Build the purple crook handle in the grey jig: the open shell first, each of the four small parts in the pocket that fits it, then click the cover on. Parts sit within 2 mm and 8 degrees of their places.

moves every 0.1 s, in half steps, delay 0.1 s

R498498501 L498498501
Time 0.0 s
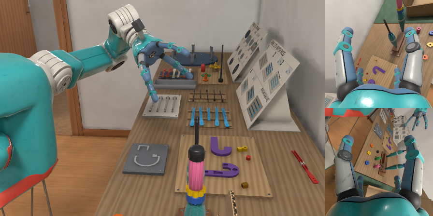C523 R437577326532536588595483472126t500427623i572500623m500572623r428500623e373612272 L504554427553552433431480430126t500573623i573500623m500427623r427500623e455563521

B501500505
B504500519
B508500539
R503498501 L499498503e491492504 B512501554
Le485486507 B514502562
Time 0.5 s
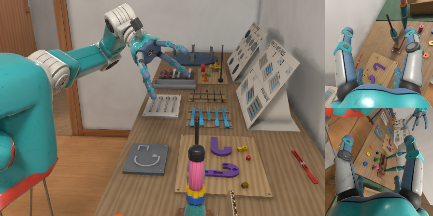C523 R446576330524536590597483481126t500427623i572500623m500572623r428500623e386612270 L503554436559552438438480424126t500573623i573500623m500427623r427500623e445562526

L501498502 B514503562
B512504553
B510506535
Le505504498 B506507518
R497498499 L501498497
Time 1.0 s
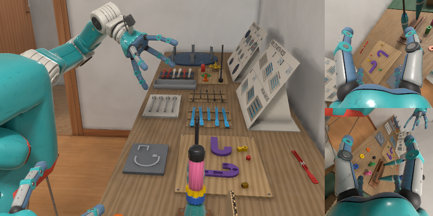C523 R461577337508536593599484498126t500427623i572500623m500572623r428500623e413612268 L498554452569552449452480415126t500573623i573500623m500427623r427500623e425561530

R496496500 Le511514500
L497498499
hold
hold
hold
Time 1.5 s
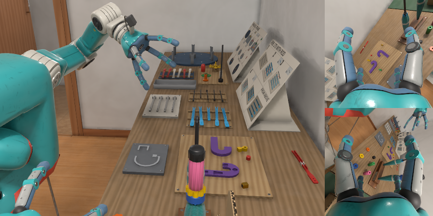C523 R461576337508536593599483498126t500427623i572500623m500572623r428500623e413612268 L499554451569552449452480415126t500573623i573500623m500427623r427500623e427563530

hold
hold
B500500500
Li504500498r496500498
Li511500494r489500494
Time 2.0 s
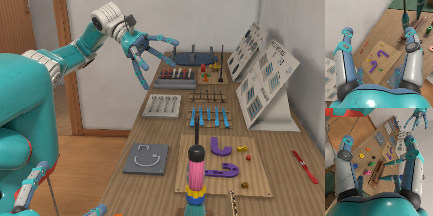C523 R461576337508536593599483498126t500427623i572500623m500572623r428500623e413612268 L499554451569552449452480415126t500573623i573500623m500427623r427500623e427563530

Li516500491r484500491
Li519500488r481500488
hold
Li509500493r491500493
hold
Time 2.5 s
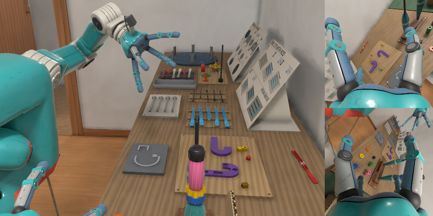C523 R461576337508536593599483498126t500427623i572500623m500572623r428500623e413612268 L499554451569552449452480415126t500573623i594500611m500427623r406500611e427563530

hold
L501500502t500496500m500504500e488492503
L503502507t500488500m500512500e477482504
L508512518498498501500m500512500
L513522529496498502500t500490500m500511500
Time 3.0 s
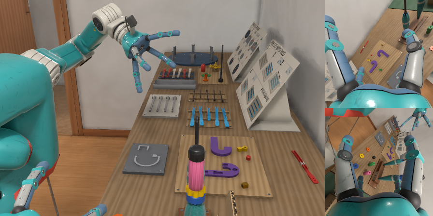C523 R460576337508536593599483498126t500427623i572500623m500572623r428500623e413612268 L500556453569552449452480415112t500563623i596500609m500437624r404500609e423561530

L522530538497498503500t500493500m500511500
L528536542497496503500t500494500m500511500
L532542541495496502500t500495500m500511500
L535546539495496502500t500494500m500511500
L537548534497496503500t500493500m500511500e491510500
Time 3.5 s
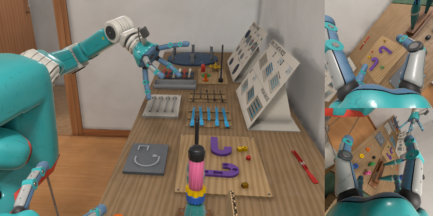C523 R460576337508536593599483498126t500427623i572500623m500572623r428500623e413612268 L507566464569551449455475414088t500554623i596500609m500452623r404500609e418569530

L539548524497496503500t500492500m500512500
L542548514497496503500t500492500m500512500
L544548504497496503500t500492500m500512500
L544550495497498503500t500493500m500513500
L544548486495498504500t500489500m500506500
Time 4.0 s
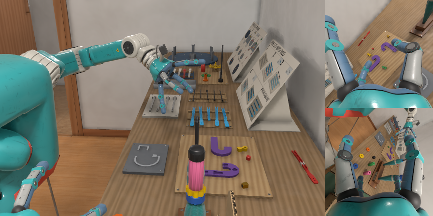C523 R460576337508536593599483498126t500427623i572500623m500572623r428500623e413612268 L519580466568552449458471414060t500542623i596500609m500469624r404500609e423569530

L542546477500496511500t500488500m500506500
L540542471508496518500t500488500
L531532473513496523500t500496499m500507498
L522522477514496522500t500486495i498500502m500523490r502500502
L517518479514498522500t500497499i501500500m500504499r499500500
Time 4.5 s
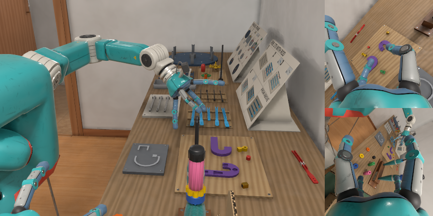C523 R461576337508536593599483498126t500427623i572500623m500572623r428500623e413612268 L528591460561564454465470411040t500529623i596500609m500476623r404500609e436559528

L516516482514498522500t500487496i498500502m500514494r502500502e561416470
L515512489513496518500t500502502i501500499m500489504r499500499
L510508493509496516500t500502502e535492486
L507510492508498514500i503500497r497500497e535528491
L508510488508500514500m500494502e536548492
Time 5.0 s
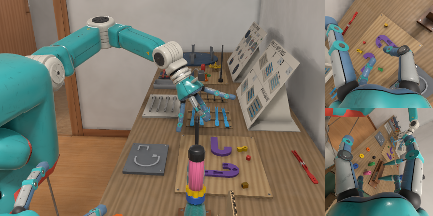C523 R460577337508536593599483498126t500427623i572500623m500572623r428500623e413612268 L532596456549580464473475407032t500524623i594500611m500478622r406500611e451545522

L507510486508500514500e537550490
L508510488508498514500
L509510487508498514500
L516522477515496524500
L523536463526496539500
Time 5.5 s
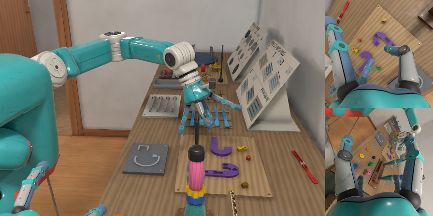C523 R460576337508536593599483498126t500427623i572500623m500572623r428500623e413612268 L535601452536590473478480404035t500525623i594500611m500476623r406500611e464558517

L526546455531496545500
L524548456531496543500
L518550463526496534500
L513554470520498524500
L509552481513500514500
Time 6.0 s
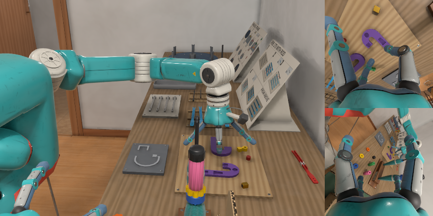C523 R461576337508536593599483498126t500427623i572500623m500572623r428500623e413612268 L540615442502600498484498401035t500525623i594500611m500476623r406500611e487569494

L504546489
L500530496
L499514498
L500504500
hold
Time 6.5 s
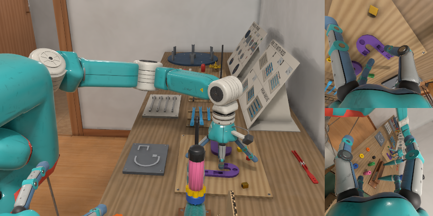C523 R461576337508536593599483498126t500427623i572500623m500572623r428500623e413612268 L541623441500600500484500401035t500525623i594500611m500476623r406500611e488572490

hold
L498496501
hold
hold
hold
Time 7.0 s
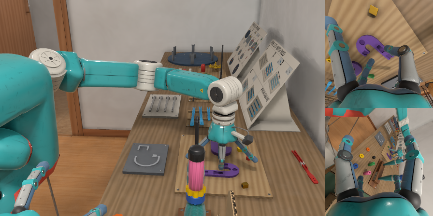C523 R461576337508536593599483498126t500427623i572500623m500572623r428500623e413612268 L541623441500600500484500401035t500525623i594500611m500476623r406500611e488572491

hold
hold
L498494501
L496494502
hold
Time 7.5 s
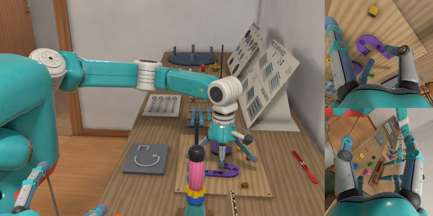C523 R461576337508536593599483498126t500427623i572500623m500572623r428500623e413612268 L540622441500600500484500401035t500525623i594500611m500476623r406500611e488572491

hold
hold
L497500499
L495506498
L493516499500502500500
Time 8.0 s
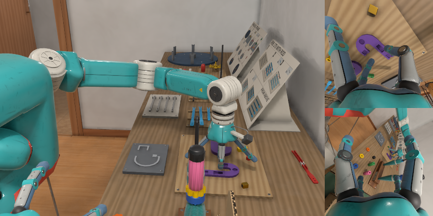C523 R461576337508536593599483498126t500427623i572500623m500572623r428500623e413612268 L540623441500600500484500401035t500525623i594500611m500476623r406500611e488573491

L495524498
L497530499
L498530501
L498520501
L498508501
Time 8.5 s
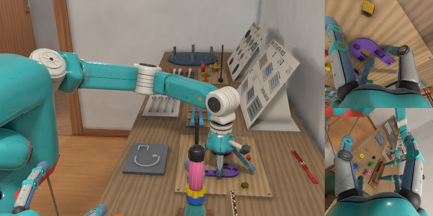C523 R461576337508536593599483498126t500427623i572500623m500572623r428500623e413612268 L539631441500600500483500401035t500525623i594500611m500476623r406500611e487576491

hold
hold
Lt500496500i502500498m500504500r498500498
Lt500495500m500505500
Lt500495500
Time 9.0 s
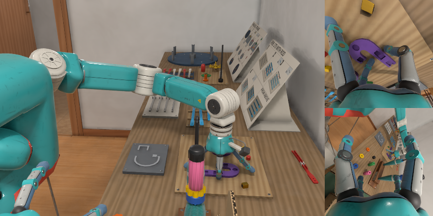C523 R461576337508536593599483498126t500427623i572500623m500572623r428500623e413612268 L539631441500600500483500401030t500522623i594500611m500478623r406500611e487576491

Lt500495500m500505500
Lt500495500m500505500
Lt500495500m500505500
L500498500t500495500m500505500
Lt500496498m500507497
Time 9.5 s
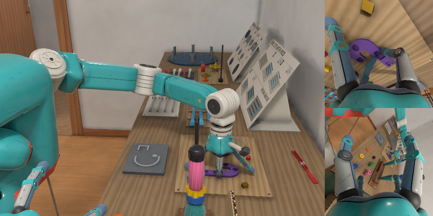C523 R461576337508536593599483498126t500427623i572500623m500572623r428500623e413612268 L539631440500600500483500401020t500516624i593500611m500483624r407500611e487576491

Lt500494496i501500499m500509495r499500499
Lt500492497m500512495
Lt500493497i500500499m500510496r500500499
hold
Lt500496498i501500499m500508496r499500499
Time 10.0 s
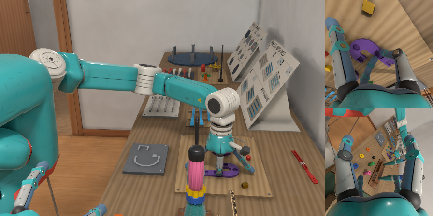C523 R461576337508536593599483498126t500427623i572500623m500572623r428500623e413612268 L540631440500600500483500401011t500512622i591500613m500487622r409500613e487576491

Lt500495497i501500499m500510495r499500499
Lt500494497i501500499m500511495r499500499
Lt500493497m500512494
Lt500492496i501500499m500513493r499500499
Lt500491495m500515492
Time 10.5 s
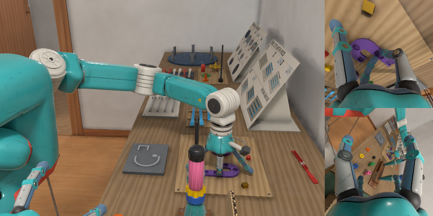C523 R461576337508536593599483498126t500427623i572500623m500572623r428500623e413612268 L540631440500600500483500401011t500512622i588500615m500487622r412500615e487576491

hold
Lt500489494i502500499m500517490r498500499
Lm500518489
Lt500487493i501500499m500519488r499500499
Lt500487492m500520487
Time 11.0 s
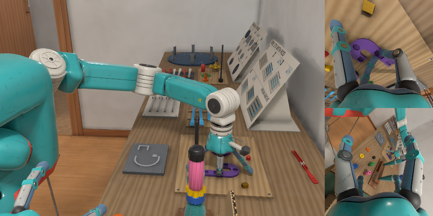C523 R461576337508536593599483498126t500427623i572500623m500572623r428500623e413612268 L540631441500600500483500401011t500512622i589500615m500487622r411500615e487576491

Lt500486492i499500501m500522487r501500501
Lt500485491i497500502m500523485r503500502
hold
Lt500483489i498500501m500525483r502500501
Li498500501m500526482r502500501
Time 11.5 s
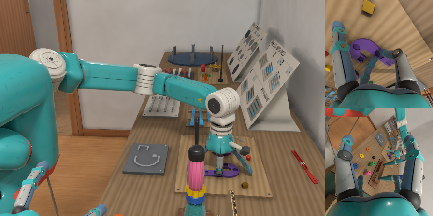C523 R461576337508536593599483498126t500427623i572500623m500572623r428500623e413612268 L540631441500600500483500401011t500512622i585500617m500487622r415500617e487576491

L497498499t500482488i497500502m500527481r503500502
L497492499t500481488i495500503m500528480r505500503
L498482501
L498474501
L498476501
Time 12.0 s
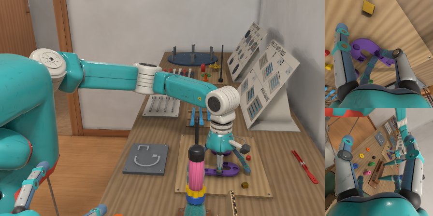C523 R461576337508536593599483498126t500427623i572500623m500572623r428500623e413612268 L539629440500600500483500401011t500512622i581500620m500487622r419500620e487575491

L498484501t500481487i498500501m500528479r502500501
hold
hold
L500496500
Li498500501r502500501
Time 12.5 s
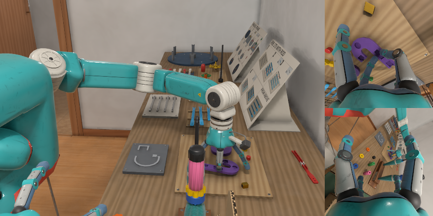C523 R461576337508536593599483498126t500427623i572500623m500572623r428500623e413612268 L539626440500600500483500401011t500512622i579500620m500487622r421500621e487574491

hold
hold
L498500501
L498506501
L498512501
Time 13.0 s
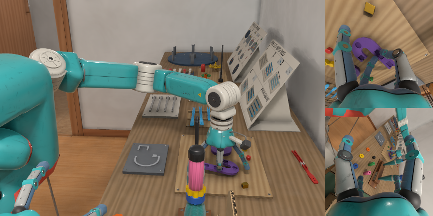C523 R461576337508536593599483498126t500427623i572500623m500572623r428500623e413612268 L539627440500600500483500401011t500512622i578500621m500487622r422500621e487574491

L498518501
L498514501
L498508501
L500502500t500487491i504500497m500520486r496500497
Lt500500498i513500492m500504496r487500492
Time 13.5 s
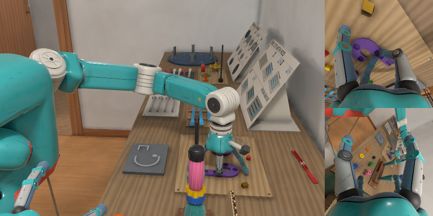C523 R461576337508536593599483498126t500427623i572500623m500572623r428500623e413612268 L539630441500600500483500401011t500512622i578500621m500487622r422500621e487576491

Lt500510501i514500491m500492500r486500491
Lt500511501i513500491m500489501
Lt500511502i509500493m500487503r491500493
Lt500504501i506500495m500493502
Lm500498501
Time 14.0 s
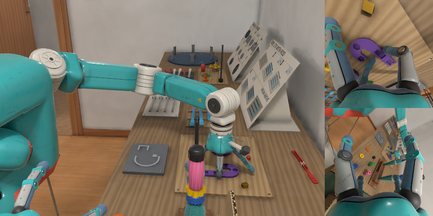C523 R461576337508536593599483498126t500427623i572500623m500572623r428500623e413612268 L539630441500600500483500401033t500524623i595500610m500477623r406500610e487576491

Lr498500498
L498500501
L498502501
L498504501
L498502501
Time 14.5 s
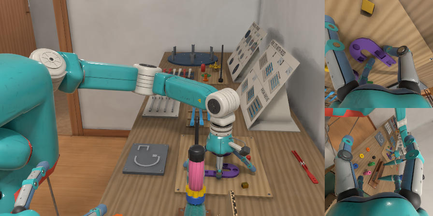C523 R461576337508536593599483498126t500427623i572500623m500572623r428500623e413612268 L539631441500600500483500401032t500523623i596500609m500477623r404500609e487576491

L497500499
hold
L500498500
hold
hold
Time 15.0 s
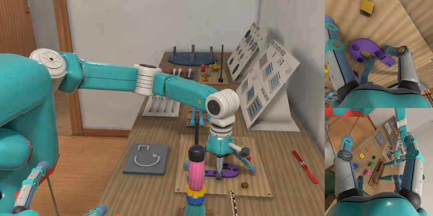C523 R461576337508536593599483498126t500427623i572500623m500572623r428500623e413612268 L539632440500600500483500401032t500523623i596500609m500477623r404500608e487576491

hold
L499498498
L501498497t500495500m500505500
Lm500506500
Lt500495500
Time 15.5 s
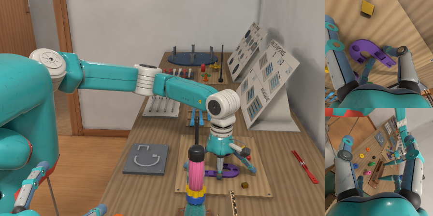C523 R461576337508536593599483498126t500427623i572500623m500572623r428500623e413612268 L540632440500600500483500401026t500520623i596500609m500480624r404500608e487576490

Lt500495500m500506500
Lt500495500m500506500
Lt500496498m500506497
Lt500488493i497500503m500518489r503500503
Lt500481487i495500504m500529480r505500504
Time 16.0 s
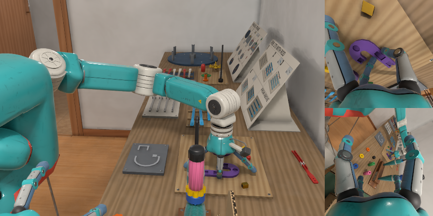C523 R461576337508536593599483498126t500427623i572500623m500572623r428500623e413612268 L540631440500600500483500401020t500517624i596500609m500483624r404500608e487576490

Lt500479486i495500504m500530478r505500504
Li495500504m500529480r505500504
Lt500484490i495500504m500524483r505500504
Lt500483489i495500504m500525482r505500504
Li494500504r506500504
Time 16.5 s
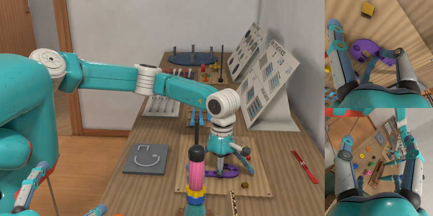C523 R461576337508536593599483498126t500427623i572500623m500572623r428500623e413612268 L540631440500600500483500401011t500512621i589500614m500488621r411500614e487576490

Li494500504r506500504
L498498501i495500503r506500504
L498488501i495500503r506500503
L498470501
L496454500500502500500
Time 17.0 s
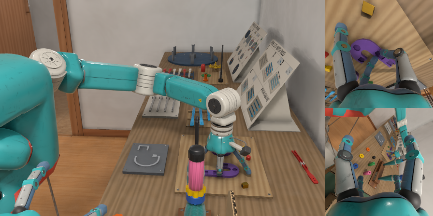C523 R461576337508536593599483498126t500427623i572500623m500572623r428500623e413612268 L540629440500600500483500401011t500512621i581500619m500488621r420500620e488575490

L483456506500510500500i498500501r503500501
L467464515500524500500r504500502
L439478530500546500500
L414492543500564500500
L396498552501578502500i498500501
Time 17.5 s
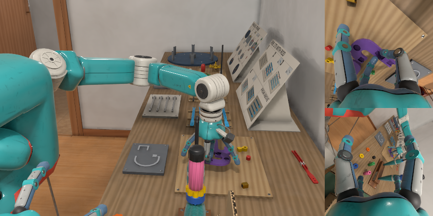C523 R461576337508536593599483498126t500427623i572500623m500572623r428500623e413612268 L530621445501600500459500409011t500512621i579500620m500488621r424500622e484570497

L386498554501586502500
L382498556501588502500
L382498556501588502500
L386498554501586502500
L393498551500582500500
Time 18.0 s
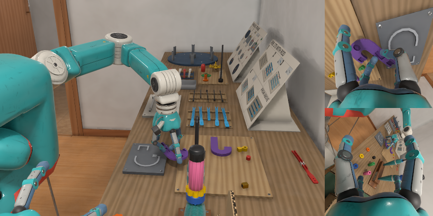C523 R461576337508536593599483498126t500427623i572500623m500572623r428500623e413612268 L497622461501600501404501473011t500512621i578500621m500488621r425500622e458551520

L412506542499566503500
L435512532501548502500
L466518518500528500500
L486520508500512500500
L497516503
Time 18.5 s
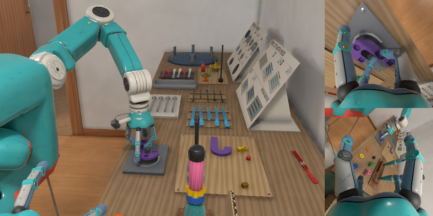C523 R461576337508536593599483498126t500427623i572500623m500572623r428500623e413612268 L482625468501600500401501512011t500512621i578500621m500488621r425500622e448536522

L498508501
L500502500
hold
hold
hold
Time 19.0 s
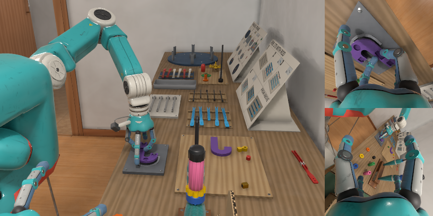C523 R461576337508536593599483498126t500427623i572500623m500572623r428500623e413612268 L482627468500600500401500512011t500512621i578500621m500488621r425500622e449538522

hold
hold
hold
hold
L498498501498500501500
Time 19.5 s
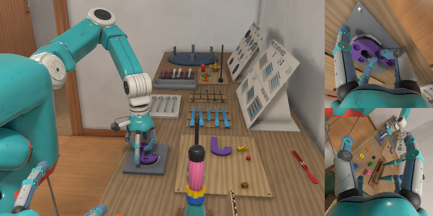C523 R461576337508536593599483498126t500427623i572500623m500572623r428500623e413612268 L482627468500600500401500512011t500512621i578500621m500488621r425500622e449538522

hold
L498498501497500499500
L498500501497500499500
L498504501497500499500
L498506501
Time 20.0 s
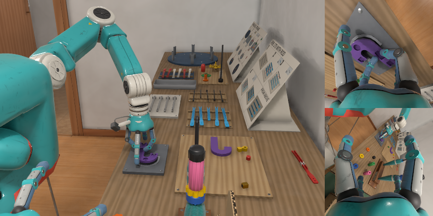C523 R461576337508536593599483498126t500427623i572500623m500572623r428500623e413612268 L482627468500600498401501512011t500512621i578500621m500488621r425500622e448536522

L498508501
L500508500
L500508500
hold
hold
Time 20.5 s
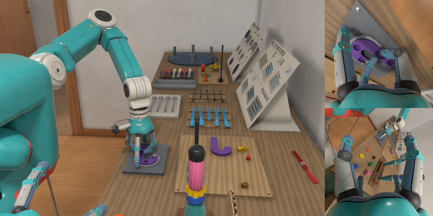C523 R461576337508536593599483498126t500427623i572500623m500572623r428500623e413612268 L482630468501600498401501512012t500513621i578500621m500488621r425500622e449539522

hold
Lt500485491i501500499m500523484r498500499
Lt500495496i508500495m500511493r490500494
Lt500506501i511500493m500496500r483500490
Lt500510502i511500493m500490502r486500492
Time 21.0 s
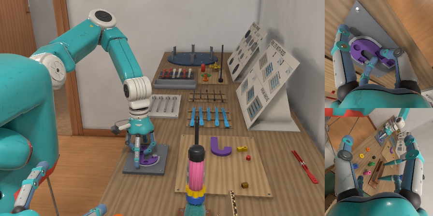C523 R461576337508536593599483498126t500427623i572500623m500572623r428500623e413612268 L482630468501600498401501512012t500513621i581500619m500488621r421500620e449539522

Lt500511503i511500492m500487503r489500492
Lt500509502i509500493m500491502r493500494
Lt500503501r496500497
Lt500499500i504500497r496500496
Lr497500497
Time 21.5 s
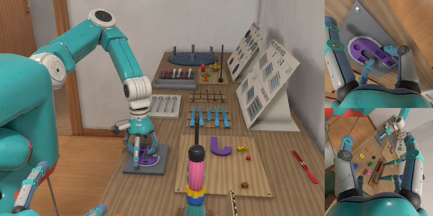C523 R461576337508536593599483498126t500427623i572500623m500572623r428500623e413612268 L482630468501600498401501512033t500524623i595500609m500477623r406500611e449539522

Lr497500498
hold
hold
L500494500t500499500m500501500
L500486500t500493497i498500501m500510496r501500500
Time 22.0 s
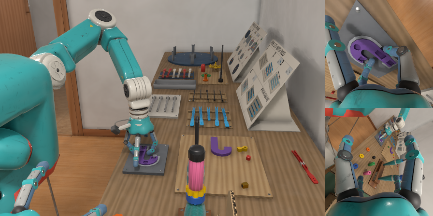C523 R461576337508536593599483498126t500427623i572500623m500572623r428500623e413612268 L482630468501600498401501512032t500522623i596500609m500477623r405500610e449539522

L500470500t500496500i500500499m500503500r499500499
L502458499t500495498i499500500m500507497r499500499
L519462498500498500500t500489495i498500502m500516493r500500499
L542474496501494502500t500499500i501500499m500502500r497500497
L578486493501488502500t500494497i500500501m500509496r499500499
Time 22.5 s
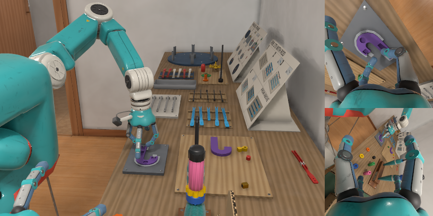C523 R460576337508536593599483498126t500427623i572500623m500572623r428500623e413612268 L486622467500600498401500510007t500512619i594500610m500491618r408500612e449536521

L606494491500484500500t500507504i502500499m500491505
L622498488500482500500m500492504
L628498488502482499500
L630498487502482499500r497500497
L630498487502480499500
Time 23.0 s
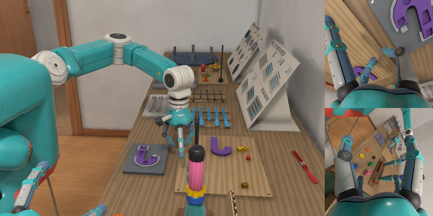C523 R461576337508536593599483498126t500427623i572500623m500572623r428500623e413612268 L519622464500600498400500494023t500518623i596500609m500482623r408500612e467561515

L630496487502480499500r496500496
L631496489502480499500
L625496489501482497500
L619498490503484497500
L602500493503486497500
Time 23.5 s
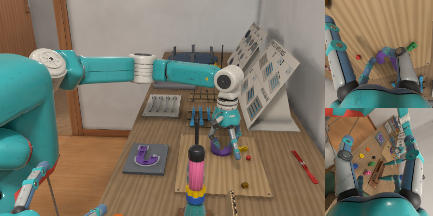C523 R461576337508536593599483498126t500427623i572500623m500572623r428500623e413612268 L550622461499600499402499478024t500519623i596500609m500481623r408500612e484568498

L583504495503488497500
L553512500501492497500
L525516502501496497500
L508514503
L502506504
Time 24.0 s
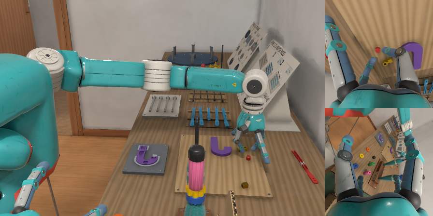C523 R461576337508536593599483498126t500427623i572500623m500572623r428500623e413612268 L566625460499600499404499471024t500519623i596500609m500481623r408500612e496568477

hold
hold
L500498500
hold
hold
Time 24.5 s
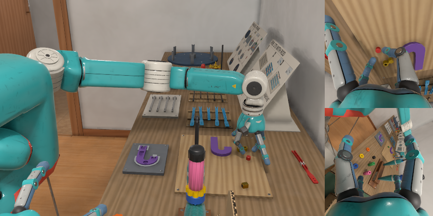C523 R461576337508536593599483498126t500427623i572500623m500572623r428500623e413612268 L566626460500600500404500471024t500519623i596500609m500481623r408500612e496569477

L500500500
L500506500
L502514499
L500522500
L500518500
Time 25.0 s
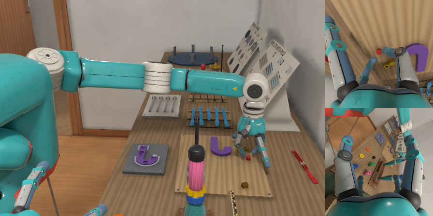C523 R461576337508536593599483498126t500427623i572500623m500572623r428500623e413612268 L566629460500600500404500471024t500519623i596500609m500481623r408500612e496570476

L498510501
L498502501
hold
Lt500495500m500504500
Lm500505500
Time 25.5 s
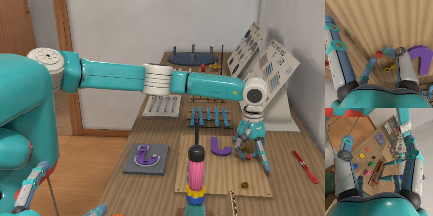C523 R461576337508536593599483498126t500427623i572500623m500572623r428500623e413612268 L566631460500600500404500471024t500518623i596500609m500481623r408500612e496571475

Lt500494500m500505500
Lt500494500m500505500
Lt500495500m500505500
Lt500494500m500506500
Lt500497498m500506497
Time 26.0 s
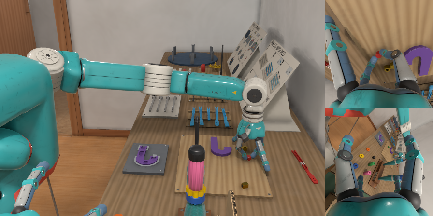C523 R461576337508536593599483498126t500427623i572500623m500572623r428500623e413612268 L566631460500600500404500471011t500511624i596500609m500487624r408500612e496571475

Lt500494495i498500502m500511493r498500498
Lt500491493i495500505m500515490r501500501
Li493500505m500513492r504500503
Lt500490495i494500505r504500503
Li495500504m500512494r504500503
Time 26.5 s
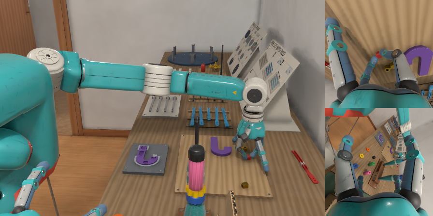C523 R461576337508536593599483498126t500427623i572500623m500572623r428500623e413612268 L566631460500600500404500471009t500511623i590500614m500488623r412500615e496571475

Li494500504r504500503
hold
L500490500
L500482500i496500503m500513493
L498468501i495500503
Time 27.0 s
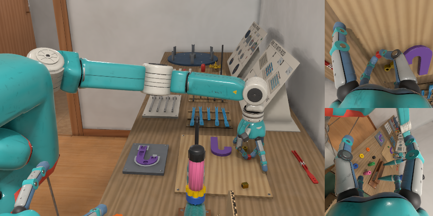C523 R461576337508536593599483498126t500427623i572500623m500572623r428500623e413612268 L567630460500600500404500471009t500510623i584500618m500488623r415500618e496570475

L494456501
L480456500500498500500i500500499
L462466498500494500500i500500499
L433482497500490500500i499500500
L411492497500488500500i495500502
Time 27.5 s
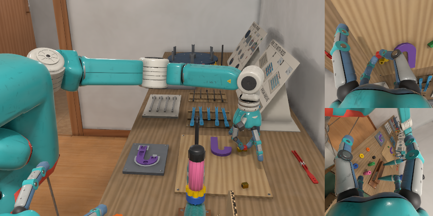C523 R461576337508536593599483498126t500427623i572500623m500572623r428500623e413612268 L559621459500600500406500467009t500510623i580500620m500488623r416500618e491568487

L390498495500486500500
L374498493498484501500
L367498492499482503500
L367498492499482503500
L367500492498482501500
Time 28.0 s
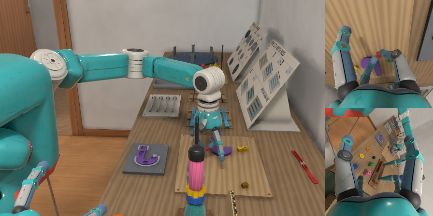C523 R461576337508536593599483498126t500427623i572500623m500572623r428500623e413612268 L526621458501600501411501454009t500510623i576500621m500488623r416500618e474565509

L365500493498482501500
L368500494499482503500
L372500494499482503500
L392506494498486501500
L416514494498490501500
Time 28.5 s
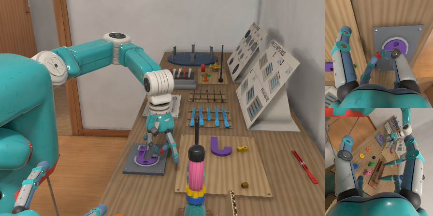C523 R461576337508536593599483498126t500427623i572500623m500572623r428500623e413612268 L492622456501600500420501440009t500510623i576500621m500488623r416500618e459554520

L450520496500494500500
L478524499
L494520501499498503500
L498512501
L500504500500500500500
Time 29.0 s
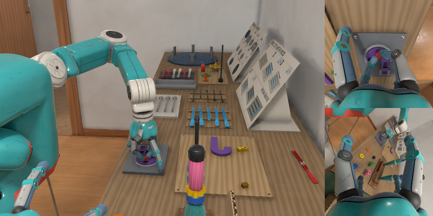C523 R461576337508536593599483498126t500427623i572500623m500572623r428500623e413612268 L485627456500600500422500438009t500510623i576500621m500488623r416500618e458556520

hold
L500498500
hold
hold
hold
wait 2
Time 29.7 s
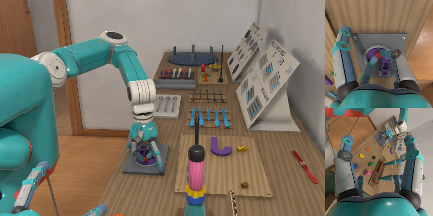C523 R461576337508536593599483498126t500427623i572500623m500572623r428500623e413612268 L485628456500600500422500438009t500510623i576500621m500488623r416500618e458556520

hold
L500500500
L501502502
L501504502
L498504501
L497504499
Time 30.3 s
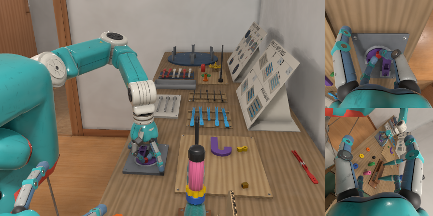C523 R461576337508536593599483498126t500427623i572500623m500572623r428500623e413612268 L486629456500600500422500438009t500510623i576500621m500488623r416500618e458557520

hold
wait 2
Lt500495498m500507497
Lt500499500m500501500
Lt500502500m500499500
Lt500503500m500497500
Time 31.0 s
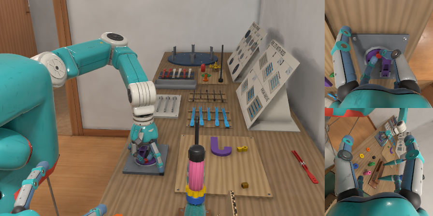C523 R461576337508536593599483498126t500427623i572500623m500572623r428500623e413612268 L485629456500600500422500438011t500511623i576500621m500487624r416500618e458557520

Lt500504499m500496499
Lt500505500i506500497m500495500r497500498
Lt500506500i511500494m500497500r493500495
Lt500503500i515500491r493500494
Lt500501500i513500491r495500496
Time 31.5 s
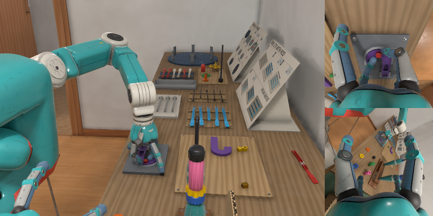C523 R461576337508536593599483498126t500427623i572500623m500572623r428500623e413612268 L485629456500600500422500438021t500517623i582500618m500483623r412500615e458557520

Li511500493r497500497
Li507500495m500499500r496500497
hold
Li502500499
L500494500r497500497
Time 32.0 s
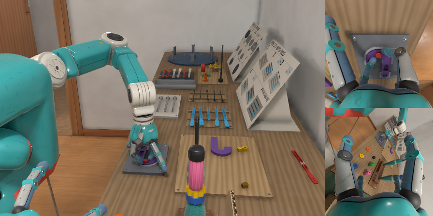C523 R461576337508536593599483498126t500427623i572500623m500572623r428500623e413612268 L485629456500600500422500438022t500518623i596500609m500482623r408500612e458557520

L500488500r497500497
L500478500r497500497
L500466500i501500499r495500496
L513464494500494500500i502500498
L535472484500484500500
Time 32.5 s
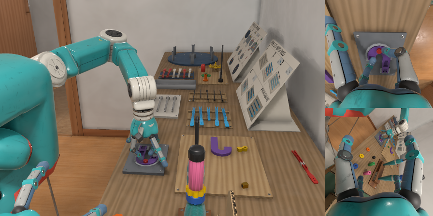C523 R460576337508536593599483498126t500427623i572500623m500572623r428500623e413612268 L487623455500600500423500437022t500518623i595500610m500482623r406500611e458554520

L566484470500470500500
L596492459500456500500
L614496451500446500500
L621498447500442500500
L625498446499442498500
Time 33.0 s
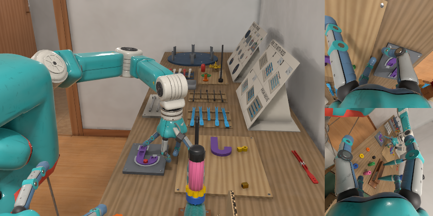C523 R461576337508536593599483498126t500427623i572500623m500572623r428500623e413612268 L512621444499600500455500411022t500518623i595500610m500482623r404500609e476569506

L625496446499442498500
L625496446501442497500
L625496446501442497500
L612500451501448497500
L592504460501456497500
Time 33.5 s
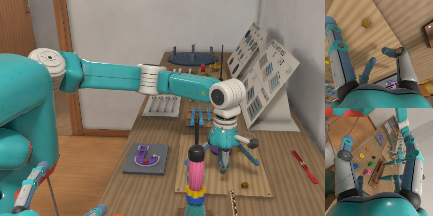C523 R461576337508536593599483498126t500427623i572500623m500572623r428500623e413612268 L545622429498600500506500400022t500518623i595500610m500482623r404500609e494574479

L565508475500468496500
L534514489500484496500
L513516499499494498500
L503510501
L500504500
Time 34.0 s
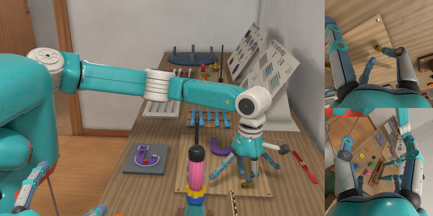C523 R461576337508536593599483498126t500427623i572500623m500572623r428500623e413612268 L555625425499600500522500402022t500518623i595500610m500482623r404500609e497574469

hold
hold
hold
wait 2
L500502500
L500506500499498498500
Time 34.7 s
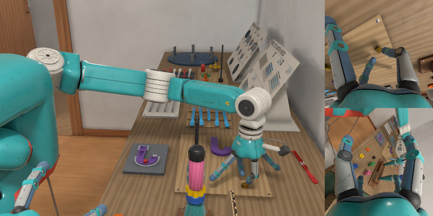C523 R461576337508536593599483498126t500427623i572500623m500572623r428500623e413612268 L555626425499600500521500402022t500518623i595500610m500482623r404500609e497574469

L500514500
L498520501
L498518501
L500510500
hold
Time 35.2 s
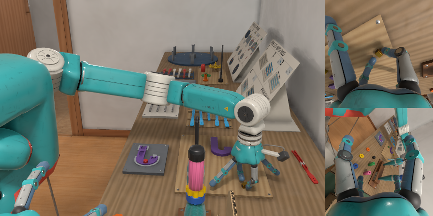C523 R461576337508536593599483498126t500427623i572500623m500572623r428500623e413612268 L555630425500600500522500403022t500518623i595500610m500482623r404500609e497576469

L498498501
Lt500496500m500504500
hold
Lt500495500m500504500
Lt500495500m500505500
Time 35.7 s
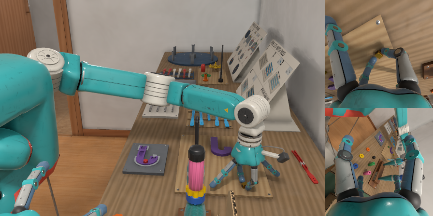C523 R461576337508536593599483498126t500427623i572500623m500572623r428500623e413612268 L555631425500600500522500402016t500514623i595500610m500485623r404500609e497576468

Lt500496500m500505500
Lt500495500m500505500
Lt500499500m500501500
Lt500496498i501500499m500506497r501500500
Lt500493495i498500501m500511493r503500502
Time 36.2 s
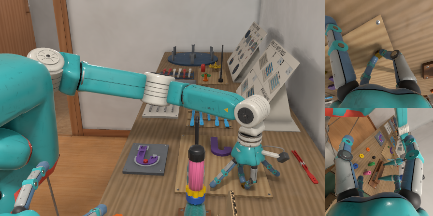C523 R461576337508536593599483498126t500427623i572500623m500572623r428500623e413612268 L555631425500600500522500403009t500511624i595500610m500488624r405500609e497576468

Lt500491495i495500504m500514492r506500505
Lt500492495i494500505r505500504
Lt500491495i495500503r504500503
Li497500502r503500502
hold
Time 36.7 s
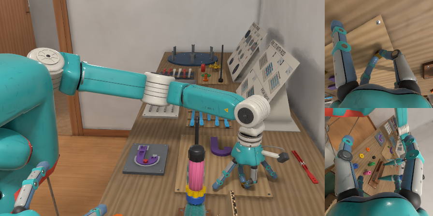C523 R461576337508536593599483498126t500427623i572500623m500572623r428500623e413612268 L555631425500600500522500403007t500510623i586500617m500489623r414500617e497576468

Li495500503r501500500
hold
L498492501
L498484501i497500502
L498468501
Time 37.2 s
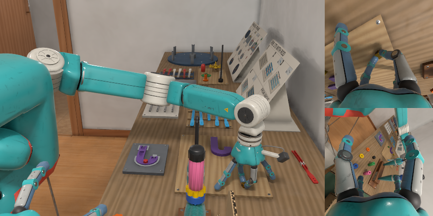C523 R461576337508536593599483498126t500427623i572500623m500572623r428500623e413612268 L555630425500600500522500403007t500510623i582500619m500489623r419500620e497576469

L496458502500498500500
L486458508500494500500
L472468520501488502500
L447480537500474500500i501500499e475512562
L424492554500462500500
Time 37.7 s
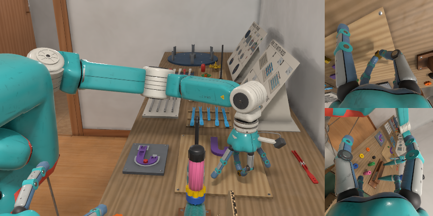C523 R461576337508536593599483498126t500427623i572500623m500572623r428500623e413612268 L549621430500600500532500405007t500510623i580500620m500489623r419500620e494574477

L405498567500456500500
L399498572498452501500i498500501
L395498574498450501500
L393498575499450503500
L393498575501450502500
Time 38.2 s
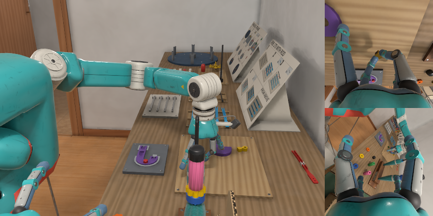C523 R461576337508536593599483498126t500427623i572500623m500572623r428500623e413612268 L522621449500600500570500428007t500510623i579500621m500489623r419500620e476574505

L396498576501448502500
L396498576498448501500e401436578
L401498571498452501500e402414564
L425498554501464502500e426416540
L452498535501476502500
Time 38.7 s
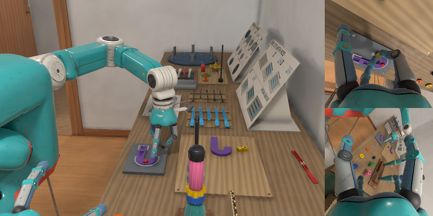C523 R460576337508536593599483498126t500427623i572500623m500572623r428500623e413612268 L498621467500600500593500462007t500510623i579500621m500489623r419500620e455560522

L466500526500482500500
L466500526500484500500
L463498525500484500500
L461502526500482500500e501352445
L460510529500480500500e505382443
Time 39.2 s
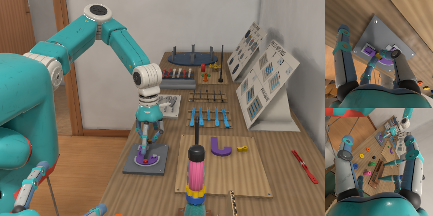C523 R460576337508536593599483498126t500427623i572500623m500572623r428500623e413612268 L486622474500600500598500480007t500510623i579500621m500489623r419500620e447526518

L469516527500484500500
L481522515500492500500
L494520505
L498512501
L498504501500500500500
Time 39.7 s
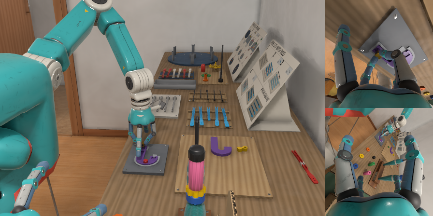C523 R461576337508536593599483498126t500427623i572500623m500572623r428500623e413612268 L482627478500600500599500488007t500510623i579500621m500489623r419500620e448522516

hold
hold
hold
hold
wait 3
L500498500
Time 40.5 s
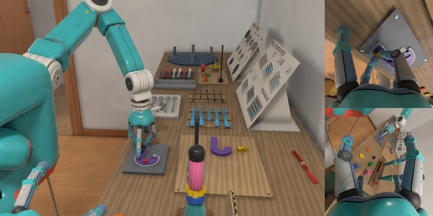C523 R461576337508536593599483498126t500427623i572500623m500572623r428500623e413612268 L482627478500600500599500488007t500510623i579500621m500489623r419500620e448522516

hold
L501500502
L501502502
L500504500
L499504498
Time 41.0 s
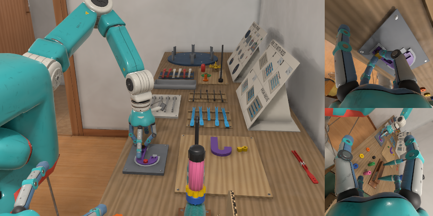C523 R461576337508536593599483498126t500427623i572500623m500572623r428500623e413612268 L483628478500600500599500488007t500510623i579500621m500489623r419500620e448524517

L498504501
hold
hold
hold
Lt500496498m500507497r498500499
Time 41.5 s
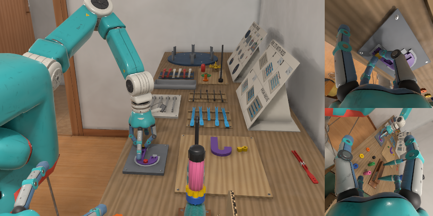C523 R461576337508536593599483498126t500427623i572500623m500572623r428500623e413612268 L482629478500600500599500488007t500510623i579500621m500489623r419500620e447526518

Lt500499500m500501500r499500500
Lt500502500m500499500
L500498500t500503500m500497500
Lt500504499m500496499
Li501500499
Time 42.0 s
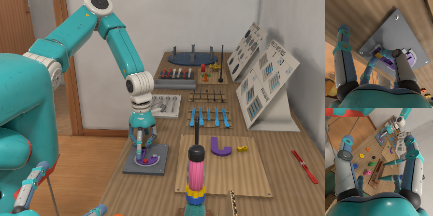C523 R461576337508536593599483498126t500427623i572500623m500572623r428500623e413612268 L483629478500600500599500488013t500513623i579500621m500487623r419500620e447526518

Lt500503500i506500497m500497500r495500497
Li511500493r491500494
Li513500491r490500492
Lt500501500i509500493r492500494
Li508500493r494500495
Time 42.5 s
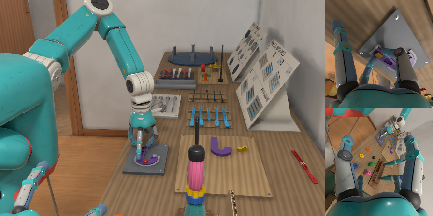C523 R461576337508536593599483498126t500427623i572500623m500572623r428500623e413612268 L483629478500600500599500488018t500516623i588500615m500484623r411500614e447526518

Lr494500495
Lr495500495
L498494501t500502500i505500496m500498500r497500497
L498490501i505500496r497500497
L500480500i505500496r498500498
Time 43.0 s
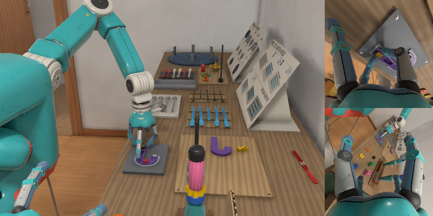C523 R461576337508536593599483498126t500427623i572500623m500572623r428500623e413612268 L482628478500600500599500488021t500518623i593500611m500483623r408500612e448524517

L500468500r496500496
L508464499500506500500
L521470497500516500500
L533482496500526500500
L540492495500532500500
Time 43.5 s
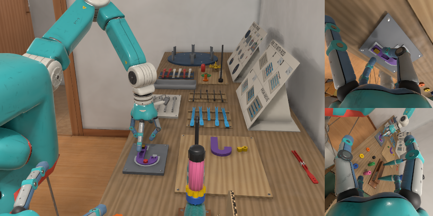C523 R461576337508536593599483498126t500427623i572500623m500572623r428500623e413612268 L486622478500600500598500480023t500518623i596500609m500482623r408500612e447518513

L544496495500534500500
L546498499500536500500e494636553
L555498499500544500500e506652537
L576498494500560500500e535650510
L594498488501572502500
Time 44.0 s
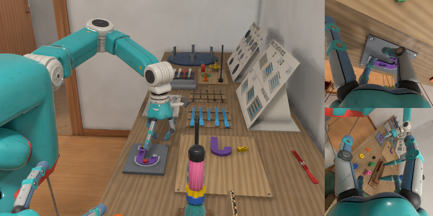C523 R460576337508536593599483498126t500427623i572500623m500572623r428500623e413612268 L502621476500600500580500440023t500518623i596500609m500482623r408500612e449554524

L600498488501578502500
L596500489502576499500
L575504492501562497500
L553508496499544498500
L528514498499524498500
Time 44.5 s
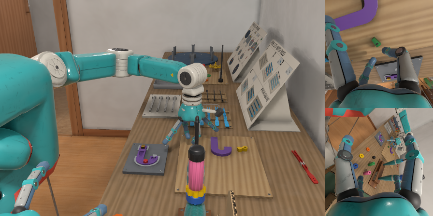C523 R461576337508536593599483498126t500427623i572500623m500572623r428500623e413612268 L525623474499600500532500405023t500518623i596500609m500482623r408500612e465569515

L509514500
L500510500502502499500
L498504501
hold
hold
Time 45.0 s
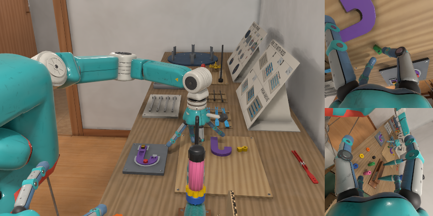C523 R461576337508536593599483498126t500427623i572500623m500572623r428500623e413612268 L526626474500600500528501404023t500518623i596500609m500482623r408500612e466571514

hold
hold
hold
L500502500
L501506502
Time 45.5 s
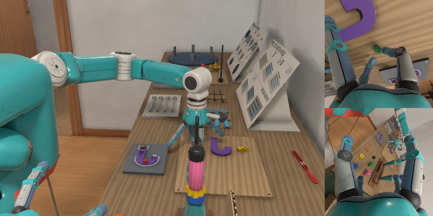C523 R461576337508536593599483498126t500427623i572500623m500572623r428500623e413612268 L526626474500600500528501404023t500518623i596500609m500482623r408500612e466571514

L501516502
L499522503
L498518501
L500510500
hold
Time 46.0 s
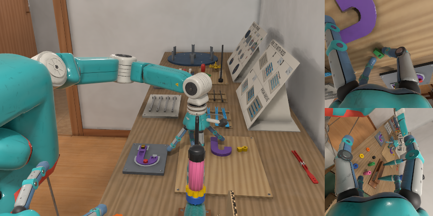C523 R461576337508536593599483498126t500427623i572500623m500572623r428500623e413612268 L526631474500600500528501404023t500518623i596500609m500482623r408500612e466573513

hold
Lt500497500m500503500
Lt500496500m500504500
hold
Lt500496500m500504500
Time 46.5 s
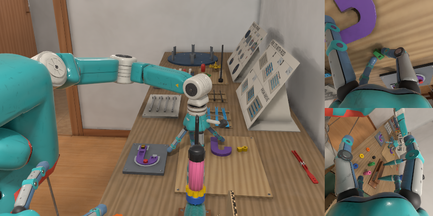C523 R461576337508536593599483498126t500427623i572500623m500572623r428500623e413612268 L526631474500600500528500404016t500515623i596500609m500485623r408500612e466573513

Lt500496500m500504500
Lt500496500m500504500
Lt500496500m500505500
Lt500500499m500501499
Lt500497498m500506497r497500497
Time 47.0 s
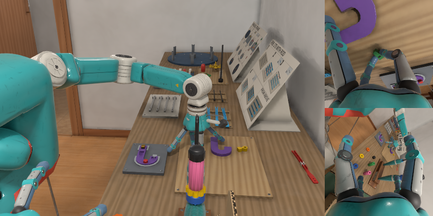C523 R461576337508536593599483498126t500427623i572500623m500572623r428500623e413612268 L526631474500600500528500404010t500511623i596500609m500488624r408500612e466573513

Lt500493496i497500503m500511493r499500500
Lt500491496i494500505m500513493r503500502
Lt500492496i493500505m500512494r504500503
Li494500505r505500504
Li495500504r506500504
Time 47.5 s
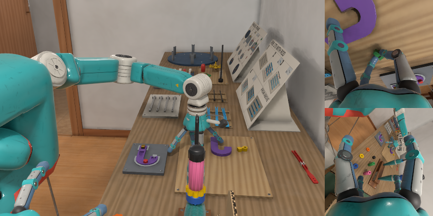C523 R461576337508536593599483498126t500427623i572500623m500572623r428500623e413612268 L526631474500600500528501404008t500511622i589500614m500489622r411500614e466573513

Li494500504
hold
L497492499i498500502r504500503
L497484499i497500502r505500503
L498466501
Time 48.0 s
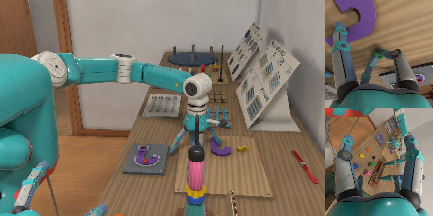C523 R461576337508536593599483498126t500427623i572500623m500572623r428500623e413612268 L526630474500600500528501404008t500511622i584500618m500489623r417500619e466573514

L498454501500502500500r500500499
L488458499500514500500i499500500r500500499
L477470497500530500500r501500500
L457484498500552500500r505500502
L442492493500572500500i497500501
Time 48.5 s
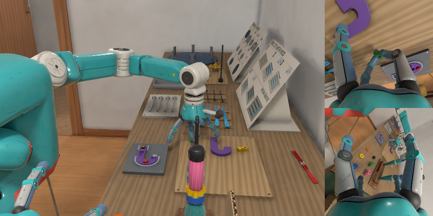C523 R461576337508536593599483498126t500427623i572500623m500572623r428500623e413612268 L521621473500600500506500400008t500511622i581500619m500489623r421500620e463566517

L430496492500584500500
L429498493498588501500i495500502
L429498493501590502500e460464523
Re497500499 L429498493501592502500e464458517
L429498493501592502500
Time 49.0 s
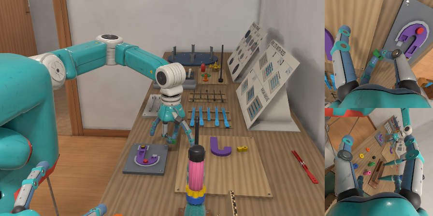C523 R461576337508536593599483498126t500427623i572500623m500572623r428500623e413612268 L503621471500600500431500427008t500511622i576500621m500490623r424500621e453555523

L428498491500590500500
L430498490500588500500
L433500493501586502500
L445506494501572502500
L459514497498554501500
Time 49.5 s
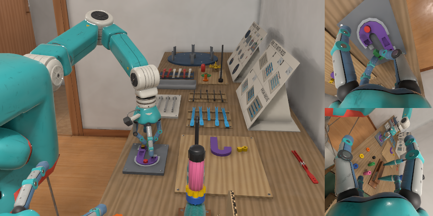C523 R461576337508536593599483498126t500427623i572500623m500572623r428500623e413612268 L486622469500600501400500492008t500511622i576500621m500490623r424500621e447539523

L476522500498530501500
L489524500500512500500
L497518499
L500510500
hold
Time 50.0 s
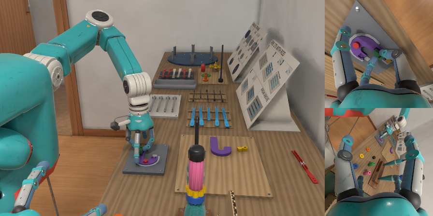C523 R461576337508536593599483498126t500427623i572500623m500572623r428500623e413612268 L482627469500600500401500512008t500511622i576500621m500490623r424500621e447539523

hold
hold
hold
hold
hold
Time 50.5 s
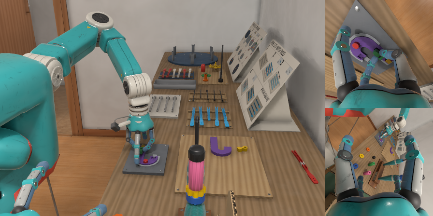C523 R461576337508536593599483498126t500427623i572500623m500572623r428500623e413612268 L482627469500600500401500512008t500511622i576500621m500490623r424500621e447541523

hold
L498498501
hold
L498500501
L498502501500498500500
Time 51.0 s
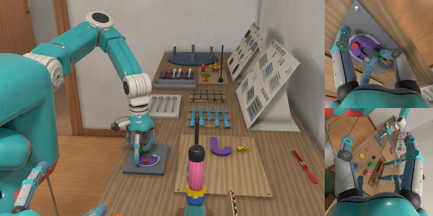C523 R461576337508536593599483498126t500427623i572500623m500572623r428500623e413612268 L481628469500600500401500512008t500511622i576500621m500490623r424500621e446541523

L498504501
L498504501
L498504501
hold
hold
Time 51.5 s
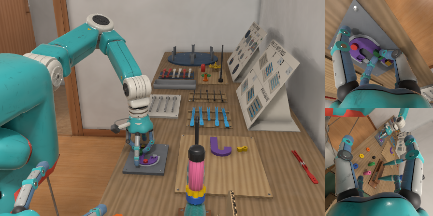C523 R461576337508536593599483498126t500427623i572500623m500572623r428500623e413612268 L481629469500600500401500511008t500511622i576500621m500489623r424500621e446543524

hold
L500498500t500496498m500506497
Lt500501500m500501500
Lt500502500m500498500
Lt500503500m500497500
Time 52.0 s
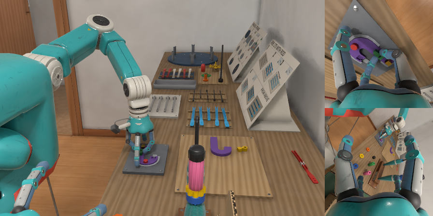C523 R461576337508536593599483498126t500427623i572500623m500572623r428500623e413612268 L481629469500600500401500511010t500513623i576500621m500489623r424500621e446543524

Lt500503500m500496500
Li501500499m500496500r499500499
hold
Lt500501500i508500496r492500496
Lt500501500i512500493r487500493
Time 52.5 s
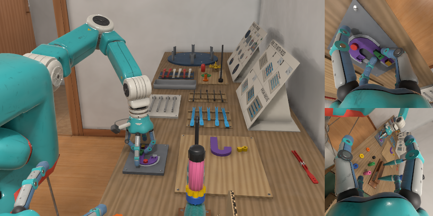C523 R461576337508536593599483498126t500427623i572500623m500572623r428500623e413612268 L481629469500600500401500511018t500515623i578500620m500484623r423500620e446543524

Lt500501500i512500493m500499500r485500491
Li512500492r488500492
Lt500501500r491500494
Li507500495
L498494501t500502500m500498500r497500497
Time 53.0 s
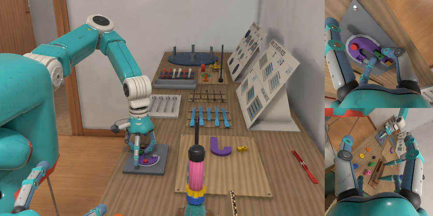C523 R461576337508536593599483498126t500427623i572500623m500572623r428500623e413612268 L481629469500600500401500511020t500517623i594500611m500484623r405500610e446543524

L498490501
L500480500r499500499
L500468500
L512464501500492500500
L529472502500480500500
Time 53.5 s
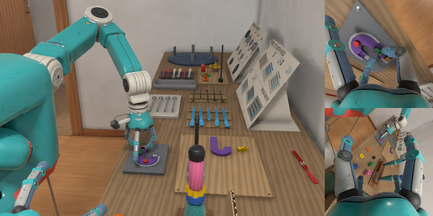C523 R460576337508536593599483498126t500427623i572500623m500572623r428500623e413612268 L482624469500600500400500509023t500518623i596500609m500482623r404500608e447534521

L556484503500462500500
L584492506500442500500
L605496505500428500500
L618498504500420500500
L625498505500416500500
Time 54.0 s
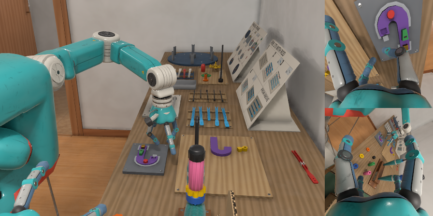C523 R461576337508536593599483498126t500427623i572500623m500572623r428500623e413612268 L506622470500600500411500455023t500518623i596500609m500482623r404500608e456561521

L628498506499414498500
L628496506501412497500
L627496508501412497500
L625496509501416497500
L620498509501418497500
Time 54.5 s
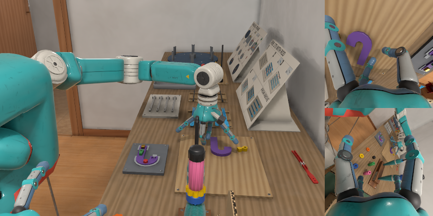C523 R461576337508536593599483498126t500427623i572500623m500572623r428500623e413612268 L541622472499600500471499404023t500518623i596500609m500482623r404500608e477573504

L611500507501424497500
L588504506501440497500
L562508507501458497500
L532514507501476497500
L511516506
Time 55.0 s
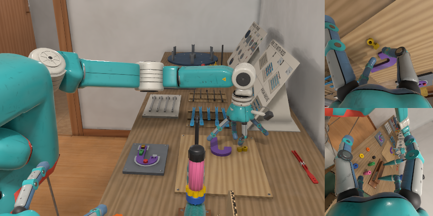C523 R461576337508536593599483498126t500427623i572500623m500572623r428500623e413612268 L561624472499600499518500402023t500518623i596500609m500482623r404500608e490572487

L502510504501498497500
L501504502
hold
hold
hold
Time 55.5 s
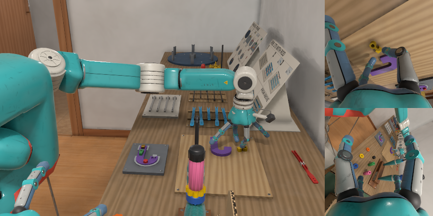C523 R461576337508536593599483498126t500427623i572500623m500572623r428500623e413612268 L562626473500600500520500402023t500518623i596500609m500482623r404500608e491573485

hold
hold
L498500501
L500506500
L500516500500502500500
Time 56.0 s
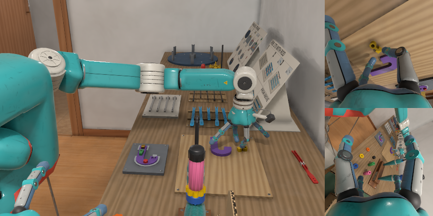C523 R461576337508536593599483498126t500427623i572500623m500572623r428500623e413612268 L562627473500600500520500402023t500518623i596500609m500482623r404500608e491574485

L500520500
L498516501
L498510501
hold
hold
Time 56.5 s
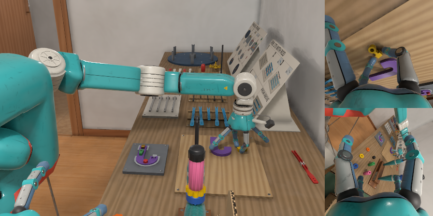C523 R461576337508536593599483498126t500427623i572500623m500572623r428500623e413612268 L562631473500600500519500402023t500518623i596500609m500482623r404500608e491575484

Lt500496500m500503500
Lm500504500
Lt500495500
Lt500495500m500504500
Lt500496500m500504500
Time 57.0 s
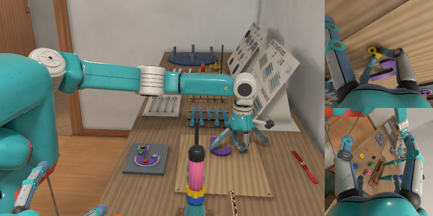C523 R461576337508536593599483498126t500427623i572500623m500572623r428500623e413612268 L562631473500600500519500402014t500513623i596500609m500485623r404500608e491575484

Lt500495500m500504500
Lt500499500m500501500
Lt500496498i499500501m500506497r501500501
Lt500493496i496500504m500511494r505500504
Lt500491494i495500504m500514492
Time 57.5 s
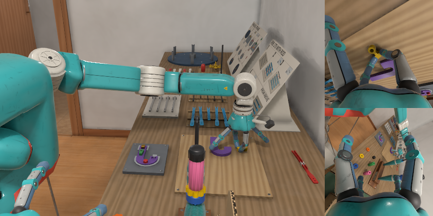C523 R461576337508536593599483498126t500427623i572500623m500572623r428500623e413612268 L562631473500600500519500402010t500511623i595500609m500487623r405500609e491575484

Lt500492495i494500505m500513493r505500504
Lt500491495i493500505m500513493r505500504
Li496500503r505500504
Li497500502r506500504
Lt500492496r506500504
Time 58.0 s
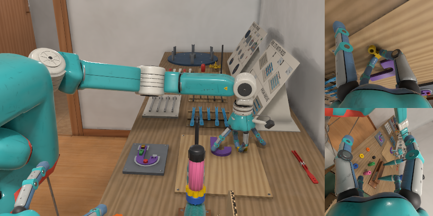C523 R461576337508536593599483498126t500427623i572500623m500572623r428500623e413612268 L562631473500600500519500402009t500510622i585500618m500488623r412500615e491575484

Lr506500504
L500490500r506500503
L500482500
L498466501i502500499r505500503
L493454499500498500500r506500503
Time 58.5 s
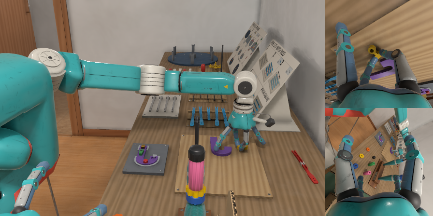C523 R461576337508536593599483498126t500427623i572500623m500572623r428500623e413612268 L562629473500600500519500402009t500510623i583500619m500488622r420500619e491574484

L479456497500488500500
L457468493500478500500
L425482490500462500500
L399494485500448500500e436508582
L379500480498438501500
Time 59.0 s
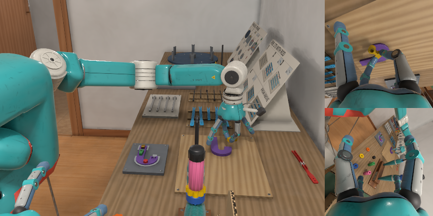C523 R461576337508536593599484498126t500427623i572500623m500572623r428500623e413612268 L550621471500600501540500408009t500510623i585500618m500488622r425500622e485573495

L369498478498432501500
L365498478498428501500
L365500478498428501500
L365500478498428501500
L367500479498430501500e439484539
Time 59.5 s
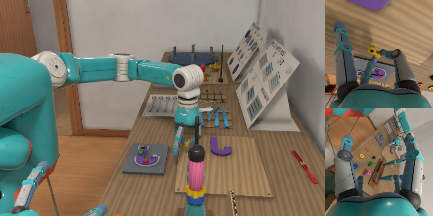C523 R461576337508536593599483498126t500427623i572500623m500572623r428500623e413612268 L515621465501600500587500450009t500510623i585500618m500488622r425500622e465572514

L388506481499440503500
L415514486499454503500
L448522493498472501500
L476526496498486501500
L493520499
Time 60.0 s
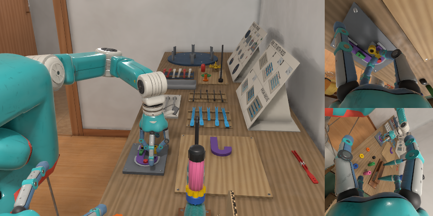C523 R460576337508536593599483498126t500427623i572500623m500572623r428500623e413612268 L492626462500600500600500491009t500510623i585500618m500488622r425500622e452570522

L500512500
hold
hold
L498498501
hold
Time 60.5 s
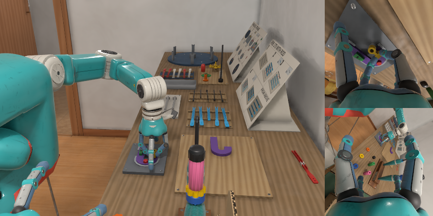C523 R461576337508536593599483498126t500427623i572500623m500572623r428500623e413612268 L492628461500600500600500491009t500510623i585500618m500488622r425500622e452571522

hold
hold
hold
hold
L500498500502502499500
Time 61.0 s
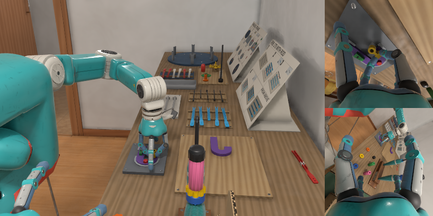C523 R461576337508536593599483498126t500427623i572500623m500572623r428500623e413612268 L492628461500600500600500491009t500510623i585500618m500488622r425500622e452571522

L501500502
L501502502
L498504501
L498504501
L498502501
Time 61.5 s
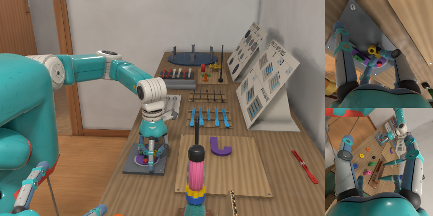C523 R461576337508536593599483498126t500427623i572500623m500572623r428500623e413612268 L492629462500600500600500490009t500510623i585500618m500488622r425500622e452572522

hold
hold
hold
L500498500t500495498m500506497
Lt500499500m500501500
Lt500502500m500498500
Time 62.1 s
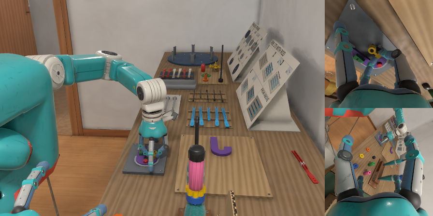C523 R461576337508536593599483498126t500427623i572500623m500572623r428500623e413612268 L492629462500600500600500490010t500511623i585500618m500488623r425500622e452572522

Lt500503500m500497500
Lt500504499m500496500
hold
Lt500503500i505500497r491500496
Lt500502500i508500494r488500494
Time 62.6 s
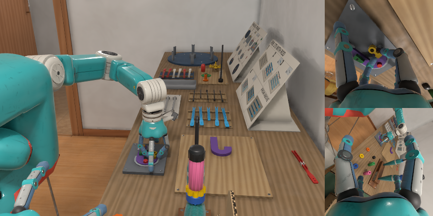C523 R461576337508536593599483498126t500427623i572500623m500572623r428500623e413612268 L492629462500600500600500490018t500515623i585500618m500484623r425500622e452572522

Lm500499500r485500491
Lt500501500i504500497r489500492
Li503500497r491500493
Li503500497r494500495
Lr496500496
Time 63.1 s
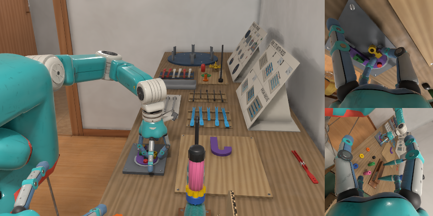C523 R461576337508536593599483498126t500427623i572500623m500572623r428500623e413612268 L492629462500600500600500490021t500517623i591500613m500483623r407500612e452572522

L498494501i503500497
L497490499r498500498
L500480500t500509500m500491500
L502466499t500518500m500483500
L512464503t500525500m500475500
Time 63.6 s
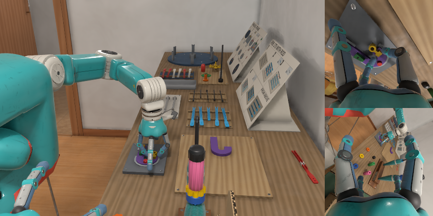C523 R461576337508536593599483498126t500427623i572500623m500572623r428500623e413612268 L492626462500600500600500490028t500521623i590500614m500479623r404500608e452570522

L532472507498502501500t500522500m500477500
L563484518m500484500
L595492525500502500500
L617496530
L627496532
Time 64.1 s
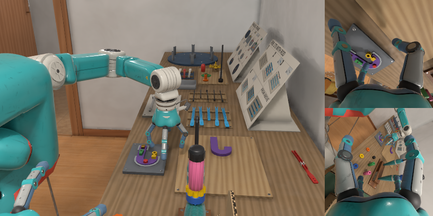C523 R461576337508536593599483498126t500427623i572500623m500572623r428500623e413612268 L509622466500600500599500489078t500546623i590500614m500454623r404500608e461572517

L628496534501502497500
L625496533501504497500
L613500530
L592506524
L560514517502502499500
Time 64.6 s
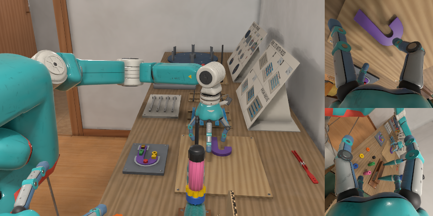C523 R461576337508536593599483498126t500427623i572500623m500572623r428500623e413612268 L541622474499600500599501487079t500547623i590500614m500454623r404500608e477575503

L530518508
L511516504
L501510502
L498504501
hold
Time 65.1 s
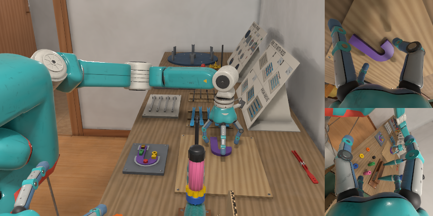C523 R461576337508536593599483498126t500427623i572500623m500572623r428500623e413612268 L547626476499600500599501486079t500547623i590500614m500454623r404500608e480576500

L500498500
hold
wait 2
L500500500500498500500
L500506500500496500500
L500516500499496498500
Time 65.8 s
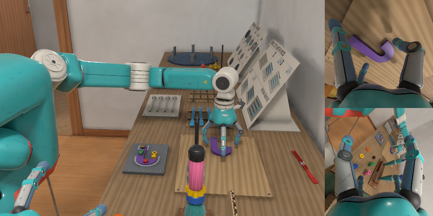C523 R461576337508536593599483498126t500427623i572500623m500572623r428500623e413612268 L548627476500600500599501488079t500547623i590500614m500454623r404500608e480576500

L501522502
L499518503500498500500
L498510501
hold
hold
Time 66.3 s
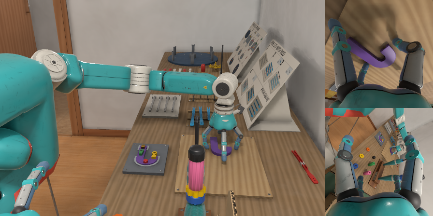C523 R461576337508536593599483498126t500427623i572500623m500572623r428500623e413612268 L548632476500600500599500489079t500547623i590500614m500454623r404500608e480578499

L498498501t500496500i506500494m500504500
Lt500488500m500512500
Lt500488500
Lt500488500m500512500
Lt500495499m500509498r501500501
Lt500482494i502500498m500529490r504500503
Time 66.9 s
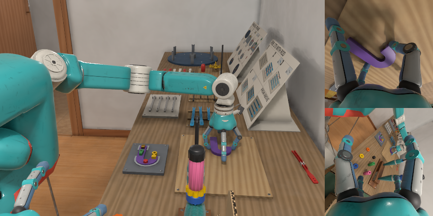C523 R461576337508536593599483498126t500427623i572500623m500572623r428500623e413612268 L548632476500600500599500489064t500537624i592500612m500460624r404500608e480578499

Lt500470487i499500501m500544478r505500504
Lt500467484i497500503m500546475r505500504
Lt500465483i496500503m500547474r505500504
Lt500466484i496500503r505500504
Li496500503r506500504
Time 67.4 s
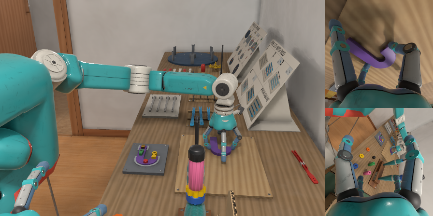C523 R461576337508536593599483498126t500427623i572500623m500572623r428500623e413612268 L548632476500600500599500489061t500536623i588500615m500461623r410500613e480578499

Lr506500504
Lr506500504
Lr506500503
L500492500r506500503
L500484500r506500503
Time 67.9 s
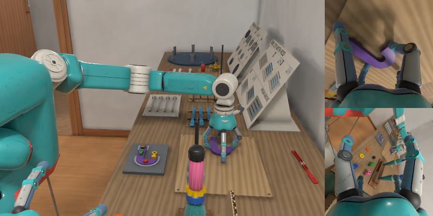C523 R461576337508536593599483498126t500427623i572500623m500572623r428500623e413612268 L548632476500600500599500489061t500536623i585500618m500461623r419500619e480578499

L498468501
L496456500r504500502
L486454498
L471462494
L440476488e463496539
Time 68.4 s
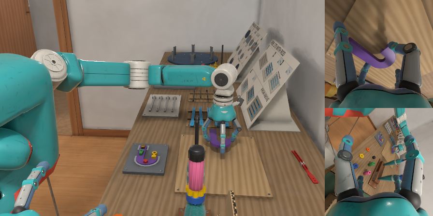C523 R461576337508536593599483498126t500427623i572500623m500572623r428500623e413612268 L545622475500600500599500489061t500536623i585500618m500461623r424500621e478574503

L408490482e446502551
L387496479e435498556
L378498474
L374498474
L372500475
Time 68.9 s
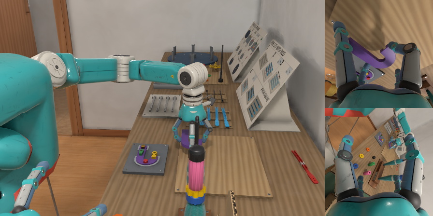C523 R461576337508536593599483498126t500427623i572500623m500572623r428500623e413612268 L519621470501600501599499489061t500536623i585500618m500461623r424500621e465573514

L375500476
L384500476
L405506479
L432512485
L462516493
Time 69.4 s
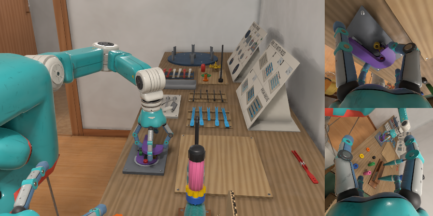C523 R461576337508536593599483498126t500427623i572500623m500572623r428500623e413612268 L489623464500600500599500489061t500536623i585500618m500461623r424500621e449564524

L484518499
L496514500
L500506500
hold
hold
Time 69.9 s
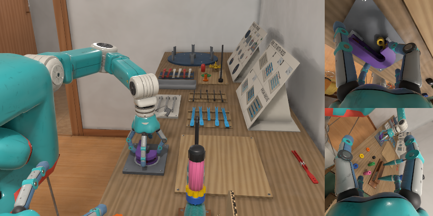C523 R461576337508536593599483498126t500427623i572500623m500572623r428500623e413612268 L487626463500600500599500489061t500536623i585500618m500461623r424500621e448566524

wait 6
L498500501
L498500501500502500500
L498502501
L500506500
L500508500
L500508500
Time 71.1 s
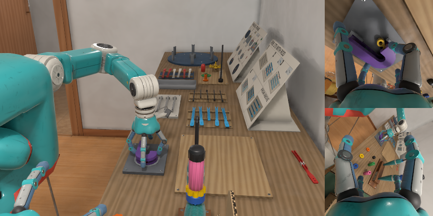C523 R461576337508536593599483498126t500427623i572500623m500572623r428500623e413612268 L487627463500600500599500489061t500536623i585500618m500461623r424500621e448567524

L498506501
L498504501
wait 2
L500500500
L500502500
L498508501
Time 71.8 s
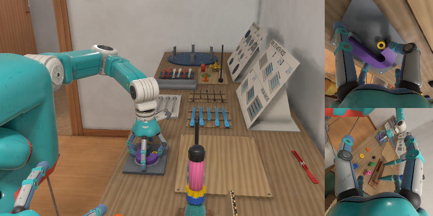C523 R461576337508536593599483498126t500427623i572500623m500572623r428500623e413612268 L487629463500600500599500488061t500536623i585500618m500461623r424500621e448568524

L498514501
L498520501
L498522501
L498522501
L499524503
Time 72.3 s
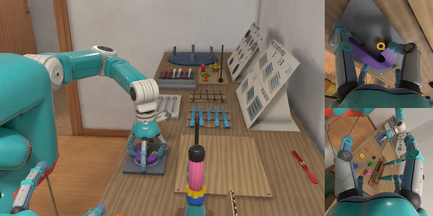C523 R460576337508536593599483498126t500427623i572500623m500572623r428500623e412612268 L487630463500600500599500488061t500535622i585500618m500461622r424500621e448569524

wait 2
L496516502
L496510502
L498502501
L498496501t500474490m500538485
L498496501t500491498m500514498
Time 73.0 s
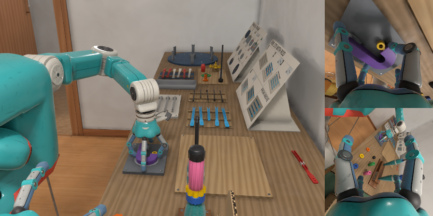C523 R460577337508536593599483498126t500427623i572500623m500572623r428500623e413612268 L487630463500600500599500488061t500535622i585500618m500461622r424500621e448568524

Lt500501500m500500501
Lt500502500m500499500
L498498501t500502500m500497500
Lt500503500m500497500
Lt500514500i505500496m500487500r491500495
Lt500515500i508500494m500490500r488500494
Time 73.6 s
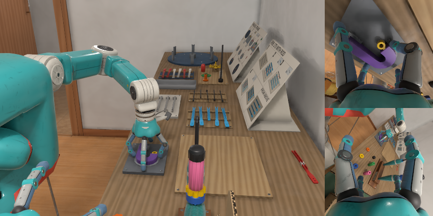C523 R461576337508536593599483498126t500427623i572500623m500572623r428500623e413612268 L487629463500600500599500489073t500542623i586500617m500456623r423500621e448568524

Lt500510500i506500495m500493500r485500491
Li505500496r487500492
Li504500496r491500493
Li506500495r494500495
hold
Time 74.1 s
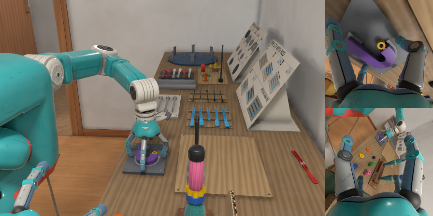C523 R461576337508536593599483498126t500427623i572500623m500572623r428500623e413612268 L487629463500600500599500489090t500552623i593500611m500449623r406500610e448568524

L500496500
L500490500r499500499
L500474500
L503456501501500497500e500476504
L514438502502500490500e500468504
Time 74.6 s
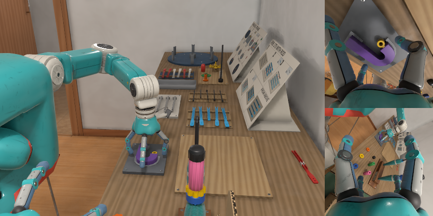C523 R461576337508536593599483498126t500427623i572500623m500572623r428500623e413612268 L487624463501600500599499488090t500552623i596500608m500449623r404500609e448565524

L528426505502500481500
L550418508505500467500
L567418511508500455500
L576420514510500449500
L579426515509500448500
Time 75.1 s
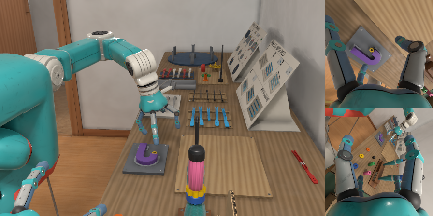C523 R461576337508536593599483498126t500427623i572500623m500572623r428500623e413612268 L502604466533594506594468487090t500552623i596500608m500449623r404500609e448554525

L572440513507500453500
L560458512506500460500
L541478508505500472500
L520492504504500485500
hold
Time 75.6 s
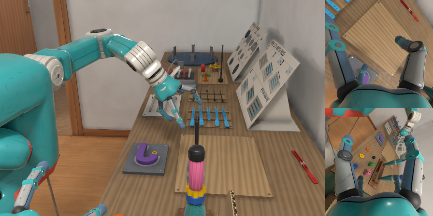C523 R461576337508536593599483498126t500427623i572500623m500572623r428500623e413612268 L517594469560579511580442485090t500552623i596500608m500449623r404500609e448553525

L500498500
hold
hold
hold
hold
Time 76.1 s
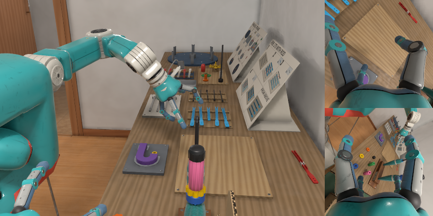C523 R461576337508536593599483498126t500427623i572500623m500572623r428500623e413612268 L517594469560579511580441485090t500552623i596500608m500449623r404500609e448553525

hold
hold
hold
hold
hold
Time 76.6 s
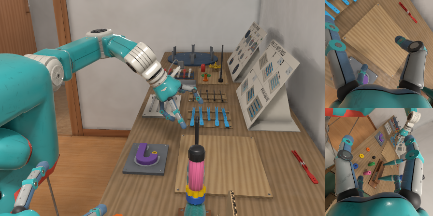C523 R461576337508536593599483498126t500427623i572500623m500572623r428500623e413612268 L517594469560579511580441485090t500552623i596500608m500449623r404500609e448553525

done
